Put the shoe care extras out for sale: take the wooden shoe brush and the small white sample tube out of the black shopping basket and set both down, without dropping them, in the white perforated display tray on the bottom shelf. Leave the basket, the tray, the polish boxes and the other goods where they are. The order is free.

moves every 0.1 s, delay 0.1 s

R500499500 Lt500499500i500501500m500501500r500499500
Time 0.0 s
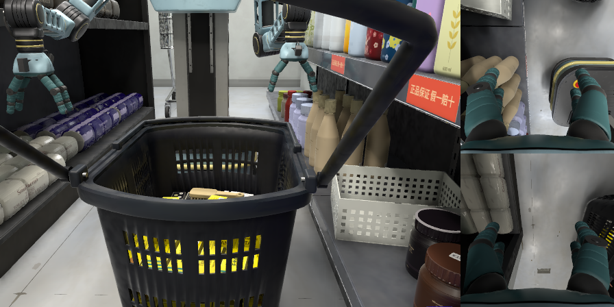C518 R378542481500600500600500497112t519434631i519566631m481566631r481434631e373489557 L546537539500600500400500503112t519566631i519434631m481434631r481566631e532507610

L492504499498504499500t500488500i500512500m500512500r500488500
L481512497496509496500
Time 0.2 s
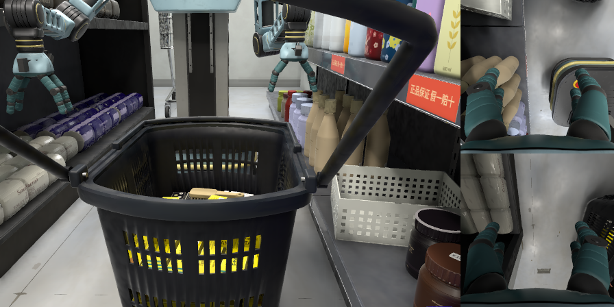C518 R378542481500600500600500497112t519434631i519566631m481566631r481434631e373489557 L546537539500600500400500503112t519565631i519435631m481435631r481565631e532507610

L470518494493514494500t500489500i500511500m500511500r500489500
L464520491492518493500t500489500i500511500m500511500r500489500
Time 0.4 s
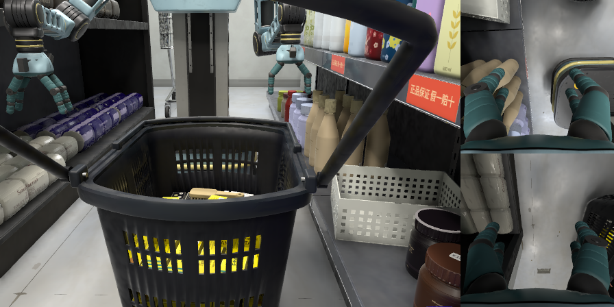C518 R378542481500600500600500497112t519434631i519566631m481566631r481434631e373489557 L542540538503600497401503509095t519555631i519444631m481444631r481556631e532507611

L461518489492520493500t500489500i500511500m500511500r500489500
L460515487493521493500t500489500i500511500m500511500r500489500
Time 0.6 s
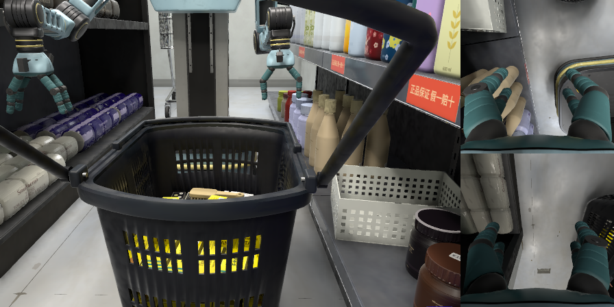C518 R378542481500600500600500497112t519434631i519566631m481566631r481434631e373489557 L536544536507599492402508520084t519549631i519449631m481449631r481551631e532505614

L460511483494521492500t500489500i500511500m500511500r500489500
L459508479495521492500t500496500i500509500m500509500r500491500
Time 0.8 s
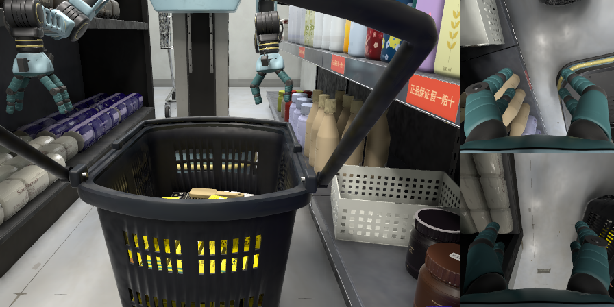C518 R378542481500600500600500497112t519434631i519566631m481566631r481434631e373489557 L529546534511599488406514532071t519542631i519456631m481456631r481544631e533505615

L459504475497522492500t500496500i500504500m500504500r500496500
L460500472499522492500t500499500i500500499m500500499r500500499
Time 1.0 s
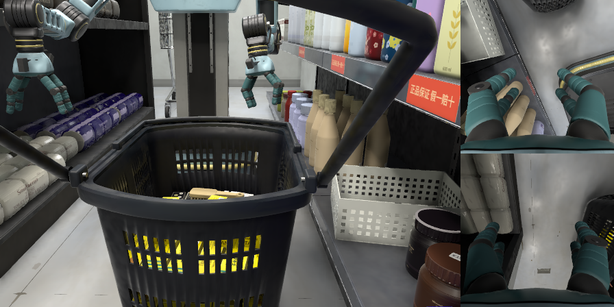C518 R378542481500600500600500497112t519434631i519566631m481566631r481434631e373489557 L522548530514598483412520543061t519538631i519461631m481461631r481539632e533506613

L461496469500522493500t500491499i500512499m500512499r500488499e496512456
L463493466502522494500t500499500i500501500m500501500r500499500e493510452
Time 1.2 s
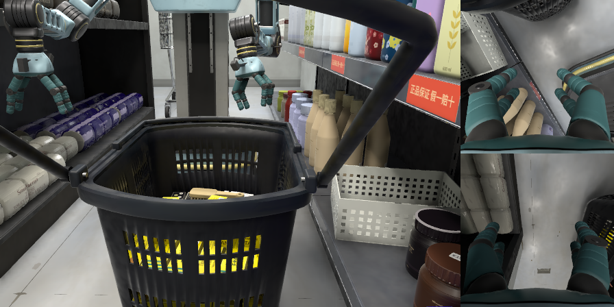C518 R378542481500600500600500497112t519434631i519566631m481566631r481434631e373489557 L514548525517597481420525554060t519537631i519461631m481461631r481538631e532508607

L465491463503522495500t500491498i500515498m500515498r500485498e490507448
L467489461504522496500t500503500i500497500m500497500r500503500
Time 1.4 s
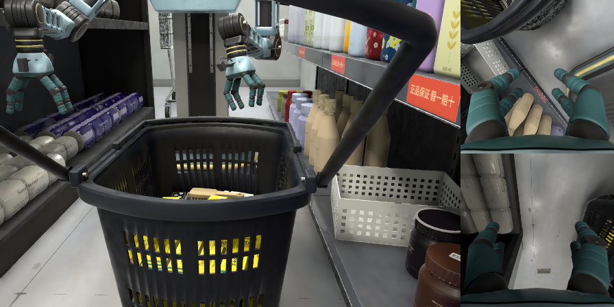C518 R378542481500600500600500497112t519434631i519566631m481566631r481434631e373489557 L508546519519596480429527565051t519534631i519466631m481466631r481534631e531510599

L468488460504522497500
L471488459505522497500
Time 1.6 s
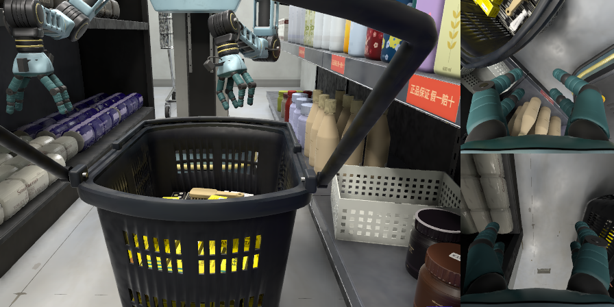C518 R378542481500600500600500497112t519434631i519566631m481566631r481434631e373489557 L502545512519596480439527574048t519533631i519469631m481469631r481531631e529511590

L474488458506523498500
L475488458507523499500
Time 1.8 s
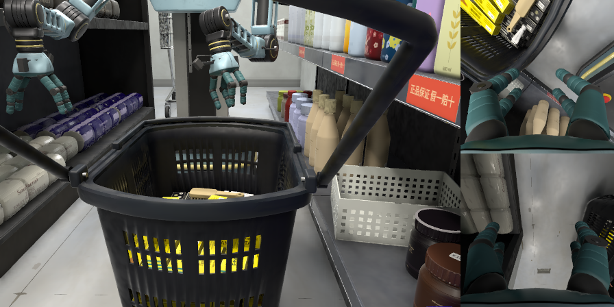C518 R378542481500600500600500497112t519434631i519566631m481566631r481434631e373489557 L497543505519596481450526583055t519536631i519465631m481465631r481535631e526511580

L478488459507522500500
L480488459507522500500
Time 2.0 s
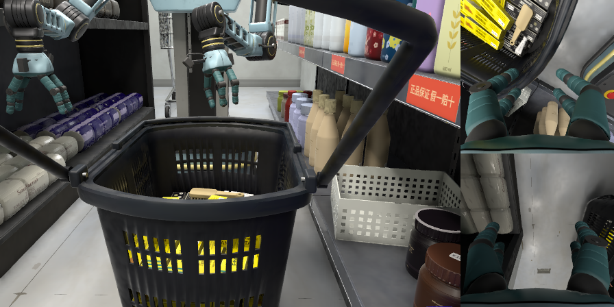C518 R378542481500600500600500497112t519434631i519566631m481566631r481434631e373489557 L492541497518597483463522590056t519536631i519464631m481464631r481536631e523509571

L482490460508521500500
L483492460508521500500
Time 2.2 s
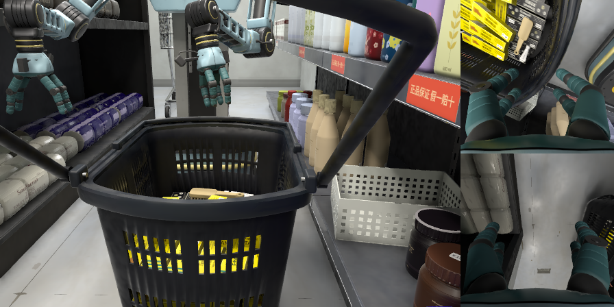C518 R378542481500600500600500497112t519434631i519566631m481566631r481434631e373489557 L489539490516598486475518595056t519536631i519464631m481464631r481536631e520506563

L485494461508521500500
L486496461508522501500
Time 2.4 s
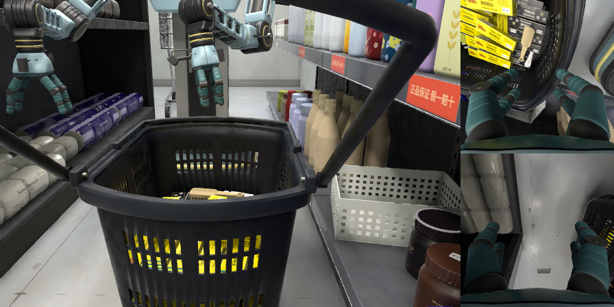C518 R378542481500600500600500497112t519434631i519566631m481566631r481434631e373489557 L485538482516598490490511599056t519536631i519464631m481464631r481536631e516499551

L488499464508521501500
L490500468507518501500
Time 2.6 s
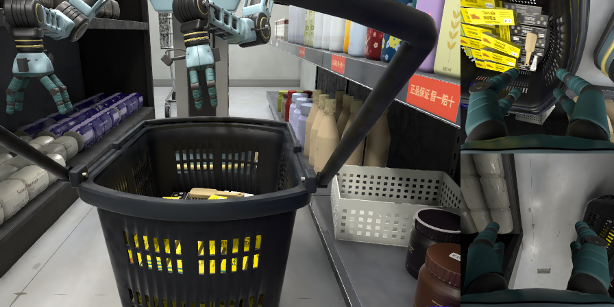C518 R378542481500600500600500497112t519434631i519566631m481566631r481434631e373489557 L483538476515599493500507600056t519536631i519464631m481464631r481536631e515496547

L492500475505515501500
L494500481503511501500
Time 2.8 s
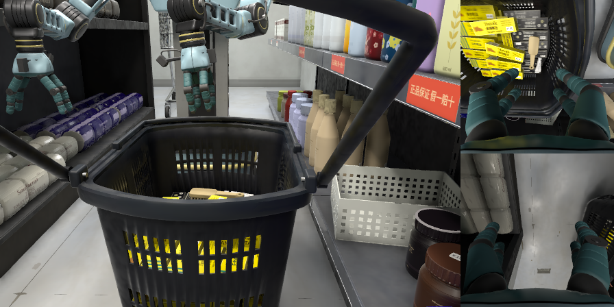C518 R378542481500600500600500497112t519434631i519566631m481566631r481434631e373489557 L481538471515599496511502599056t519536631i519464631m481464631r481536631e512490540

L497500489502507501500
hold
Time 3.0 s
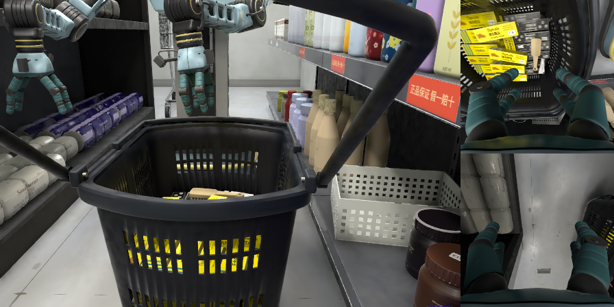C518 R378542481500600500600500497112t519434631i519566631m481566631r481434631e373489557 L480538468514599497517500598056t519536631i519464631m481464631r481536631e510485537

L500499499
R501499501 L500499500499501500500
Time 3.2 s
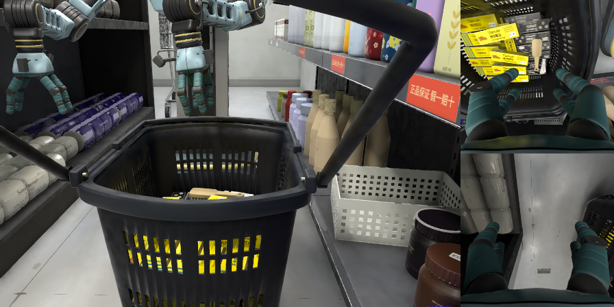C518 R378542481500600500600500497112t519434631i519566631m481566631r481434631e373489557 L480538467514599498519499598056t519536631i519464631m481464631r481536631e509483535

hold
hold
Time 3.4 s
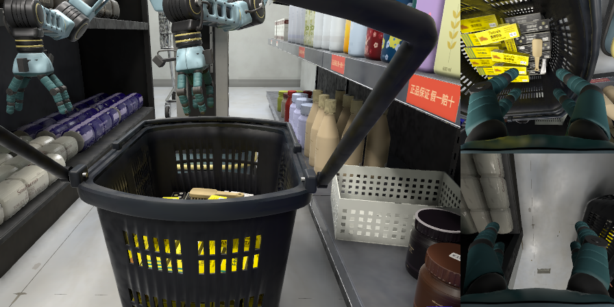C518 R378542481500600500600500497112t519434631i519566631m481566631r481434631e373489557 L480538467514599497520500598056t519536631i519464631m481464631r481536631e509483535

R500501501 L501502501
R500505501e500506499 L501506501e501505499
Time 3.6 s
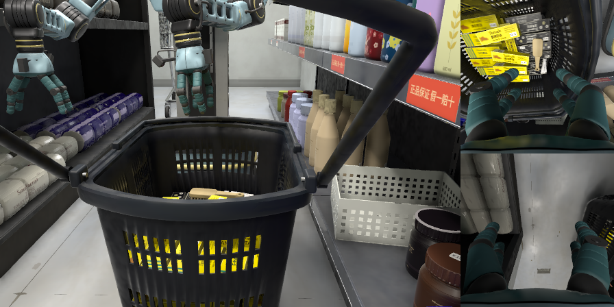C518 R378542481500600500600500497112t519434631i519566631m481566631r481434631e373489557 L480538467514599497520500598056t519536631i519464631m481464631r481536631e509483535

R500512501e500513499 L501512501e501512499
R501518500e500521499 L501519501e500519499
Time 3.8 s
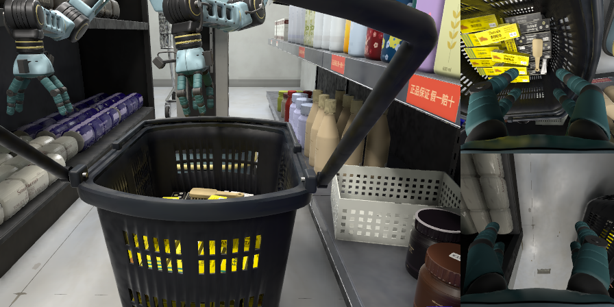C518 R378543481500600500600500497112t519434631i519566631m481566631r481434631e373490557 L480539467514599497520500598056t519536631i519464631m481464631r481536631e509483535

R501524500e501524499 L501525500e499523499
R501530500e502527499 L501530501e499524499
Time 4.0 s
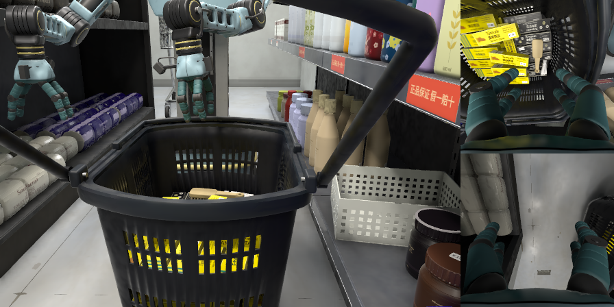C518 R378547481500600500600500497112t519434631i519566631m481566631r481434631e373493557 L480543467514599497520500598056t519536631i519464631m481464631r481536631e510486535

R500531501e502527500 L500530501e499524499
R500528501e501526500 L500528501e499524500
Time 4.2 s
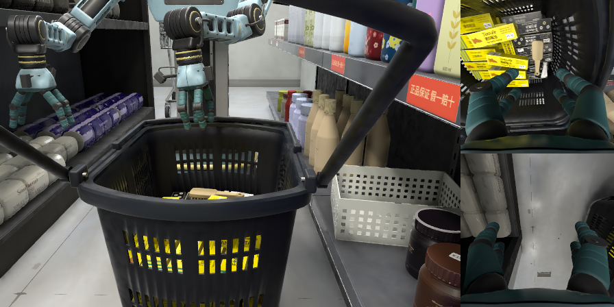C518 R378554481500600500600500497112t519434631i519566631m481566631r481434631e373500557 L480550467514599497520500598056t519536631i519464631m481464631r481536631e509493535

R500523501e500525499 L500524500e499524499
R500523500e500525499 L501523501e500525499
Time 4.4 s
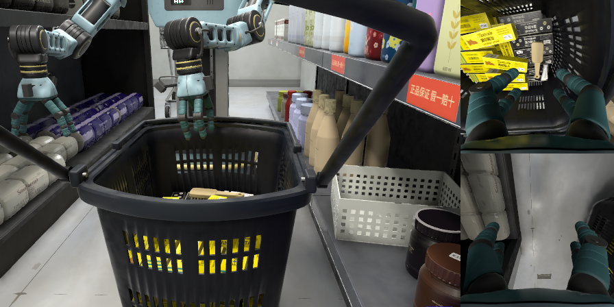C518 R378557481500600500600500497112t519434631i519566631m481566631r481434631e373502558 L480554467514599497520500598056t519536631i519464631m481464631r481536631e509495535

R500524500e501525499 L501524501e500525499
R500525500e501525499 L501525501e499524500
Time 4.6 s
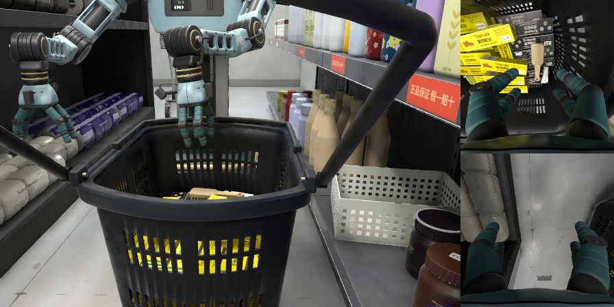C518 R378562481500600500600500497112t519434631i519566631m481566631r481434631e373507558 L480558467514599497520500598056t519536631i519464631m481464631r481536631e509500535

R501524501e501525499 L500524500e499523499
R501523501e500525499 L500524500e499524499
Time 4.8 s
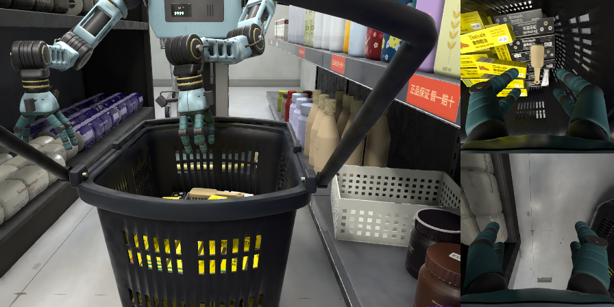C518 R378566481500600500600500497112t519434631i519566631m481566631r481434631e373511557 L480563467514599497520500598056t519536631i519464631m481464631r481536631e509504535

R501525501e500526499 L501525501e500525499
R500525500e500526499 L501525501e500525500
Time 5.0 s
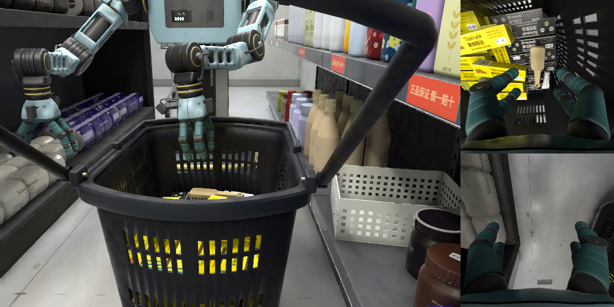C518 R378571481500600500600500497112t519434631i519566631m481566631r481434631e373516557 L480567467514599497520500598056t519536631i519464631m481464631r481536631e509508535

R500525500e501526499 L501525501e500525500
R500523500e500525499 L500524500e499524499
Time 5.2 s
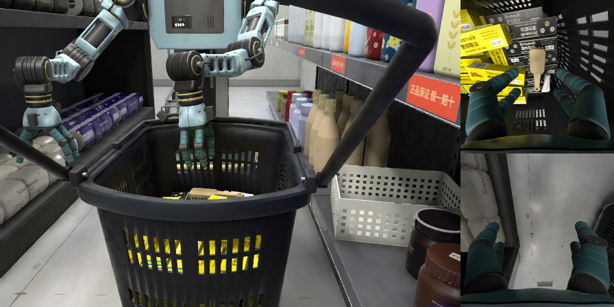C518 R378576481500600500600500497112t519434631i519566631m481566631r481434631e373522557 L480573467514599497520500598056t519536631i519464631m481464631r481536631e509515535

R500523501e500526499 L500524501e499525499
R500523501e500526499 L500523501e499525499
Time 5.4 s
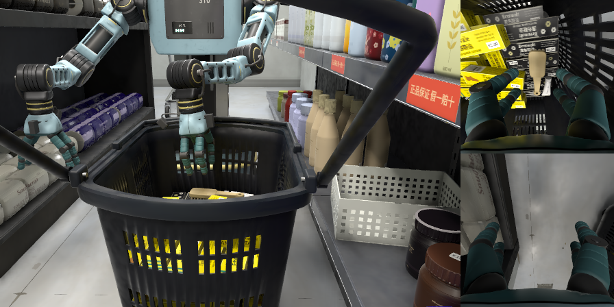C518 R378580481500600500600500497112t519434631i519566631m481566631r481434631e373525557 L480576467514599497520500598056t519536631i519464631m481464631r481536631e509518535

R500520500e500525499 L501520501e500525499
R501514500e500520499 L501515500e500520499
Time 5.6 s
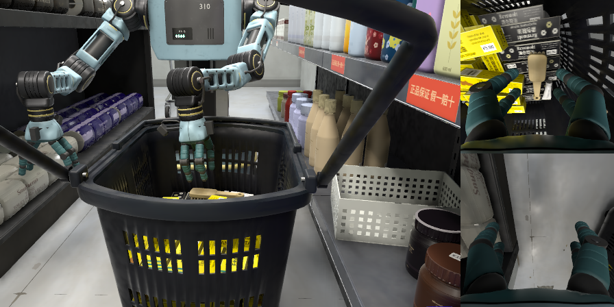C518 R378584481500600500600500497112t519434631i519566631m481566631r481434631e373529557 L480580467514599497520500598056t519536631i519464631m481464631r481536631e509522535

R501507500
hold
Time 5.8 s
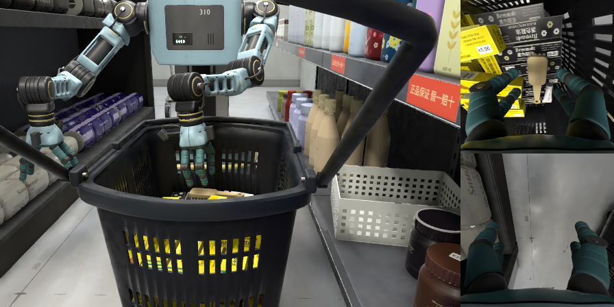C518 R378586481500600500600500497112t519434631i519566631m481566631r481434631e373533557 L480583467514599497520500598056t519536631i519464631m481464631r481536631e510527535

hold
hold
hold
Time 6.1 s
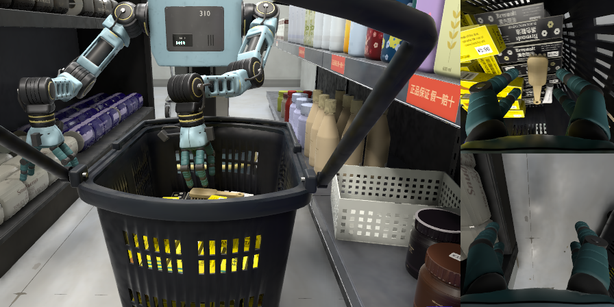C518 R378587481500600500600500497112t519434631i519566631m481566631r481434631e373534557 L480583467514599497520500598056t519536631i519464631m481464631r481536631e510528535

L501511501
L501521501
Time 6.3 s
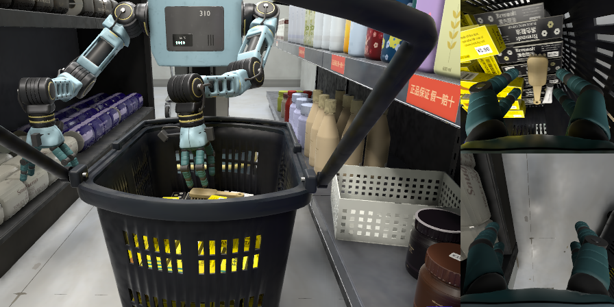C518 R378587481500600500600500497112t519434631i519566631m481566631r481434631e373534557 L480583467514599497520500598056t519536631i519464631m481464631r481536631e509527535

L502527501
L502524500
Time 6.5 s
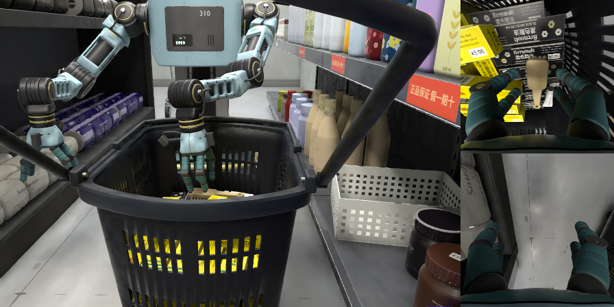C518 R378587481500600500600500497112t519434631i519566631m481566631r481434631e373534557 L480589467514599497520500598056t519536631i519464631m481464631r481536631e509527535

L501517500
L500511500
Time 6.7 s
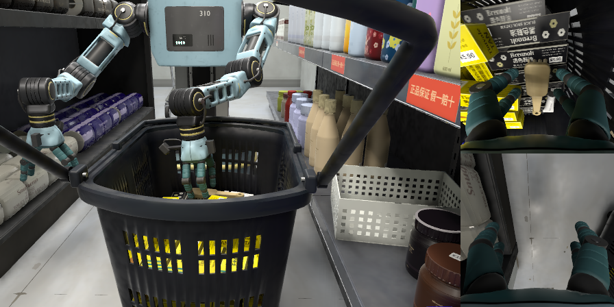C518 R378587481500600500600500497112t519434631i519566631m481566631r481434631e373534557 L480592467514599498520500598056t519536631i519464631m481464631r481536631e508527535

L500505501
hold
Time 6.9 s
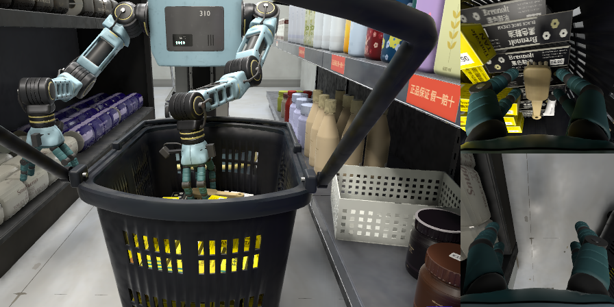C518 R378587481500600500600500497112t519434631i519566631m481566631r481434631e373534557 L480594467514599497520500598056t519536631i519464631m481464631r481536631e508526535

hold
hold
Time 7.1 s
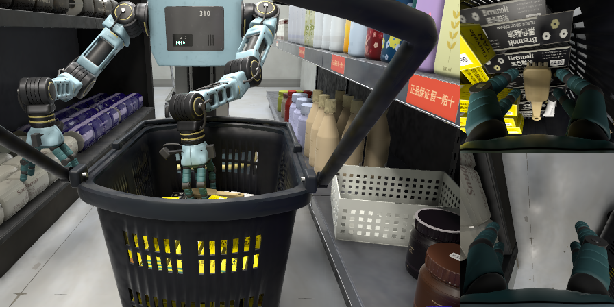C518 R378587481500600500600500497112t519434631i519566631m481566631r481434631e373534557 L480594467514599497520500598056t519536631i519464631m481464631r481536631e508527535

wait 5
Lt500495500i500505500m500505500r500495500
hold
Lt500495500i500505500m500505500r500495500
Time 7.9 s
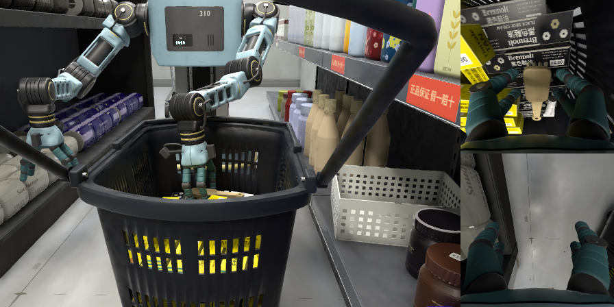C518 R378587481500600500600500497112t519434631i519566631m481566631r481434631e373534557 L480594467514599497520500598055t519535631i519465631m481465631r481535631e508527535

Lt500495500i500505500m500505500r500495500
Lt500495500i500505500m500505500r500495500
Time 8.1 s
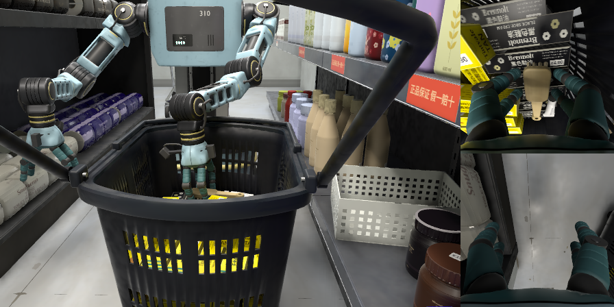C518 R378587481500600500600500497112t519434631i519566631m481566631r481434631e373534557 L480594467514599497520500598047t519531631i519468631m481468631r481532631e508527535

Lt500495500i500505500m500505500r500495500
Lt500495500i500505500m500505500r500495500
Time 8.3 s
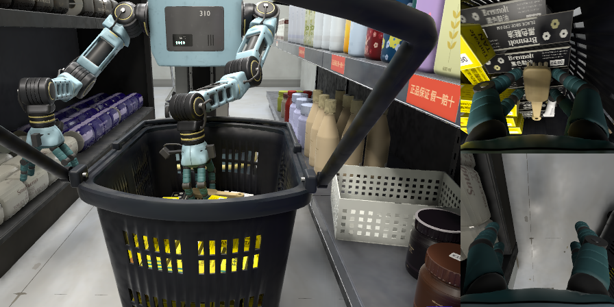C518 R378587481500600500600500497112t519434631i519566631m481566631r481434631e373534557 L480594467514599497520500598040t519528631i519471631m481471631r481529631e508527535

Lt500498500i500505500m500505500r500495500
Lt500497499i500504499m500504499r500496499
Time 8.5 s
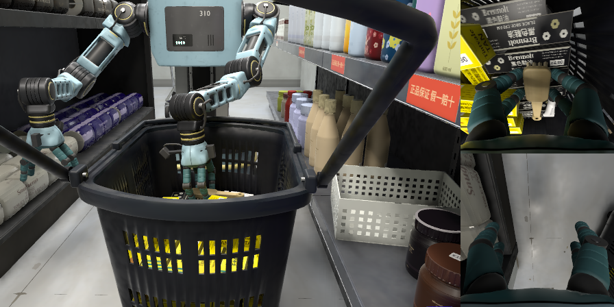C518 R378587481500600500600500497112t519434631i519566631m481566631r481434631e373534557 L480594467514599497520500598038t519526631i519473631m481473631r481527631e508527535

Lt500491497i500514496m500513496r500487496
Lt500485495i500523492m500522492r500478492
Lt500484495i500525491m500525491r500475491
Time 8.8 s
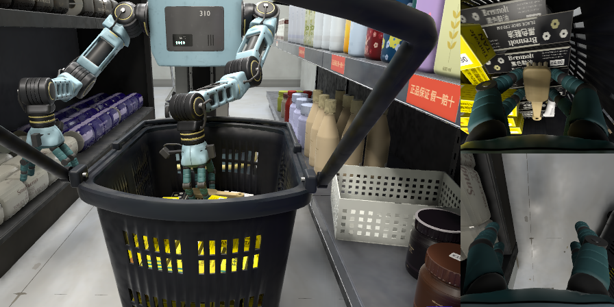C518 R378587481500600500600500497112t519434631i519566631m481566631r481434631e373534557 L480594467514599497520500598036t519525631i519474631m481474631r481526631e508527535

hold
hold
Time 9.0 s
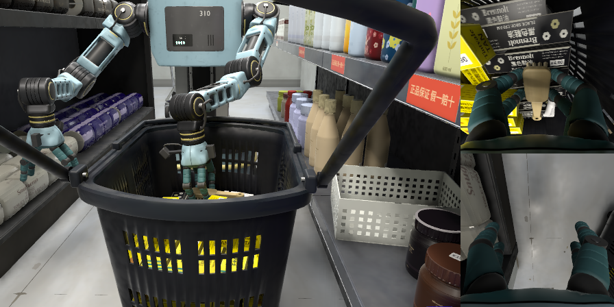C518 R378587481500600500600500497112t519434631i519566631m481566631r481434631e373534557 L480594467514599497520500598034t519525630i519474631m481475631r481525631e508527535

L500491503
L500483503
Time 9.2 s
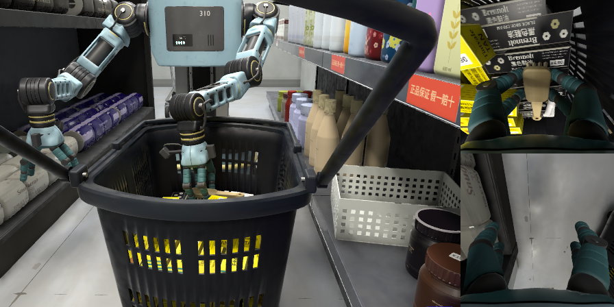C518 R378587481500600500600500497112t519434631i519566631m481566631r481434631e373534557 L480594467514599497520500598034t519525630i519474631m481475631r481525631e508527535

L504474493500504501500
L509468480500509501500
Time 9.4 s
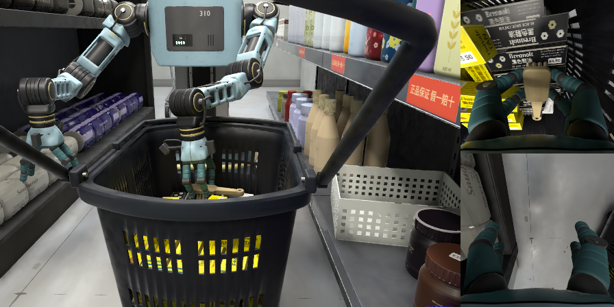C518 R378587481500600500600500497112t519434631i519566631m481566631r481434631e373534557 L480591467514599497520500598034t519525630i519474631m481475631r481525631e509528536

L514462467498515501500
L517459460496520500500
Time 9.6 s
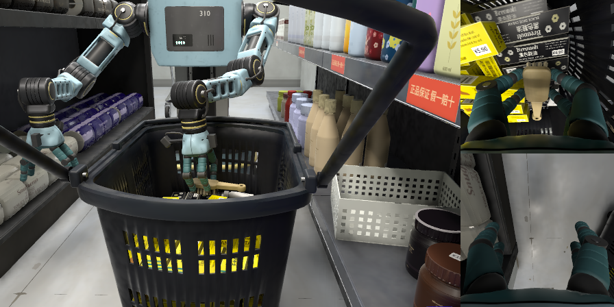C518 R378587481500600500600500497112t519434631i519566631m481566631r481434631e373534557 L482585463513599496526501596034t519524630i519474631m481475631r481525631e510526534

L518459457495522500500
L519460457494523501500
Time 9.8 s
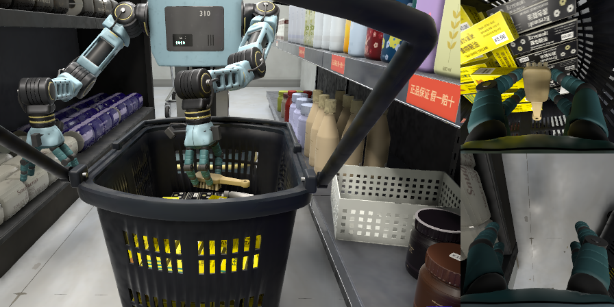C518 R378587481500600500600500497112t519434631i519566631m481566631r481434631e373534557 L485578456512599492538503592034t519524630i519474631m481475631r481525631e510521530

L520462460493522501500
L521464463492522501500
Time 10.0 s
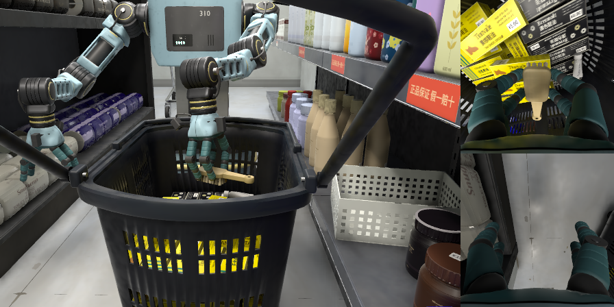C518 R378587481500600500600500497112t519434631i519566631m481566631r481434631e373534557 L488571448509599488551506586034t519524630i519474631m481475631r481525631e510513526

L522466467491522501500
L522468469490521502500
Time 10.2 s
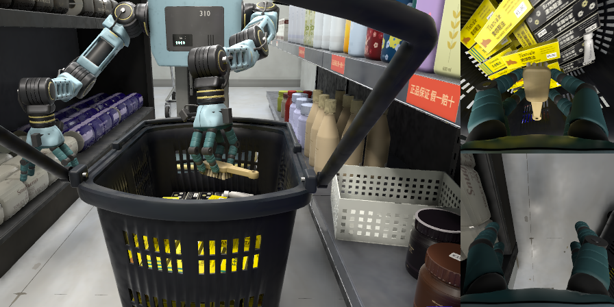C518 R378587481500600500600500497112t519434631i519566631m481566631r481434631e373534557 L491565441507598482562510578034t519524630i519474631m481475631r481525631e511507524

L522470472489521502500
L522471472489521501500
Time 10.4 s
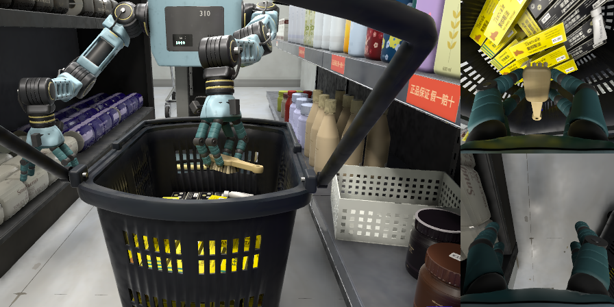C518 R378587481500600500600500497112t519434631i519566631m481566631r481434631e373534557 L495559435503597476571515569034t519524630i519474631m481475631r481525631e514504523

L522473474489521501500
L521473475488520500500
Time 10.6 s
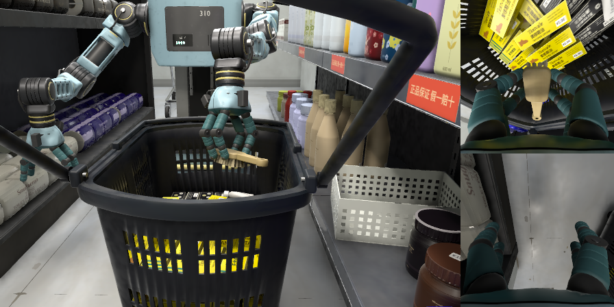C518 R378587481500600500600500497112t519434631i519566631m481566631r481434631e373534557 L498555430498595470579520558034t519524630i519474631m481475631r481525631e517503522

L522475476487519500500
L521477477486519500500
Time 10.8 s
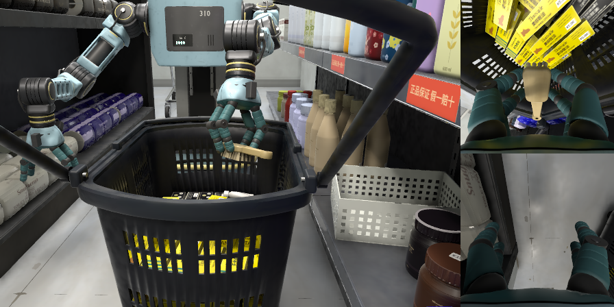C518 R378587481500600500600500497112t519434631i519566631m481566631r481434631e373534557 L502550425494593464586524546034t519524630i519474631m481475631r481525631e519500521

L522479478486518500500
L522480479485518499500
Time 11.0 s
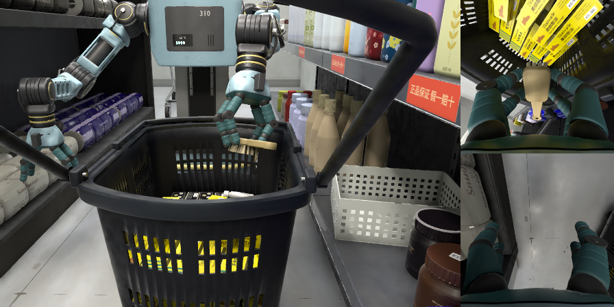C518 R378587481500600500600500497112t519434631i519566631m481566631r481434631e373534557 L506545420488589456591528530034t519524630i519474631m481475631r481525631e524499520

L522481479484517498500
L523483480483516498500
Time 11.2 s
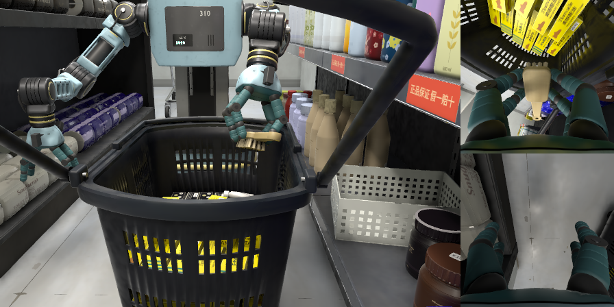C518 R378587481500600500600500497112t519434631i519566631m481566631r481434631e373534557 L509542417484586451593529521034t519524630i519474631m481475631r481525631e525499520

L523486482482516497500
L523488483482515497500
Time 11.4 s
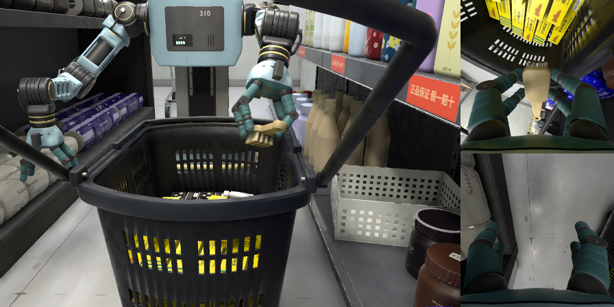C518 R378587481500600500600500497112t519434631i519566631m481566631r481434631e373534557 L513539413480581445595529508034t519524630i519474631m481475631r481525631e528499520

L523490485481513495500
L523491487480511495500
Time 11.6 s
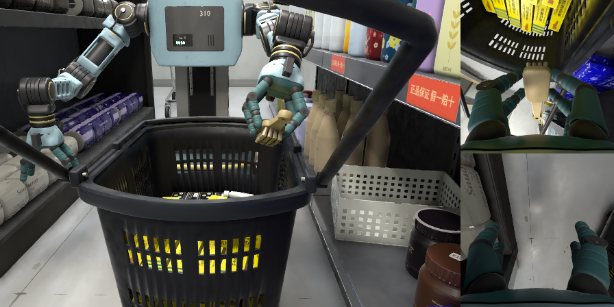C518 R378587481500600500600500497112t519434631i519566631m481566631r481434631e373534557 L517538410476575438596528496034t519524630i519474631m481475631r481525631e531500520

L523493490479509493500
L523495493479506492500
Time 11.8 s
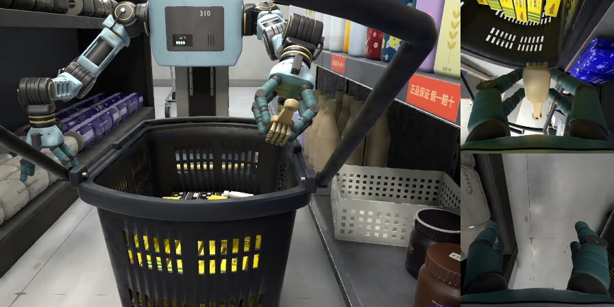C518 R378587481500600500600500497112t519434631i519566631m481566631r481434631e373534557 L520536407474568431596524486034t519524630i519474631m481475631r481525631e534503521

L523496497479503491500
L523498500480499490500
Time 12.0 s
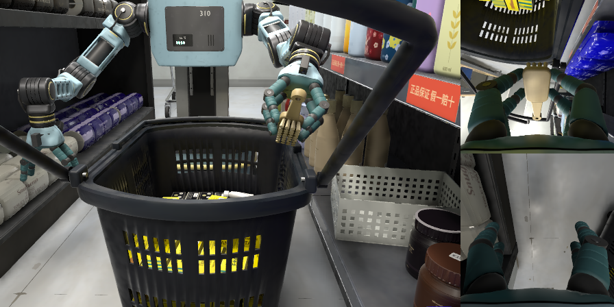C518 R378587481500600500600500497112t519434631i519566631m481566631r481434631e373534557 L525535405474560424597516480034t519524630i519474631m481475631r481525631e537508523

L524500505480495489500
L525502510482492488500
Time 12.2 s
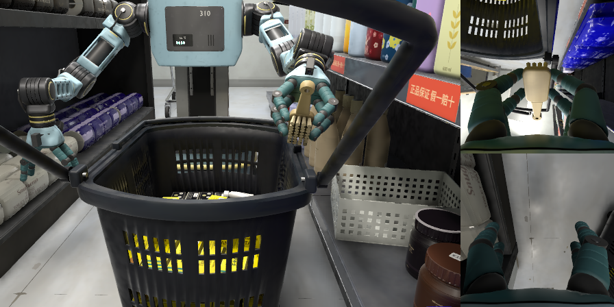C518 R378587481500600500600500497112t519434631i519566631m481566631r481434631e373534557 L529534405478552417598508479034t519524630i519474631m481475631r481525631e540514526

L529504517484489487500
L533506523487487487500
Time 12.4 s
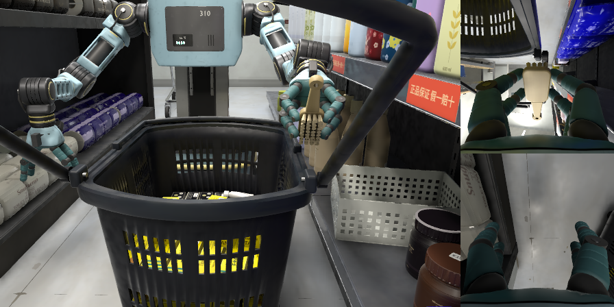C518 R378587481500600500600500497112t519434631i519566631m481566631r481434631e373534557 L534535407486544411599499484034t519524630i519474631m481475631r481525631e543521530

L538511528491484487500
L543516532495481489500
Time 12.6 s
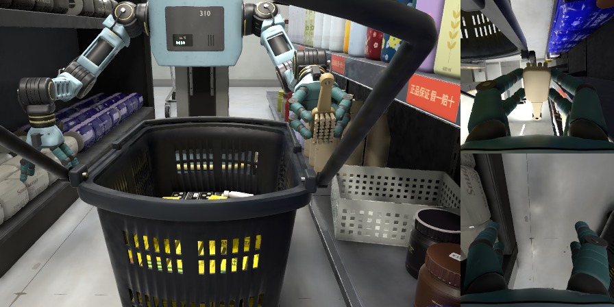C518 R378587481500600500600500497112t519434631i519566631m481566631r481434631e373534557 L540536411497538407599490492034t519524630i519474631m481475631r481525631e546528535

L544525534500480491500
L543533536503480494500
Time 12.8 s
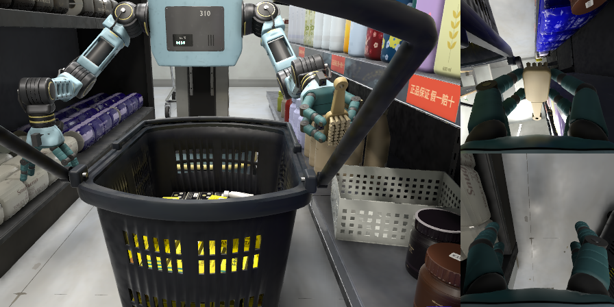C518 R378587481500600500600500497112t519434631i519566631m481566631r481434631e373534557 L548539416509535407598483504034t519524630i519474631m481475631r481525631e547534541

L540540537506480497500
L536543538508480499500
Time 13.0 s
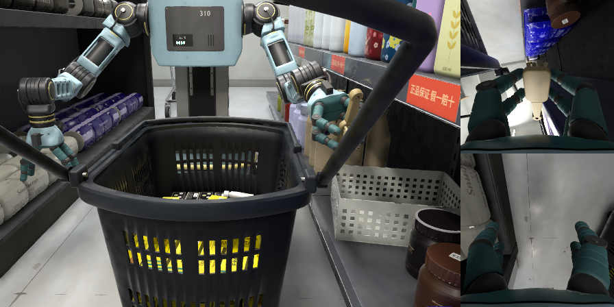C518 R378587481500600500600500497112t519434631i519566631m481566631r481434631e373534557 L557546424524537410596479517034t519524630i519474631m481475631r481525631e547540548

L533544540510480502500
L532543541512480505500
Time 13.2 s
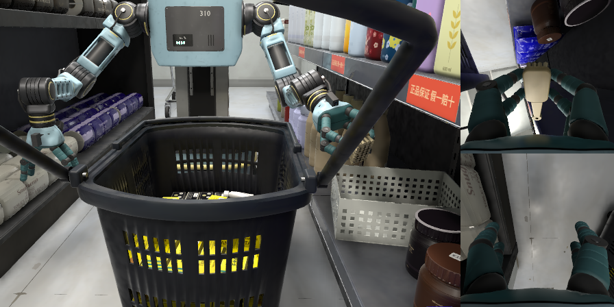C518 R378587481500600500600500497112t519434631i519566631m481566631r481434631e373534557 L562552429531541414595478524034t519524630i519474631m481475631r481525631e547542551

L531541542513481508500
L531539541514482510500
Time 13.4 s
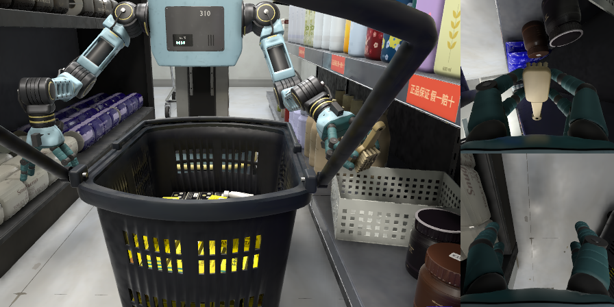C518 R378587481500600500600500497112t519434631i519566631m481566631r481434631e373534557 L569562438541550423591479535034t519524630i519474631m481475631r481525631e546545556

L530537540515484511500e498506510
L530536540515485513500
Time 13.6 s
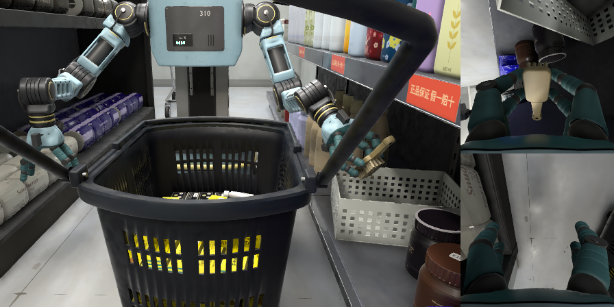C518 R378587481500600500600500497112t519434631i519566631m481566631r481434631e373534557 L573567443543556430590481540034t519524630i519474631m481475631r481525631e546546557

L530535539516487514500
L530534538515488516500
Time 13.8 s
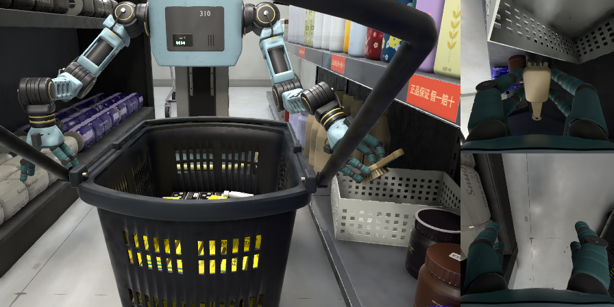C518 R378587481500600500600500497112t519434631i519566631m481566631r481434631e373534557 L579573450544565439587484546034t519524630i519474631m481475631r481525631e546547559

L530535536515490517500
L530536535515492517500
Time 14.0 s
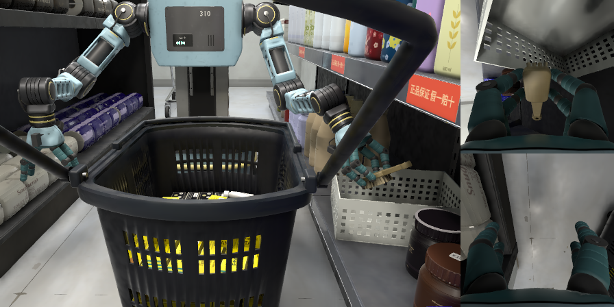C518 R378587481500600500600500497112t519434631i519566631m481566631r481434631e373534557 L584579457541575448586488550034t519524630i519474631m481475631r481525631e547547560

L529538530514493518500
L526541525513495519500
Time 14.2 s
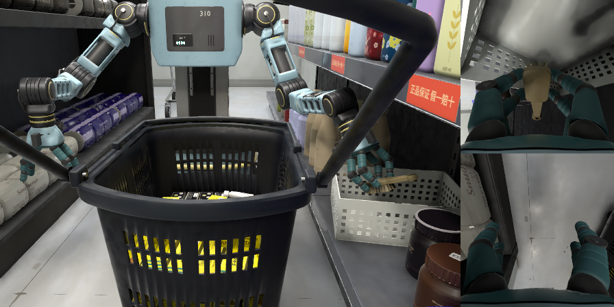C518 R378587481500600500600500497112t519434631i519566631m481566631r481434631e373534557 L590586463536583457584492553034t519524630i519474631m481475631r481525631e550546560

L521541515511497517500
L514539507509499514500
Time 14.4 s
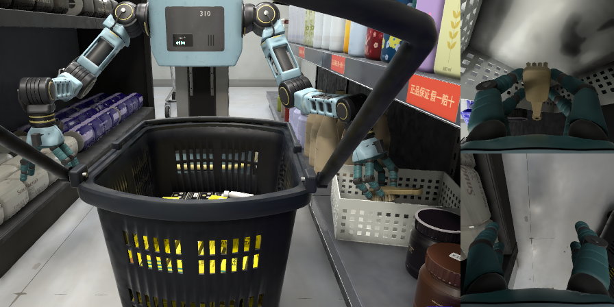C518 R378587481500600500600500497112t519434631i519566631m481566631r481434631e373534557 L594594467527590464583497555034t519524630i519474631m481475631r481525631e552545559

L508533501506499510500
L504526499
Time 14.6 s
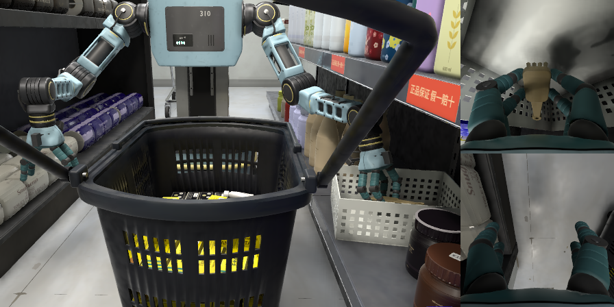C518 R378587481500600500600500497112t519434631i519566631m481566631r481434631e373534557 L596601468519593469583501556034t519524630i519474631m481475631r481525631e554542555

L502518498
L501513498
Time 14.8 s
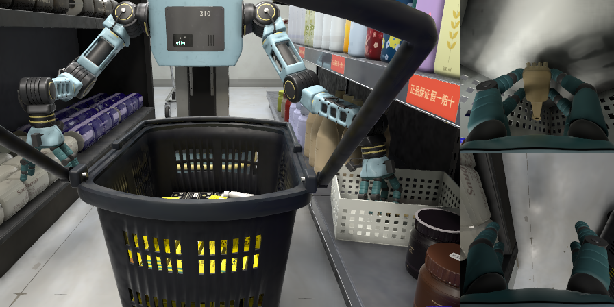C518 R378587481500600500600500497112t519434631i519566631m481566631r481434631e373534557 L597607467517594471583503556034t519524630i519474631m481475631r481525631e555538550

L500508499
L500505499
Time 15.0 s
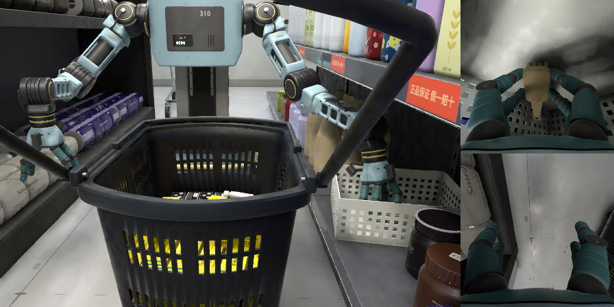C518 R378587481500600500600500497112t519434631i519566631m481566631r481434631e373534557 L597608467517594471583503556034t519524630i519474631m481475631r481525631e555537550

hold
hold
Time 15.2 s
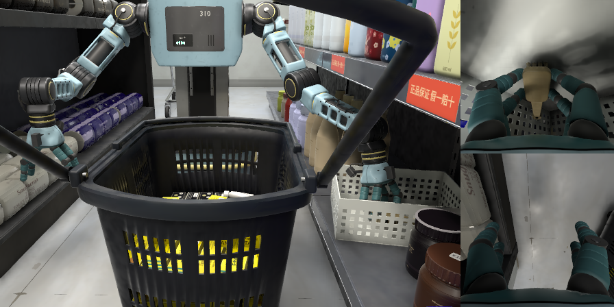C518 R378587481500600500600500497112t519434631i519566631m481566631r481434631e373534557 L597609467517594471583502556034t519524630i519474631m481474631r481525631e555537549

hold
Lt500489497m500526490r500475491
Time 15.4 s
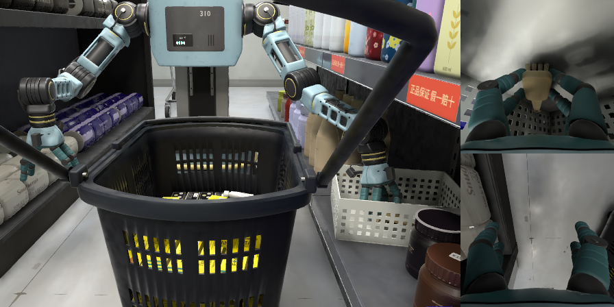C518 R378587481500600500600500497112t519434631i519566631m481566631r481434631e373534557 L597609467517594471583502556029t519522630i519477630m481475631r481525631e555537549

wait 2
L500501501
L500503501
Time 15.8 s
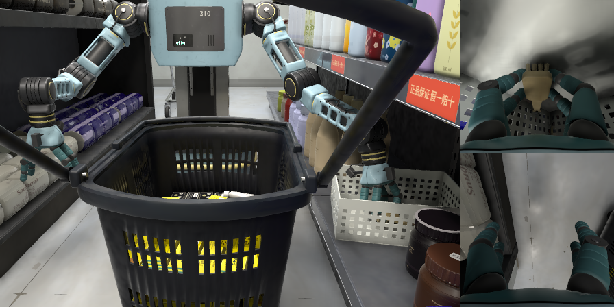C518 R378587481500600500600500497112t519434631i519566631m481566631r481434631e373534557 L597609467517594471583502556029t519522630i519478630m481475631r481525631e555537549

L500504500
L500504500
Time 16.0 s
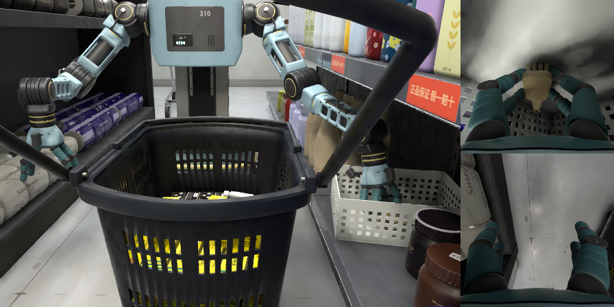C518 R378587481500600500600500497112t519434631i519566631m481566631r481434631e373534557 L597610467517594471583502556029t519522630i519478630m481475631r481525631e555536548

L500504500
L500499500
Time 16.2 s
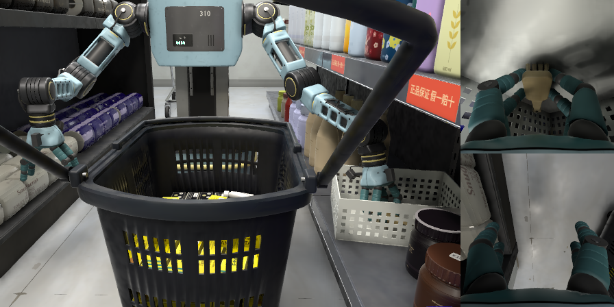C518 R378587481500600500600500497112t519434631i519566631m481566631r481434631e373534557 L597610467517594471583502556029t519522630i519478630m481475631r481525631e555536548

hold
hold
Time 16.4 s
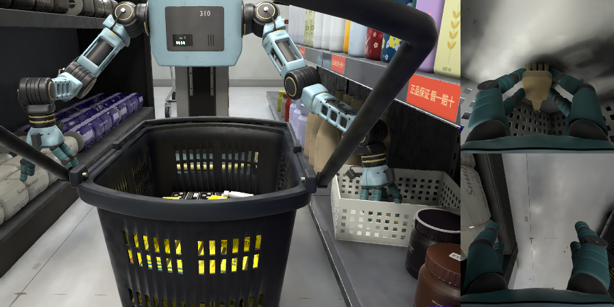C518 R378587481500600500600500497112t519434631i519566631m481566631r481434631e373534557 L597610467517594472583502556029t519522630i519478630m481475631r481525631e555536548

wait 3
L499499501t500491498i500517495m500521493r500480494
Lt500497499i500506498m500508498r500492498
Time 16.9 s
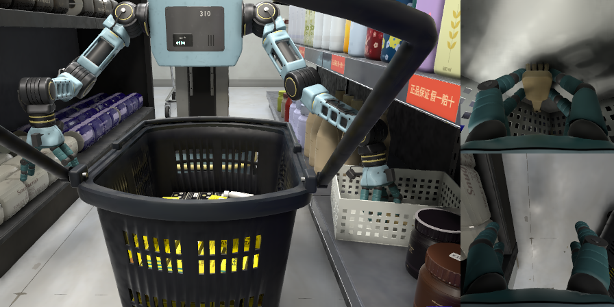C518 R378587481500600500600500497112t519434631i519566631m481566631r481434631e373534557 L597610467517594471583502556029t519522630i519478630m481475631r481525631e555536548

Lt500501500i500499500m500499500r500501500
Lt500503500i500497500m500497500r500503500
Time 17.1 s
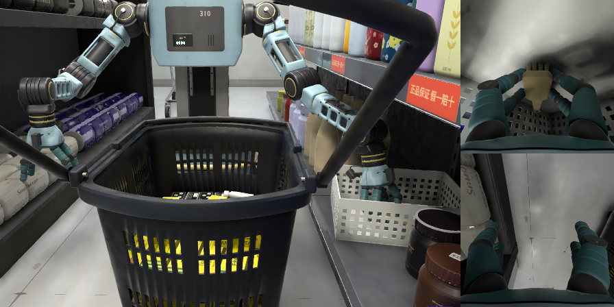C518 R378587481500600500600500497112t519434631i519566631m481566631r481434631e373534557 L597610467517594471583502556029t519523630i519477630m481475631r481525631e555536548

Lt500505500i500495500m500495500r500504500
Lt500510500i500490500m500492500r500508500
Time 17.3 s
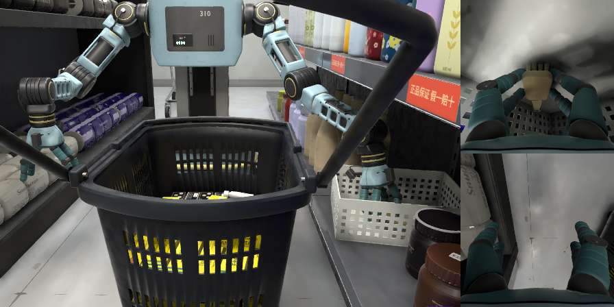C518 R378587481500600500600500497112t519434631i519566631m481566631r481434631e373534557 L597610467517594471583502556033t519524630i519475630m481473631r481527631e555536548

Lt500511501m500494500r500506500
Lt500510501i500494501
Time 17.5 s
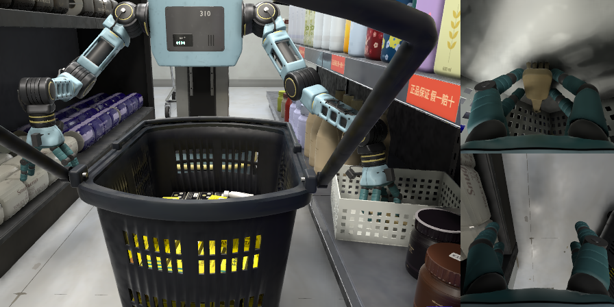C518 R378587481500600500600500497112t519434631i519566631m481566631r481434631e373534557 L597610467517594471583502556045t519530630i519470630m481468631r481531631e555536548

Lt500507501
L498493502
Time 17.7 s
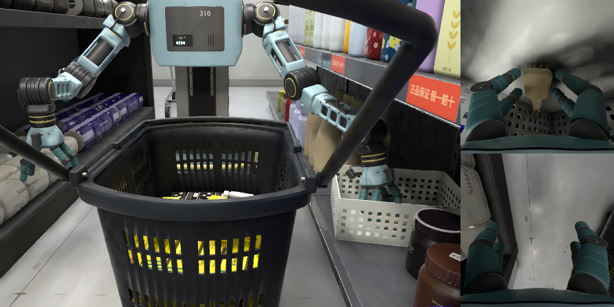C518 R378587481500600500600500497112t519434631i519566631m481566631r481434631e373534557 L597610467517594471583502556052t519535631i519467630m481466631r481533631e555536548

L496485503500501501500t500502500
L494472498497502498500t500498500
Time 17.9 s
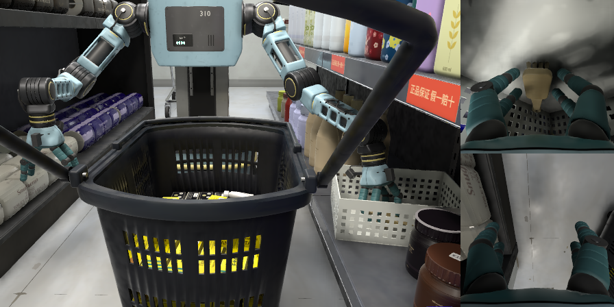C518 R378587481500600500600500497112t519434631i519566631m481566631r481434631e373534557 L597610467517594471583502556057t519538631i519466631m481466631r481534631e555537549

L493461491494502494500t500496500
L490453484489502489500t500496500
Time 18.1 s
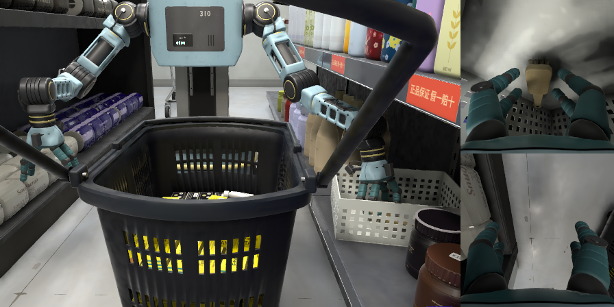C518 R378587481500600500600500497112t519434631i519566631m481566631r481434631e373534557 L596604467518594470583502555056t519538631i519466631m481466631r481534631e555540553

L486449479486502486500
L481450476483503485500
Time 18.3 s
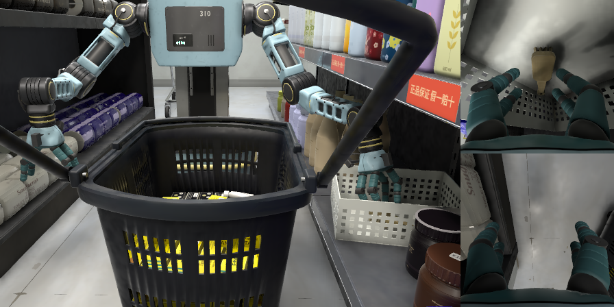C518 R378587481500600500600500497112t519434631i519566631m481566631r481434631e373534557 L595598465522591465584501554054t519535631i519466631m481466631r481534631e554541555

L476453474482504485500
L472457472482504485500
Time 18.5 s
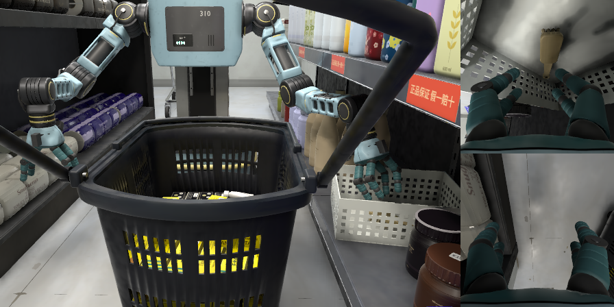C518 R378587481500600500600500497112t519434631i519566631m481566631r481434631e373534557 L592589460529585456585498553053t519535631i519466631m481466631r481534631e552544557

L468460470481505485500
L465462466481506486500e481506498
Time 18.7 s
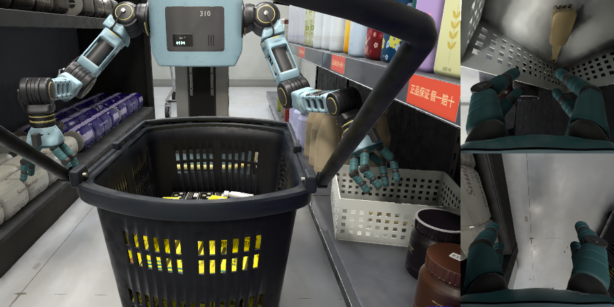C518 R378587481500600500600500497112t519434631i519566631m481566631r481434631e373534557 L587581456535577447586496551053t519534631i519466631m481466631r481534631e550545559

L463462463481507487500
L464461460481508488500
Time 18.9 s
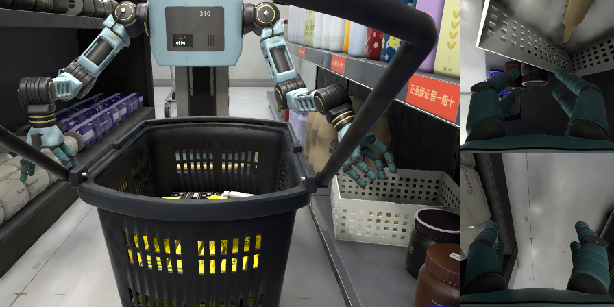C518 R378587481500600500600500497112t519434631i519566631m481566631r481434631e373534557 L581574450539568438587495549053t519534631i519466631m481466631r481534631e548547559

L465459458482510489500
L467459457483511490500
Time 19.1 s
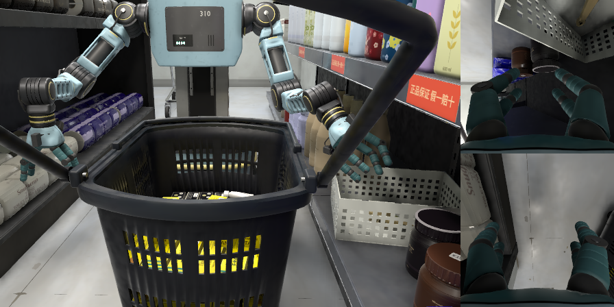C518 R378587481500600500600500497112t519434631i519566631m481566631r481434631e373534557 L575567443541557429589493546053t519534631i519466631m481466631r481534631e544547557

L469457457485513491500
L470457456486514493500
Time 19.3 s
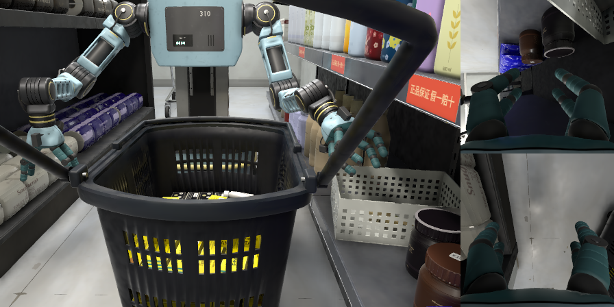C518 R378587481500600500600500497112t519434631i519566631m481566631r481434631e373534557 L569560435540547421591492541053t519534631i519466631m481466631r481534631e543545554

L470458455487516494500
L470461453489518495500
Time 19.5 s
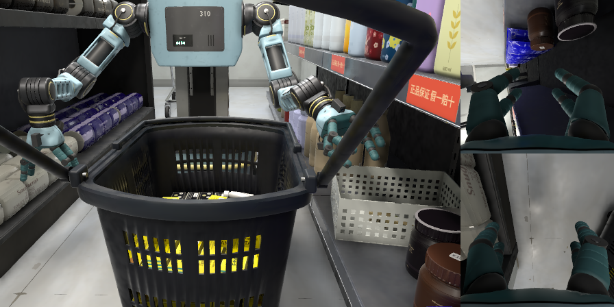C518 R378587481500600500600500497112t519434631i519566631m481566631r481434631e373534557 L563553427535539415593491534053t519534631i519466631m481466631r481534631e542543550

L468464452490519496500
L465471451492521497500
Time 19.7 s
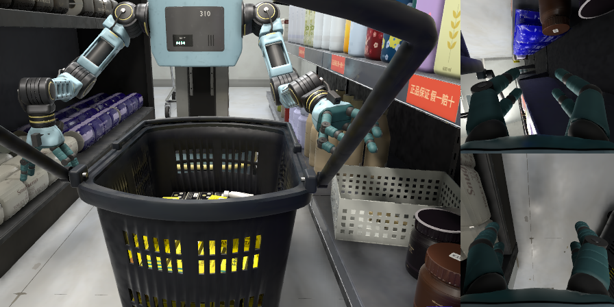C518 R378587481500600500600500497112t519434631i519566631m481566631r481434631e373534557 L558546419527531409596490525053t519534631i519466631m481466631r481534631e542539545

L461477451494522498500
L460478456499521500500
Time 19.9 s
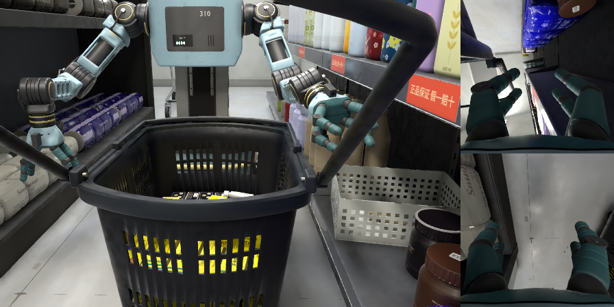C518 R378587481500600500600500497112t519434631i519566631m481566631r481434631e373534557 L551540410517526405598489514053t519534631i519466631m481466631r481534631e543533539

L462475464504518503500
L471477477510513507500
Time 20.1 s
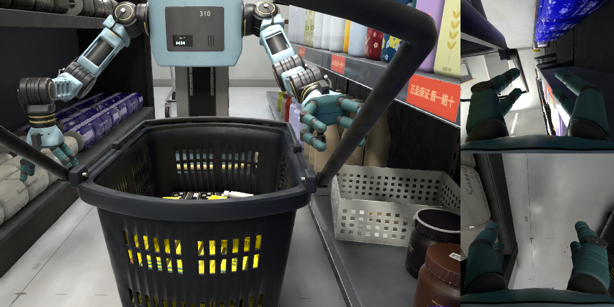C518 R378587481500600500600500497112t519434631i519566631m481566631r481434631e373534557 L543537401504524403599489501053t519534631i519466631m481466631r481534631e543524531

L479482489514509511500
L483489500518505513500
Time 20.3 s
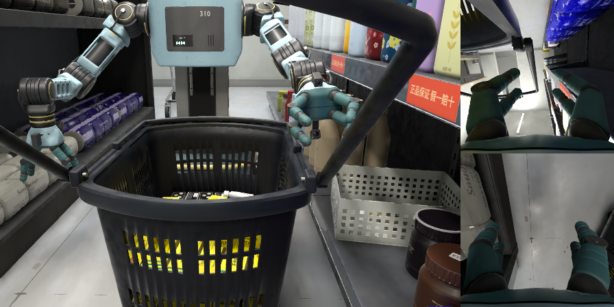C518 R378587481500600500600500497112t519434631i519566631m481566631r481434631e373534557 L535533396493531405599493491053t519534631i519466631m481466631r481534631e540509524

L483493507519502514500
L484496511520498513500
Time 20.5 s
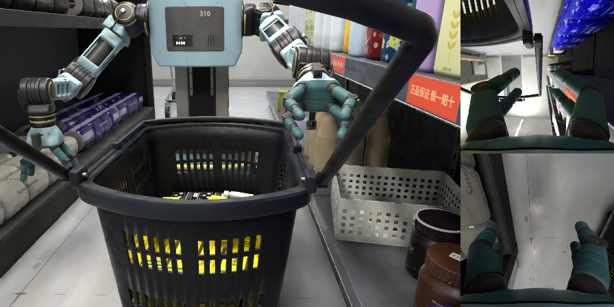C518 R378587481500600500600500497112t519434631i519566631m481566631r481434631e373534557 L533532395489537408599500488053t519534631i519466631m481466631r481534631e539506523

L485498514520495512500
L484500516520493511500
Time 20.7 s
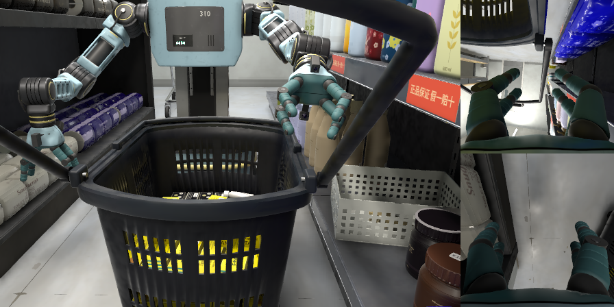C518 R378587481500600500600500497112t519434631i519566631m481566631r481434631e373534557 L530531397486547413599510489053t519534631i519466631m481466631r481534631e538503522

L483502517519491510500
L482504518519489509500
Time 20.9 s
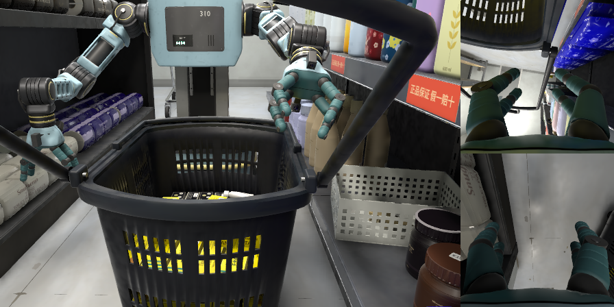C518 R378587481500600500600500497112t519434631i519566631m481566631r481434631e373534557 L528531399486556419598517495053t519534631i519466631m481466631r481534631e537501521

L481506519518488509500
L481509520518486508500
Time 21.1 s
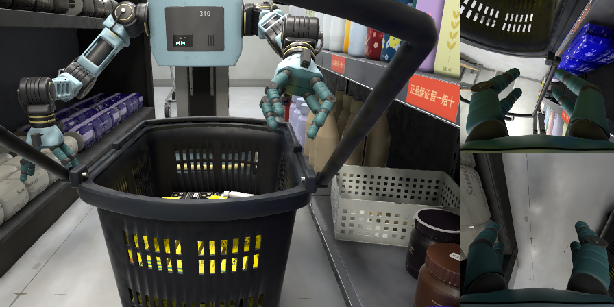C518 R378587481500600500600500497112t519434631i519566631m481566631r481434631e373534557 L524532402487564425597523503053t519534631i519466631m481466631r481534631e535499521

L480511522517485507500
L481513523517484506500
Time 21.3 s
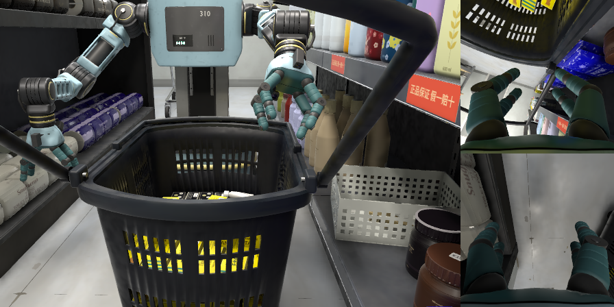C518 R378587481500600500600500497112t519434631i519566631m481566631r481434631e373534557 L521534406490572431595527514053t519534631i519466631m481466631r481534631e533498520

L481515524516484506500
L482517525515483505500
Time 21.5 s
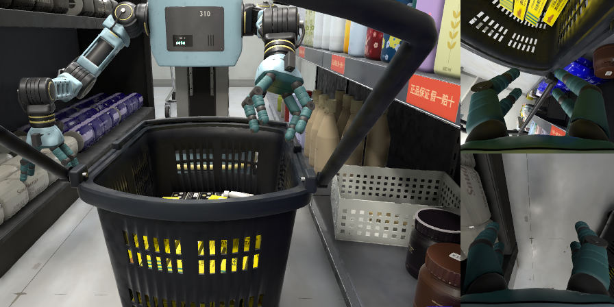C518 R378587481500600500600500497112t519434631i519566631m481566631r481434631e373534557 L518537410493578438592528526053t519534631i519466631m481466631r481534631e531498520

L482519526515482504500
L483522527514481503500
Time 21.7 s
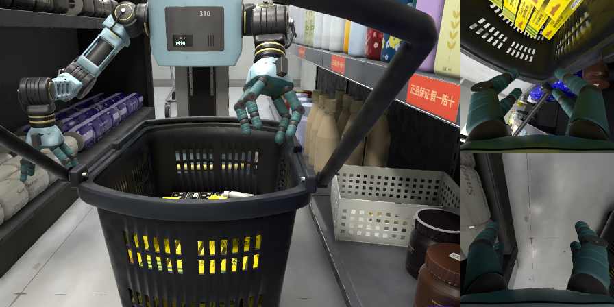C518 R378587481500600500600500497112t519434631i519566631m481566631r481434631e373534557 L515540414497583445588529538053t519534631i519466631m481466631r481534631e529498520

L484525528514481502500
L487528531513481502500
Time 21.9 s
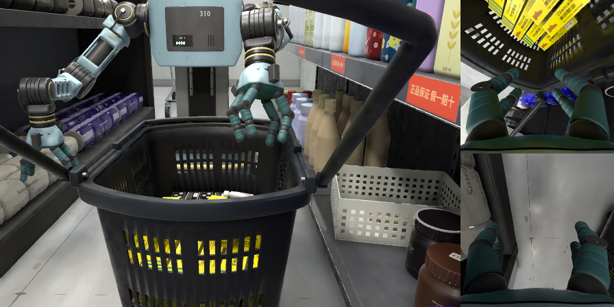C518 R378587481500600500600500497112t519434631i519566631m481566631r481434631e373534557 L512543418501588452582526550053t519534631i519466631m481466631r481534631e526498520

L489531534513480502500
L492534539512480502500
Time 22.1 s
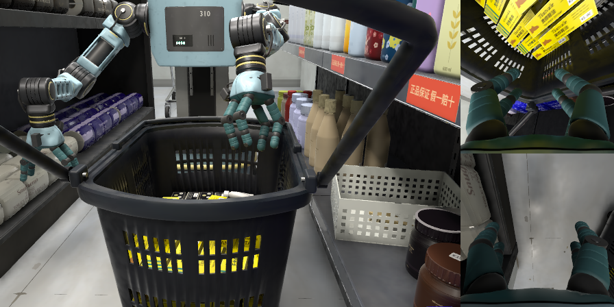C518 R378587481500600500600500497112t519434631i519566631m481566631r481434631e373534557 L509548423505591460576523561053t519534631i519466631m481466631r481534631e524500520

L494537544512480502500
L496539549512479502500
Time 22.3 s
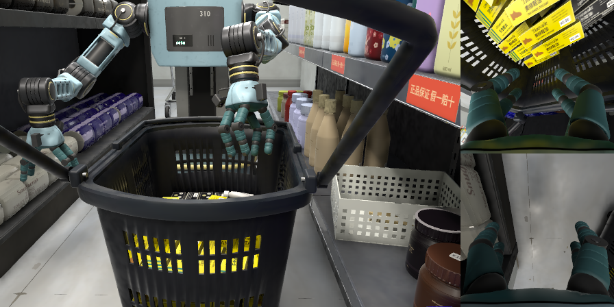C518 R378587481500600500600500497112t519434631i519566631m481566631r481434631e373534557 L508554430509594467567519572053t519534631i519466631m481466631r481534631e525505521

L497541552511479502500
L498541554510479501500
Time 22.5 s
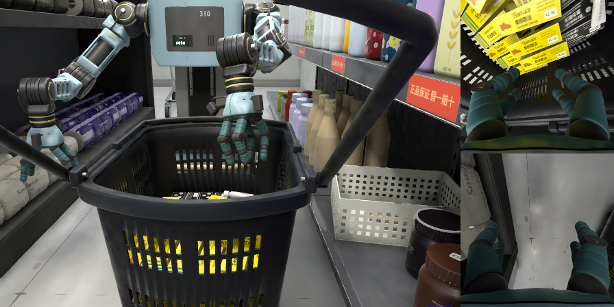C518 R378587481500600500600500497112t519434631i519566631m481566631r481434631e373534557 L507563440512597477555513583053t519534631i519466631m481466631r481534631e529516525

L498541555509480500500
L499537551508482500500
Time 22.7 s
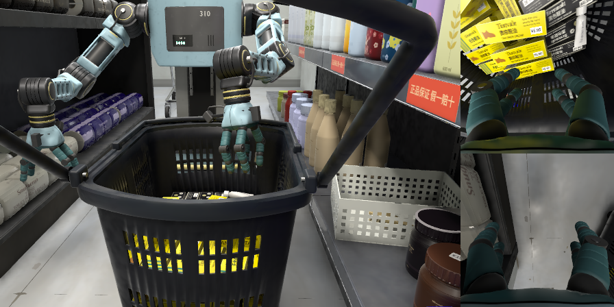C518 R378587481500600500600500497112t519434631i519566631m481566631r481434631e373534557 L506570450514598484544508590053t519534631i519466631m481466631r481534631e531523529

L499532546507485500500
L500525536505488500500
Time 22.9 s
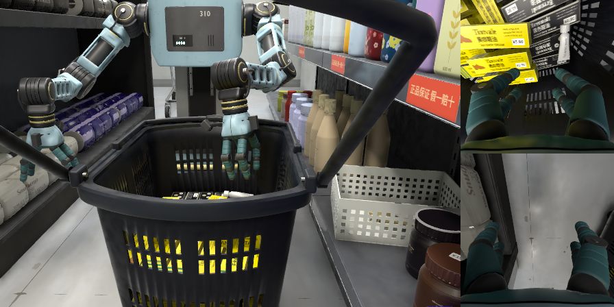C518 R378587481500600500600500497112t519434631i519566631m481566631r481434631e373534557 L506575457516598488536505593053t519534631i519466631m481466631r481534631e533526531

L500518527504491500500
L501510516
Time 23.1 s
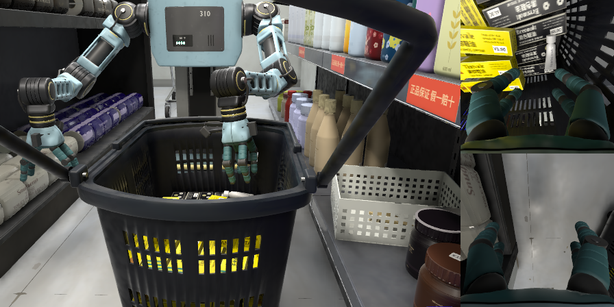C518 R378587481500600500600500497112t519434631i519566631m481566631r481434631e373534557 L506580464517598493528502596053t519534631i519466631m481466631r481534631e534531535

L500504508
L500501503501499500500
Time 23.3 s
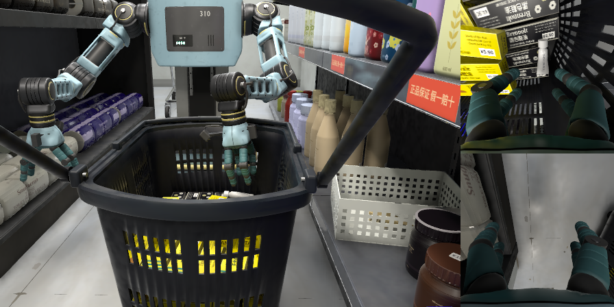C518 R378587481500600500600500497112t519434631i519566631m481566631r481434631e373534557 L506582468517598495524501597053t519534631i519466631m481466631r481534631e535533537

L500500501
hold
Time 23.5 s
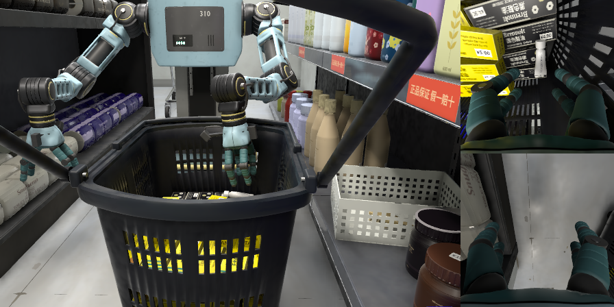C518 R378587481500600500600500497112t519434631i519566631m481566631r481434631e373534557 L506583468517598495524500597053t519534631i519466631m481466631r481534631e535533537

L500501501t500495500i500505500m500505500r500495500
L500510502500499501500
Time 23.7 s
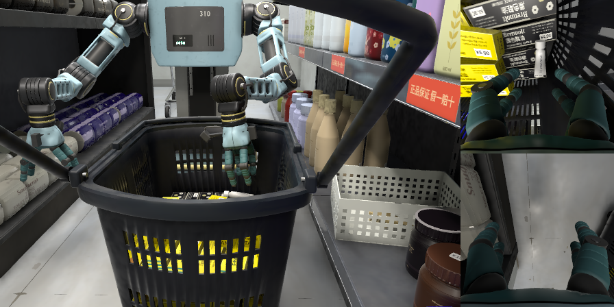C518 R378587481500600500600500497112t519434631i519566631m481566631r481434631e373534557 L506583468517598496523500597052t519534631i519466631m481466631r481534631e535533537

L500521504500498501500t500495500i500505500r500495500
L500526505500498500500i500505499m500504499r500495499
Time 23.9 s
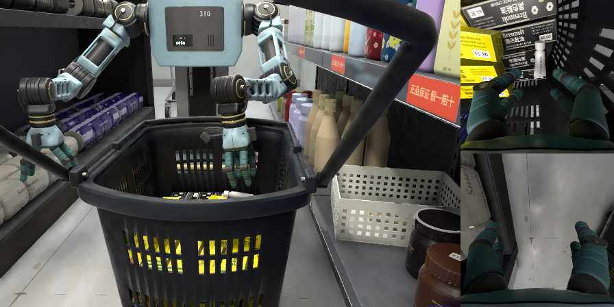C518 R378587481500600500600500497112t519434631i519566631m481566631r481434631e373534557 L506585469517598496523500597045t519530631i519469631m481469631r481530631e535533537

L500524505500498500500t500490498i500516496m500515497r500485497
L500519504t500496499i500505499m500505499r500495499
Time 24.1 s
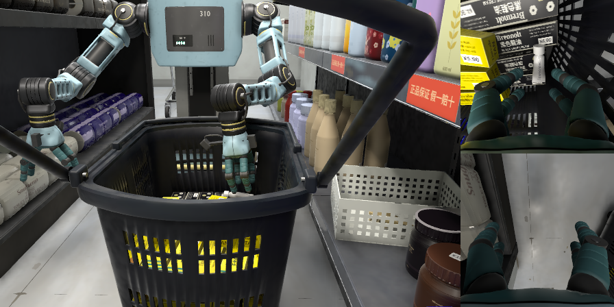C518 R378587481500600500600500497112t519434631i519566631m481566631r481434631e373534557 L506590469517598497521500598040t519528631i519472631m481471630r481528631e534534538

L500513503t500501500i500497501m500498501r500503501
L500507501499499500500
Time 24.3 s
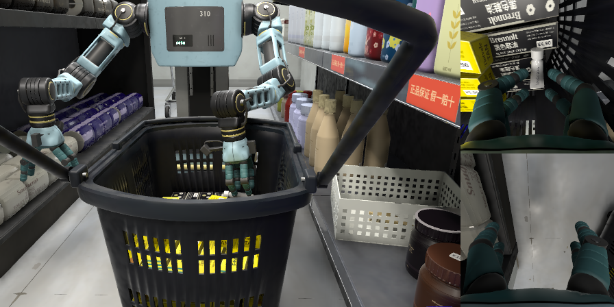C518 R378587481500600500600500497112t519434631i519566631m481566631r481434631e373534557 L506593470517598497520499598029t519524630i519479630m481478629r481521629e533535539

L500502501
hold
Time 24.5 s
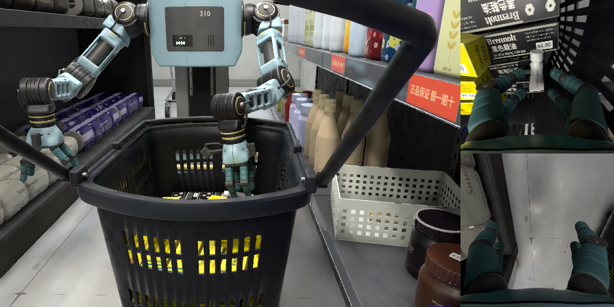C518 R378587481500600500600500497112t519434631i519566631m481566631r481434631e373534557 L506594470517598496520500598039t519527631i519473631m481473631r481527631e533536539

Li500499500
hold
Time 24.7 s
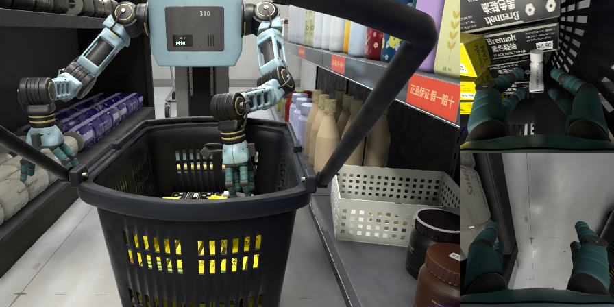C518 R378587481500600500600500497112t519434631i519566631m481566631r481434631e373534557 L506594470517598496520500598040t519528631i519472631m481472631r481528631e533536539

Lt500495500i500507500
Lt500486500i500511499
Li500516496
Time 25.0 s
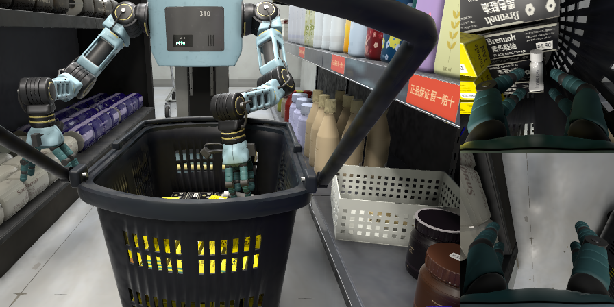C518 R378587481500600500600500497112t519434631i519566631m481566631r481434631e373534557 L506594470517598496520500598034t519525631i519475631m481472631r481528631e533536539

Li500516495
Li500516494
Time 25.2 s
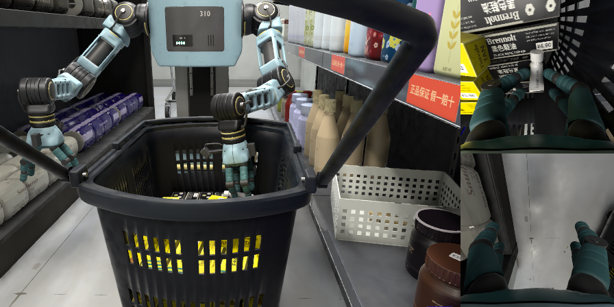C518 R378587481500600500600500497112t519434631i519566631m481566631r481434631e373534557 L506594470517598496520500598017t519516631i519483630m481472631r481528631e533536539

Lt500496500i500515494
Lt500492499i500515493
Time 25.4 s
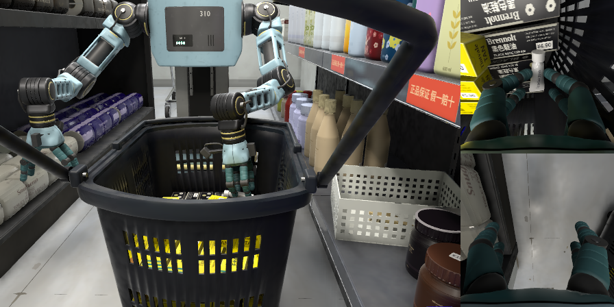C518 R378587481500600500600500497112t519434631i519566631m481566631r481434631e373534557 L506594470517598496520500598015t519517632i519486629m481472631r481528631e533536539

Lt500488497i500515493
Lt500484495i500515493
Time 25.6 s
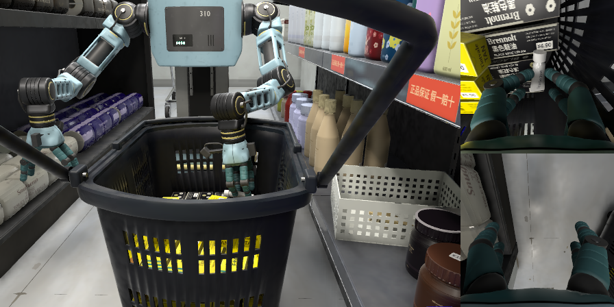C518 R378587481500600500600500497112t519434631i519566631m481566631r481434631e373534557 L506594470517598496520500598014t519518633i519488628m481472631r481528631e533536539

Lt500481492
Lt500478490
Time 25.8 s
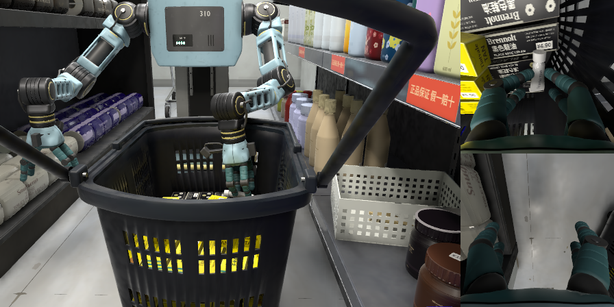C518 R378587481500600500600500497112t519434631i519566631m481566631r481434631e373534557 L506594470517598496520500598014t519517633i519488628m481472631r481528631e533536539

hold
hold
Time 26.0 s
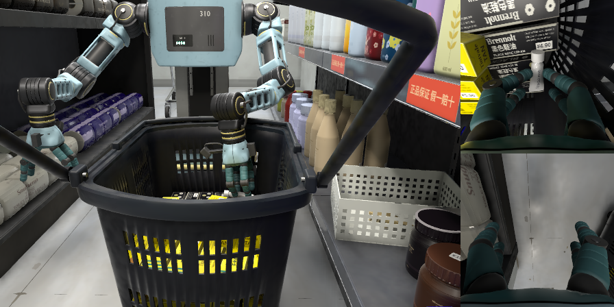C518 R378587481500600500600500497112t519434631i519566631m481566631r481434631e373534557 L506594470517598496520500598014t519514631i519484629m481472631r481528631e533536539

hold
L501491499501501500500
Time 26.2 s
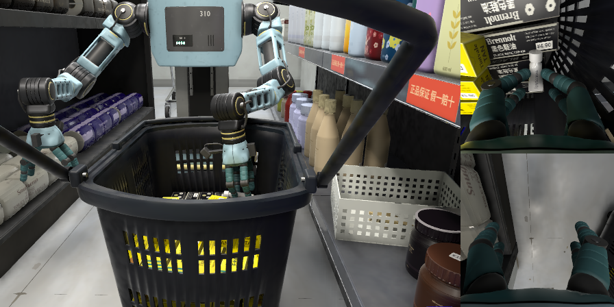C518 R378587481500600500600500497112t519434631i519566631m481566631r481434631e373534557 L506594470517598496520500598014t519512631i519482630m481472631r481528631e533536539

L501482497
L499468492498499501500
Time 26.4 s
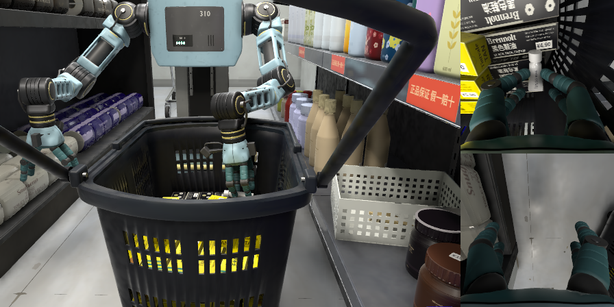C518 R378587481500600500600500497112t519434631i519566631m481566631r481434631e373534557 L506593470517598497520500598014t519512630i519482630m481472631r481528631e533536539

L496458488494496503500
L495448484490493505500
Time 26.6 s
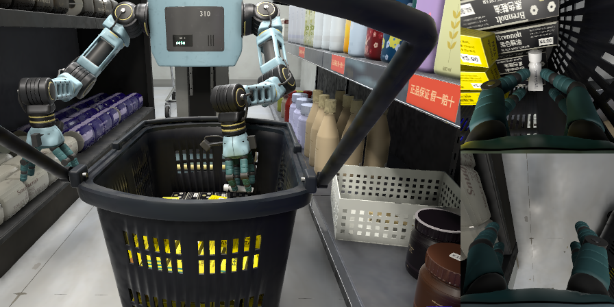C518 R378587481500600500600500497112t519434631i519566631m481566631r481434631e373534557 L506585468516599495519502598014t519512630i519482630m481472631r481528631e534534538

L495441482487491507500
L498436481485490508500
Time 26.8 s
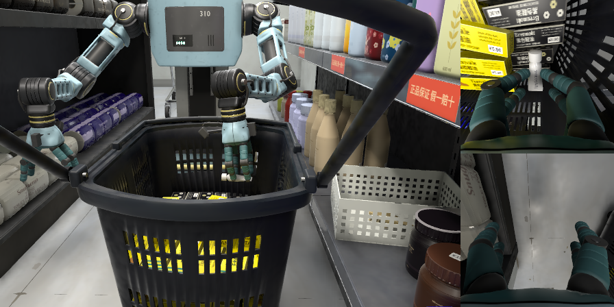C518 R378587481500600500600500497112t519434631i519566631m481566631r481434631e373534557 L505578466513599490515508599014t519512630i519482630m481472631r481528631e535534537

L501435480484489510500
L506438481483489511500e512491495
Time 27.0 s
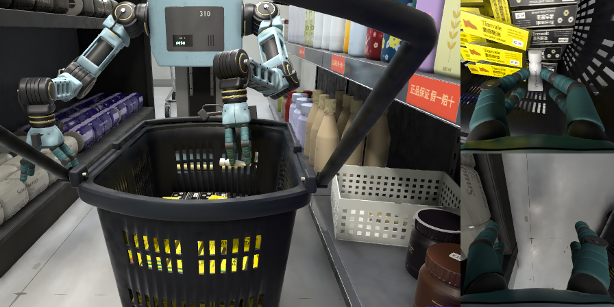C518 R378587481500600500600500497112t519434631i519566631m481566631r481434631e373534557 L504567462509598481508518598014t519512630i519482630m481472631r481528631e536532536

L511442481483489512500
L516449481483488512500
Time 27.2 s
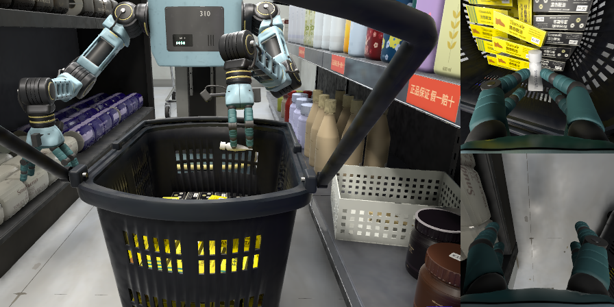C518 R378587481500600500600500497112t519434631i519566631m481566631r481434631e373534557 L505556458504596472500528596014t519512630i519482630m481472631r481528631e538531536

L521456481483488512500
L524464482483488511500
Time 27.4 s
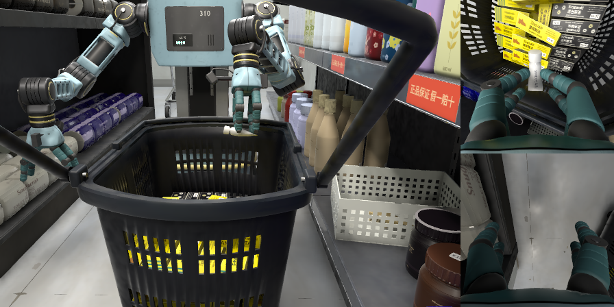C518 R378587481500600500600500497112t519434631i519566631m481566631r481434631e373534557 L508547455499593463491537592014t519512630i519482630m481472631r481528631e540530535

L528470483483488511500
L530477485483488510500
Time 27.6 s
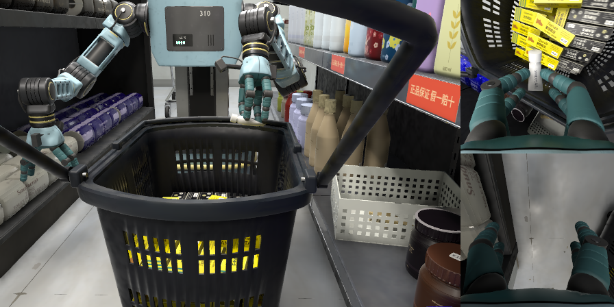C518 R378587481500600500600500497112t519434631i519566631m481566631r481434631e373534557 L513539450495587451479547586014t519511630i519482630m481472631r481528631e544530537

L533483487482487509500
L535489489482486507500
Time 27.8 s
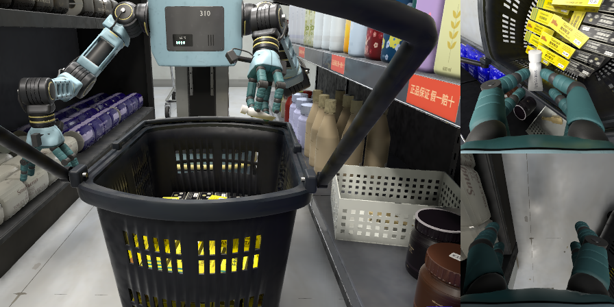C518 R378587481500600500600500497112t519434631i519566631m481566631r481434631e373534557 L518536448494581442470554579014t519511630i519482630m481472631r481528631e547532539

L538495491482485505500
L540500493483484504500
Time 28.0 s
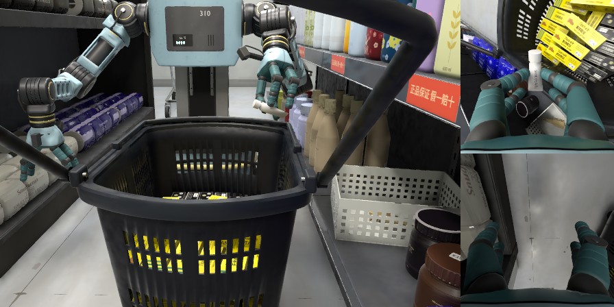C518 R378587481500600500600500497112t519434631i519566631m481566631r481434631e373534557 L525534445496574433461560570014t519511630i519482630m481472631r481528631e549534543

L543505496484483502500
L547510499485481500500
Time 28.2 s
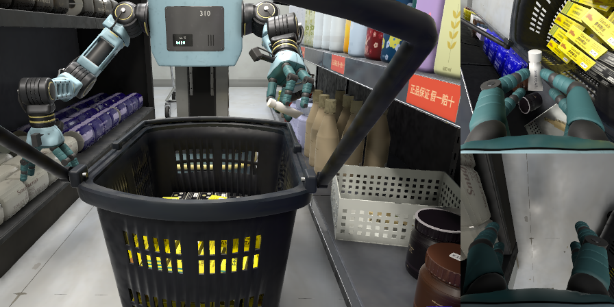C518 R378587481500600500600500497112t519434631i519566631m481566631r481434631e373534557 L530535444500569428455564562014t519511630i519482630m481472631r481528631e550536545

L550515503487480499500
L552522506489479497500
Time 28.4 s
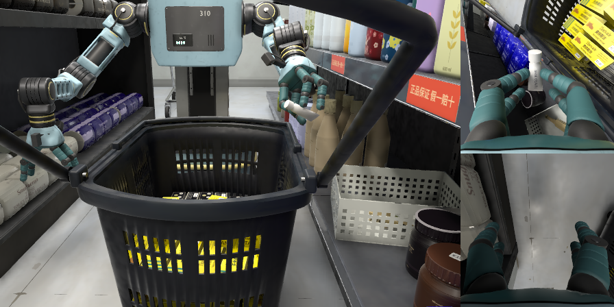C518 R378587481500600500600500497112t519434631i519566631m481566631r481434631e373534557 L541537444511561422447570547014t519511630i519481630m481472631r481528631e553540552

L552529509491479496500
L551538513494478495500
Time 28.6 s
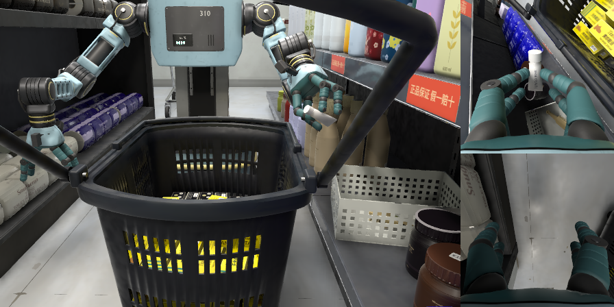C518 R378587481500600500600500497112t519434631i519566631m481566631r481434631e373534557 L548540444519557420444573539014t519511630i519481630m481472631r481528631e554541554

L549543517498477495500e499512522
L544546522502477496500
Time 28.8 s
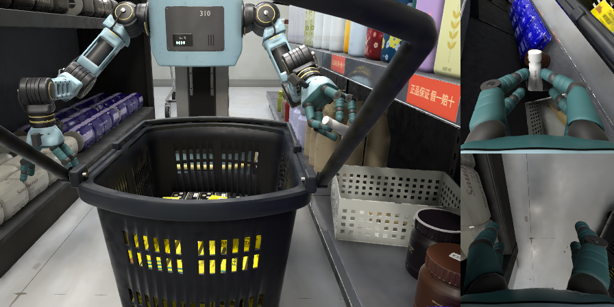C518 R378587481500600500600500497112t519434631i519566631m481566631r481434631e373534557 L558547446531554422441575529014t519511630i519481630m481472631r481528631e554544559

L540546525506478498500
L537546527509479500500
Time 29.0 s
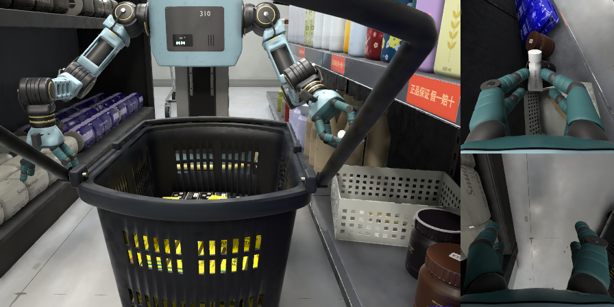C518 R378587481500600500600500497112t519434631i519566631m481566631r481434631e373534557 L566555450542554427439576522014t519511630i519481630m481472631r481528631e554546562

L534545528512479502500
L533543530515481504500
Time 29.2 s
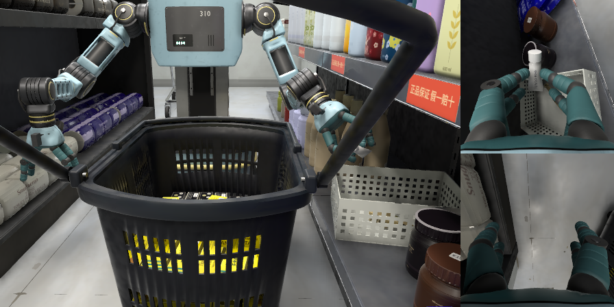C518 R378587481500600500600500497112t519434631i519566631m481566631r481434631e373534557 L573563455550558436436575518014t519511630i519481630m481472631r481528631e553547564

L532539531516483506500
L531535531517485509500
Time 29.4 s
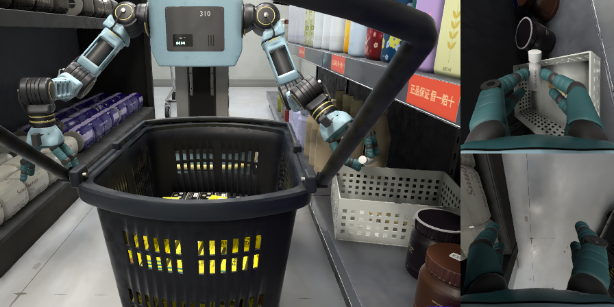C518 R378587481500600500600500497112t519434631i519566631m481566631r481434631e373534557 L579570460555564447433572517014t519511630i519481630m481472631r481528631e552547565

L529531530517486511500
L527526529517488513500
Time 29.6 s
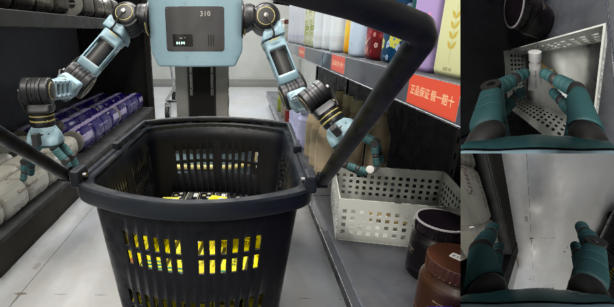C518 R378587481500600500600500497112t519434631i519566631m481566631r481434631e373534557 L585577466556572459427567518014t519511630i519481630m481472631r481528631e552547565

L524523528516490515500
L520520527515492517500
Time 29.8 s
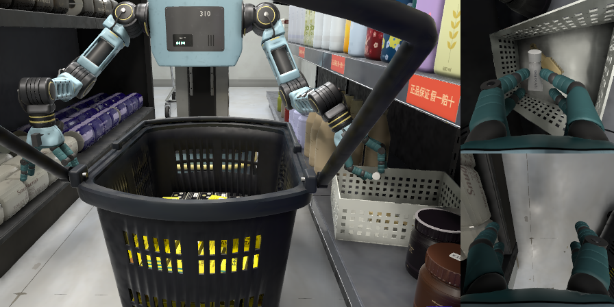C518 R378587481500600500600500497112t519434631i519566631m481566631r481434631e373534557 L589582471553580470421559519014t519511630i519481630m481472631r481528631e553547563

L515519525513493518500
L511520523512494519500
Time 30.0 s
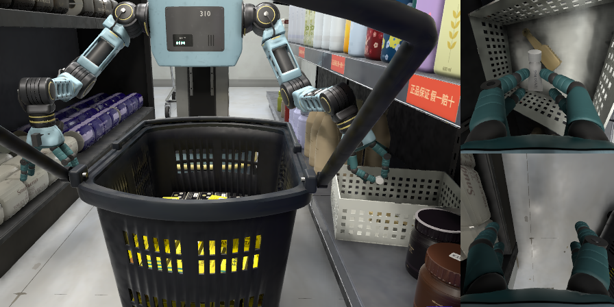C518 R378587481500600500600500497112t519434631i519566631m481566631r481434631e373534557 L593585476545587480415548520014t519511630i519481630m481472631r481528631e554545562

L509521522512495520500
L505525520511496521500
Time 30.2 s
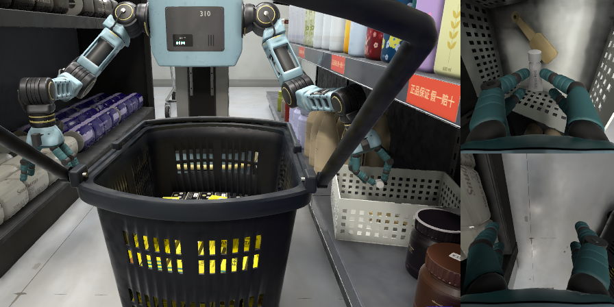C518 R378587481500600500600500497112t519434631i519566631m481566631r481434631e373534557 L594589480535593488409537520014t519511630i519481630m481472631r481528631e555544560

L501529518510498521500
L496533515509499518500
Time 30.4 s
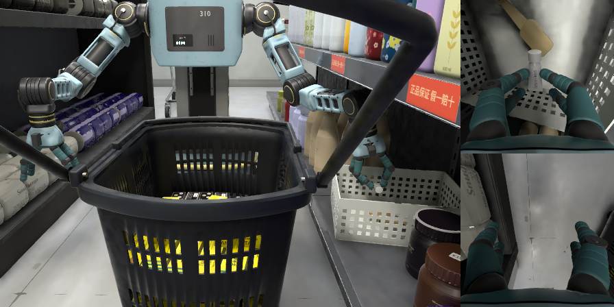C518 R378587481500600500600500497112t519434631i519566631m481566631r481434631e373534557 L595596484520598497404520520014t519511630i519481630m481472631r481528631e556542557

L493533512507500515500
L493530508505500510500
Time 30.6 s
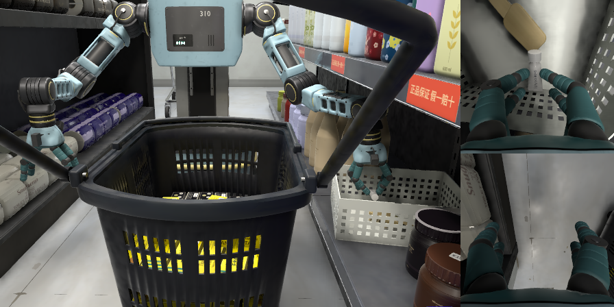C518 R378587481500600500600500497112t519434631i519566631m481566631r481434631e373534557 L594600486512599501403512520014t519511630i519481630m481472631r481528631e557541556

L496525504502500506500
L498519501
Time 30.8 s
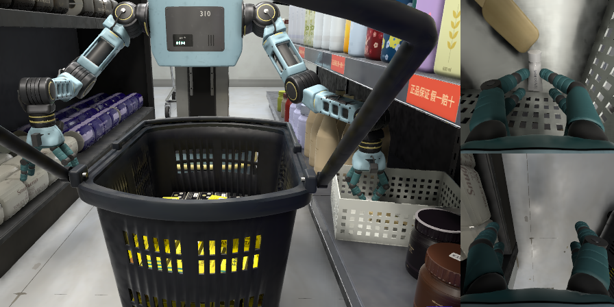C518 R378587481500600500600500497112t519434631i519566631m481566631r481434631e373534557 L593606488506600505402505521014t519511630i519481630m481472631r481528631e557540554

L500514500500500500500
L501509500
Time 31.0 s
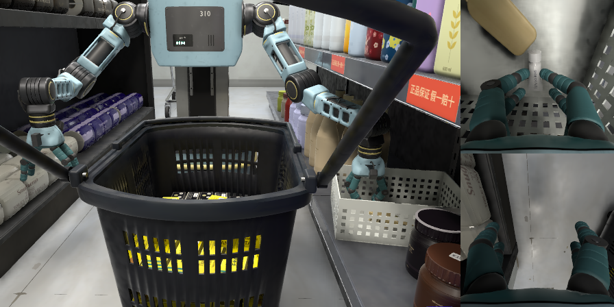C518 R378587481500600500600500497112t519434631i519566631m481566631r481434631e373534557 L593609488505600505402504521014t519511630i519481630m481472631r481528631e557539552

L501505500
L501503500
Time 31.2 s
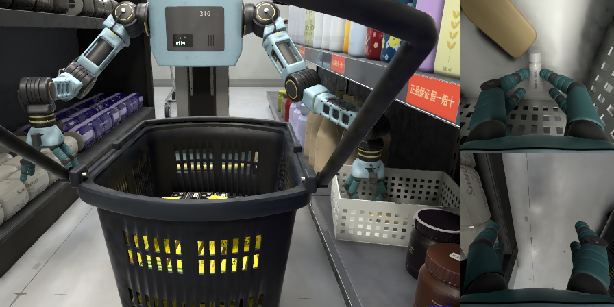C518 R378587481500600500600500497112t519434631i519566631m481566631r481434631e373534557 L593611487505600505402504521014t519511630i519481630m481472631r481528631e556538551

hold
L500502501
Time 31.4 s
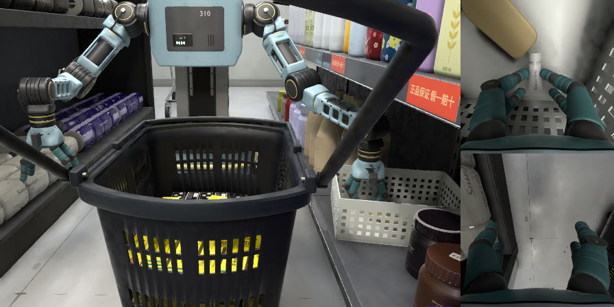C518 R378587481500600500600500497112t519434631i519566631m481566631r481434631e373534557 L593611487506600505402504521014t519511630i519481630m481472631r481528631e556538551

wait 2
Lt500502501i500511496
Lt500501500i500501500
Lt500502500i500498500m500498500r500502500
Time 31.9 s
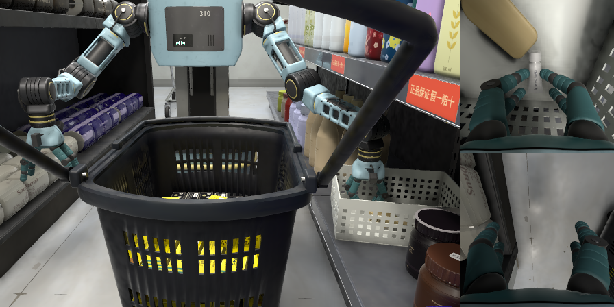C518 R378587481500600500600500497112t519434631i519566631m481566631r481434631e373534557 L593611487506600505402505521015t518512630i519481630m481472631r481528631e556538551

Lt500502499i500495500m500495500r500505500
Lt500514500i500490500m500491500r500509500
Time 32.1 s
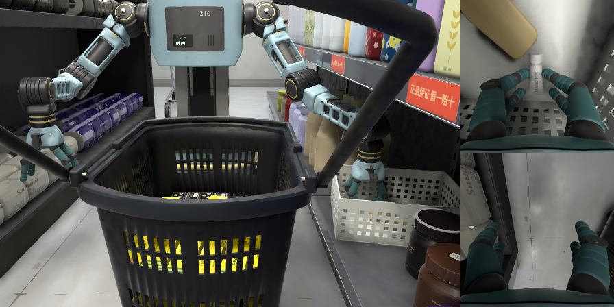C518 R378587481500600500600500497112t519434631i519566631m481566631r481434631e373534557 L593611487506600505402504521017t518514631i519481630m481472631r481528631e556538551

Lt500516500i500490500m500495500r500504500
Lt500512501i500494501m500501500r500499500
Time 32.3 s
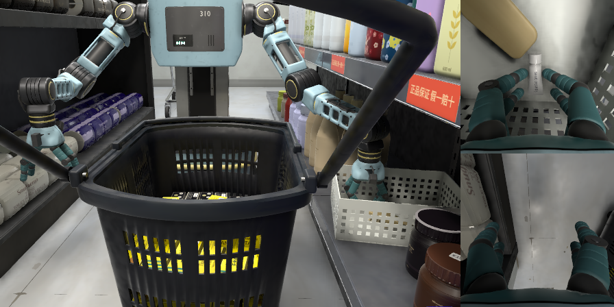C518 R378587481500600500600500497112t519434631i519566631m481566631r481434631e373534557 L593612488506600505402504521025t518518630i519477630m481468631r481532631e556538551

Lm500505500r500495500
Lm500505500
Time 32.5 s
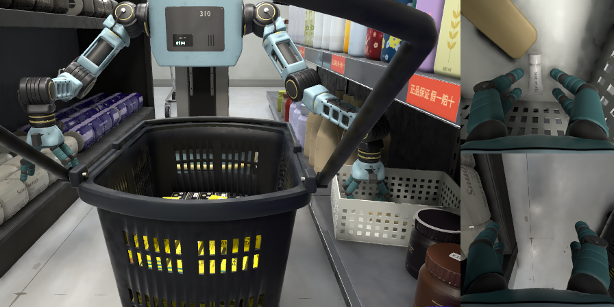C518 R378587481500600500600500497112t519434631i519566631m481566631r481434631e373534557 L593611488506600505402504521041t519528631i519471631m481466631r481534631e556538551

hold
L499495501
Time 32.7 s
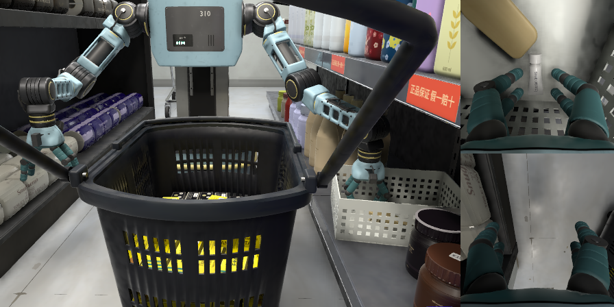C518 R378587481500600500600500497112t519434631i519566631m481566631r481434631e373534557 L593611487505600505402504521042t518529631i519471631m481469631r481531631e556538551

L499487501
L500476500498500498500
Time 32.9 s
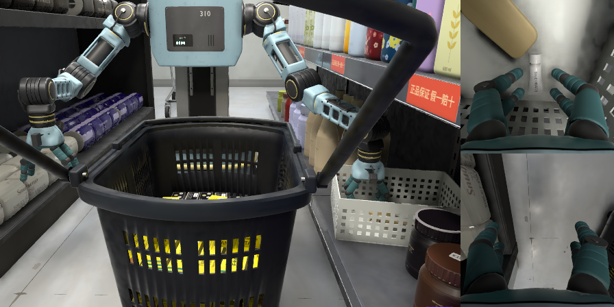C518 R378587481500600500600500497112t519434631i519566631m481566631r481434631e373534557 L593611488505600505402504521043t518529631i519471631m481470631r481530631e556538552

L504466497497499494500
L507461493495500489500
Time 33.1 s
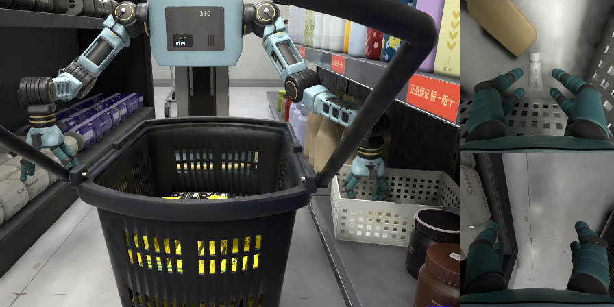C518 R378587481500600500600500497112t519434631i519566631m481566631r481434631e373534557 L593608487506600504402505521043t518529631i519471631m481470631r481530631e556539553

L506460489493500484500e502507514
L503463485491501481500
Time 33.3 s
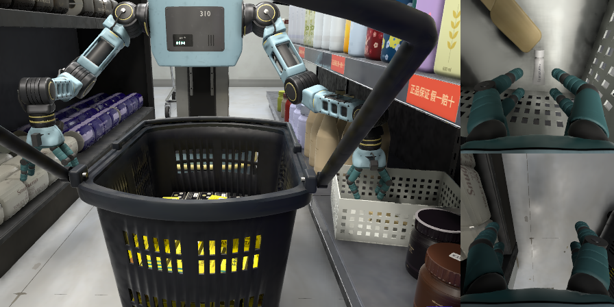C518 R378587481500600500600500497112t519434631i519566631m481566631r481434631e373534557 L594601486512599501403511520043t518529631i519471631m481470631r481530631e557541555

L498469482490502480500
L495474480489504480500
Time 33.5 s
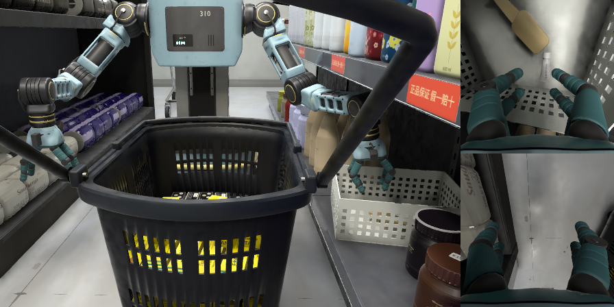C518 R378587481500600500600500497112t519434631i519566631m481566631r481434631e373534557 L595594484523597496405523520043t518529631i519471631m481471631r481530631e557542558

L491477479488505480500
L487478477487506481500
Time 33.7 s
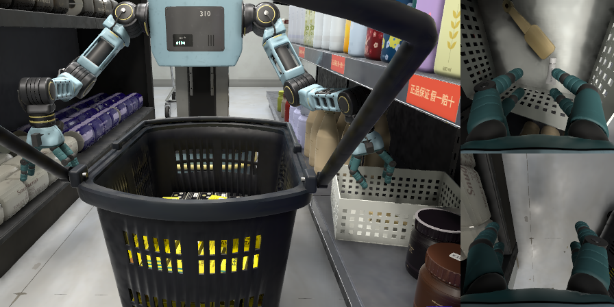C518 R378587481500600500600500497112t519434631i519566631m481566631r481434631e373534557 L595589480534593490409535519043t518529631i519471631m481471631r481530631e556543560

L483480476487507482500
L479479474486508483500
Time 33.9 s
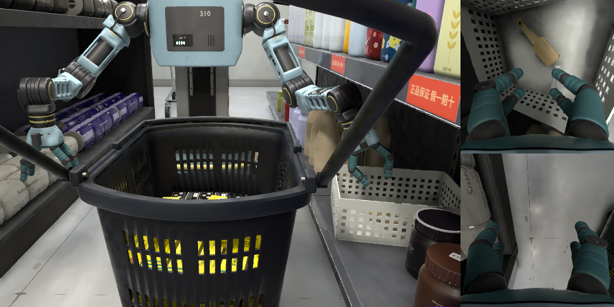C518 R378587481500600500600500497112t519434631i519566631m481566631r481434631e373534557 L593585476544588481414547519043t518529631i519471631m481471631r481530631e555545562

L475477473485509485500
L474474474485510487500
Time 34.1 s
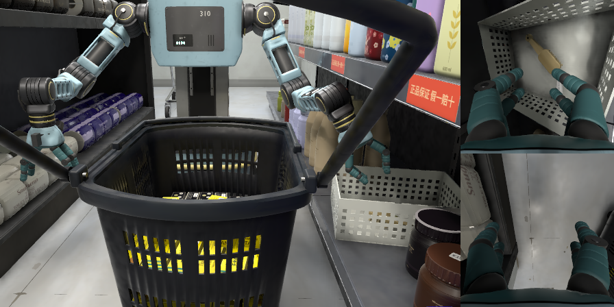C518 R378587481500600500600500497112t519434631i519566631m481566631r481434631e373534557 L590582472552581472420558519043t518529631i519471631m481471631r481530631e554546563

L475474476486511490500
L479477480488510493500
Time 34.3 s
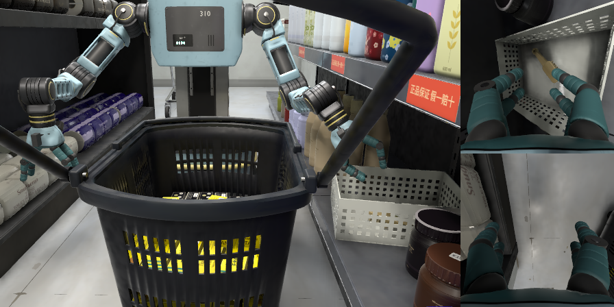C518 R378587481500600500600500497112t519434631i519566631m481566631r481434631e373534557 L585577467556573462427566518043t518529631i519471631m481471631r481530631e552547564

L483481485491508495500
L489487490494505497500
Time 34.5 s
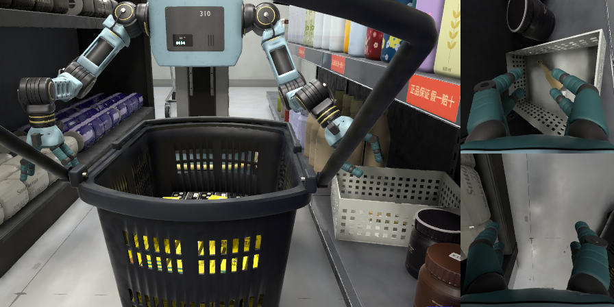C518 R378587481500600500600500497112t519434631i519566631m481566631r481434631e373534557 L581573463557567453431570517043t518529631i519471631m481471631r481530631e552547564

hold
L498497498
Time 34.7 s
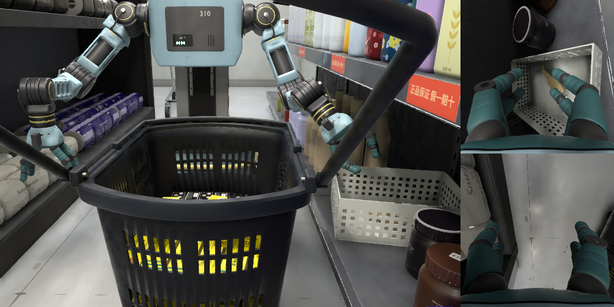C518 R378587481500600500600500497112t519434631i519566631m481566631r481434631e373534557 L578570460557564448433573516043t518529631i519471631m481471631r481530631e551547564

L499499500499501500500
hold
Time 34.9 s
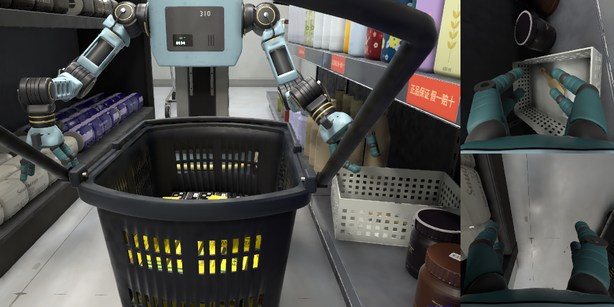C518 R378587481500600500600500497112t519434631i519566631m481566631r481434631e373534557 L578570460557563447434573516043t518529631i519471631m481471631r481530631e551547564

hold
hold
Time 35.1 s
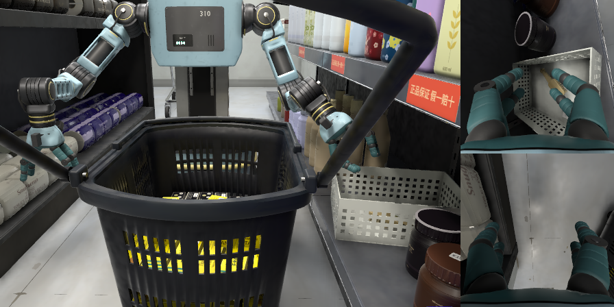C518 R378587481500600500600500497112t519434631i519566631m481566631r481434631e373534557 L578570460556563446434573516043t518529631i519471631m481471631r481530631e551548565

hold
hold
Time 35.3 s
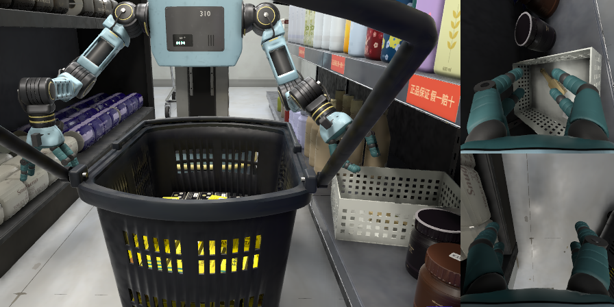C518 R378587481500600500600500497112t519434631i519566631m481566631r481434631e373534557 L578570460556563446434573516043t518529631i519471631m481471631r481530631e552548565

hold
hold
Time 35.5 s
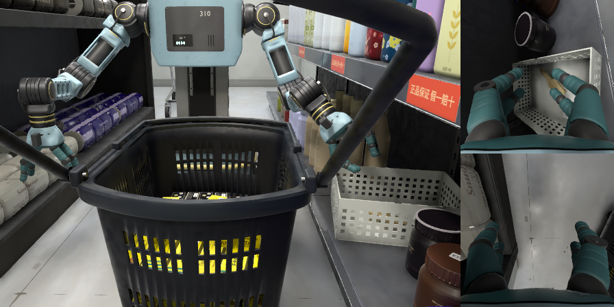C518 R378587481500600500600500497112t519434631i519566631m481566631r481434631e373534557 L578570460556563446434573516043t518529631i519471631m481471631r481530631e552548565

hold
hold
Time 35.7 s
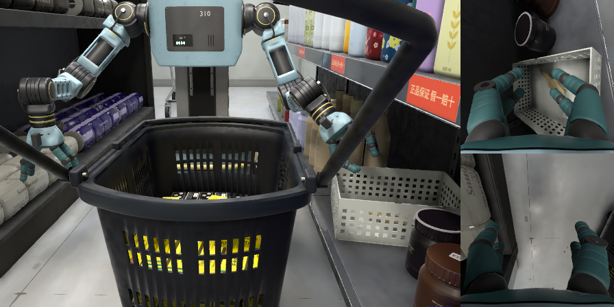C518 R378587481500600500600500497112t519434631i519566631m481566631r481434631e373534557 L578570460556563446434573516043t518529631i519471631m481471631r481530631e552548565

hold
hold
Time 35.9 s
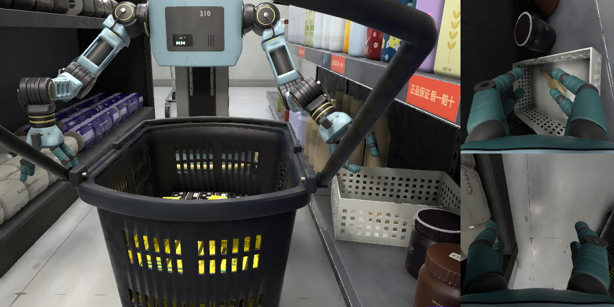C518 R378587481500600500600500497112t519434631i519566631m481566631r481434631e373534557 L578570460556563446434573516043t518529631i519471631m481471631r481530631e552548565

done
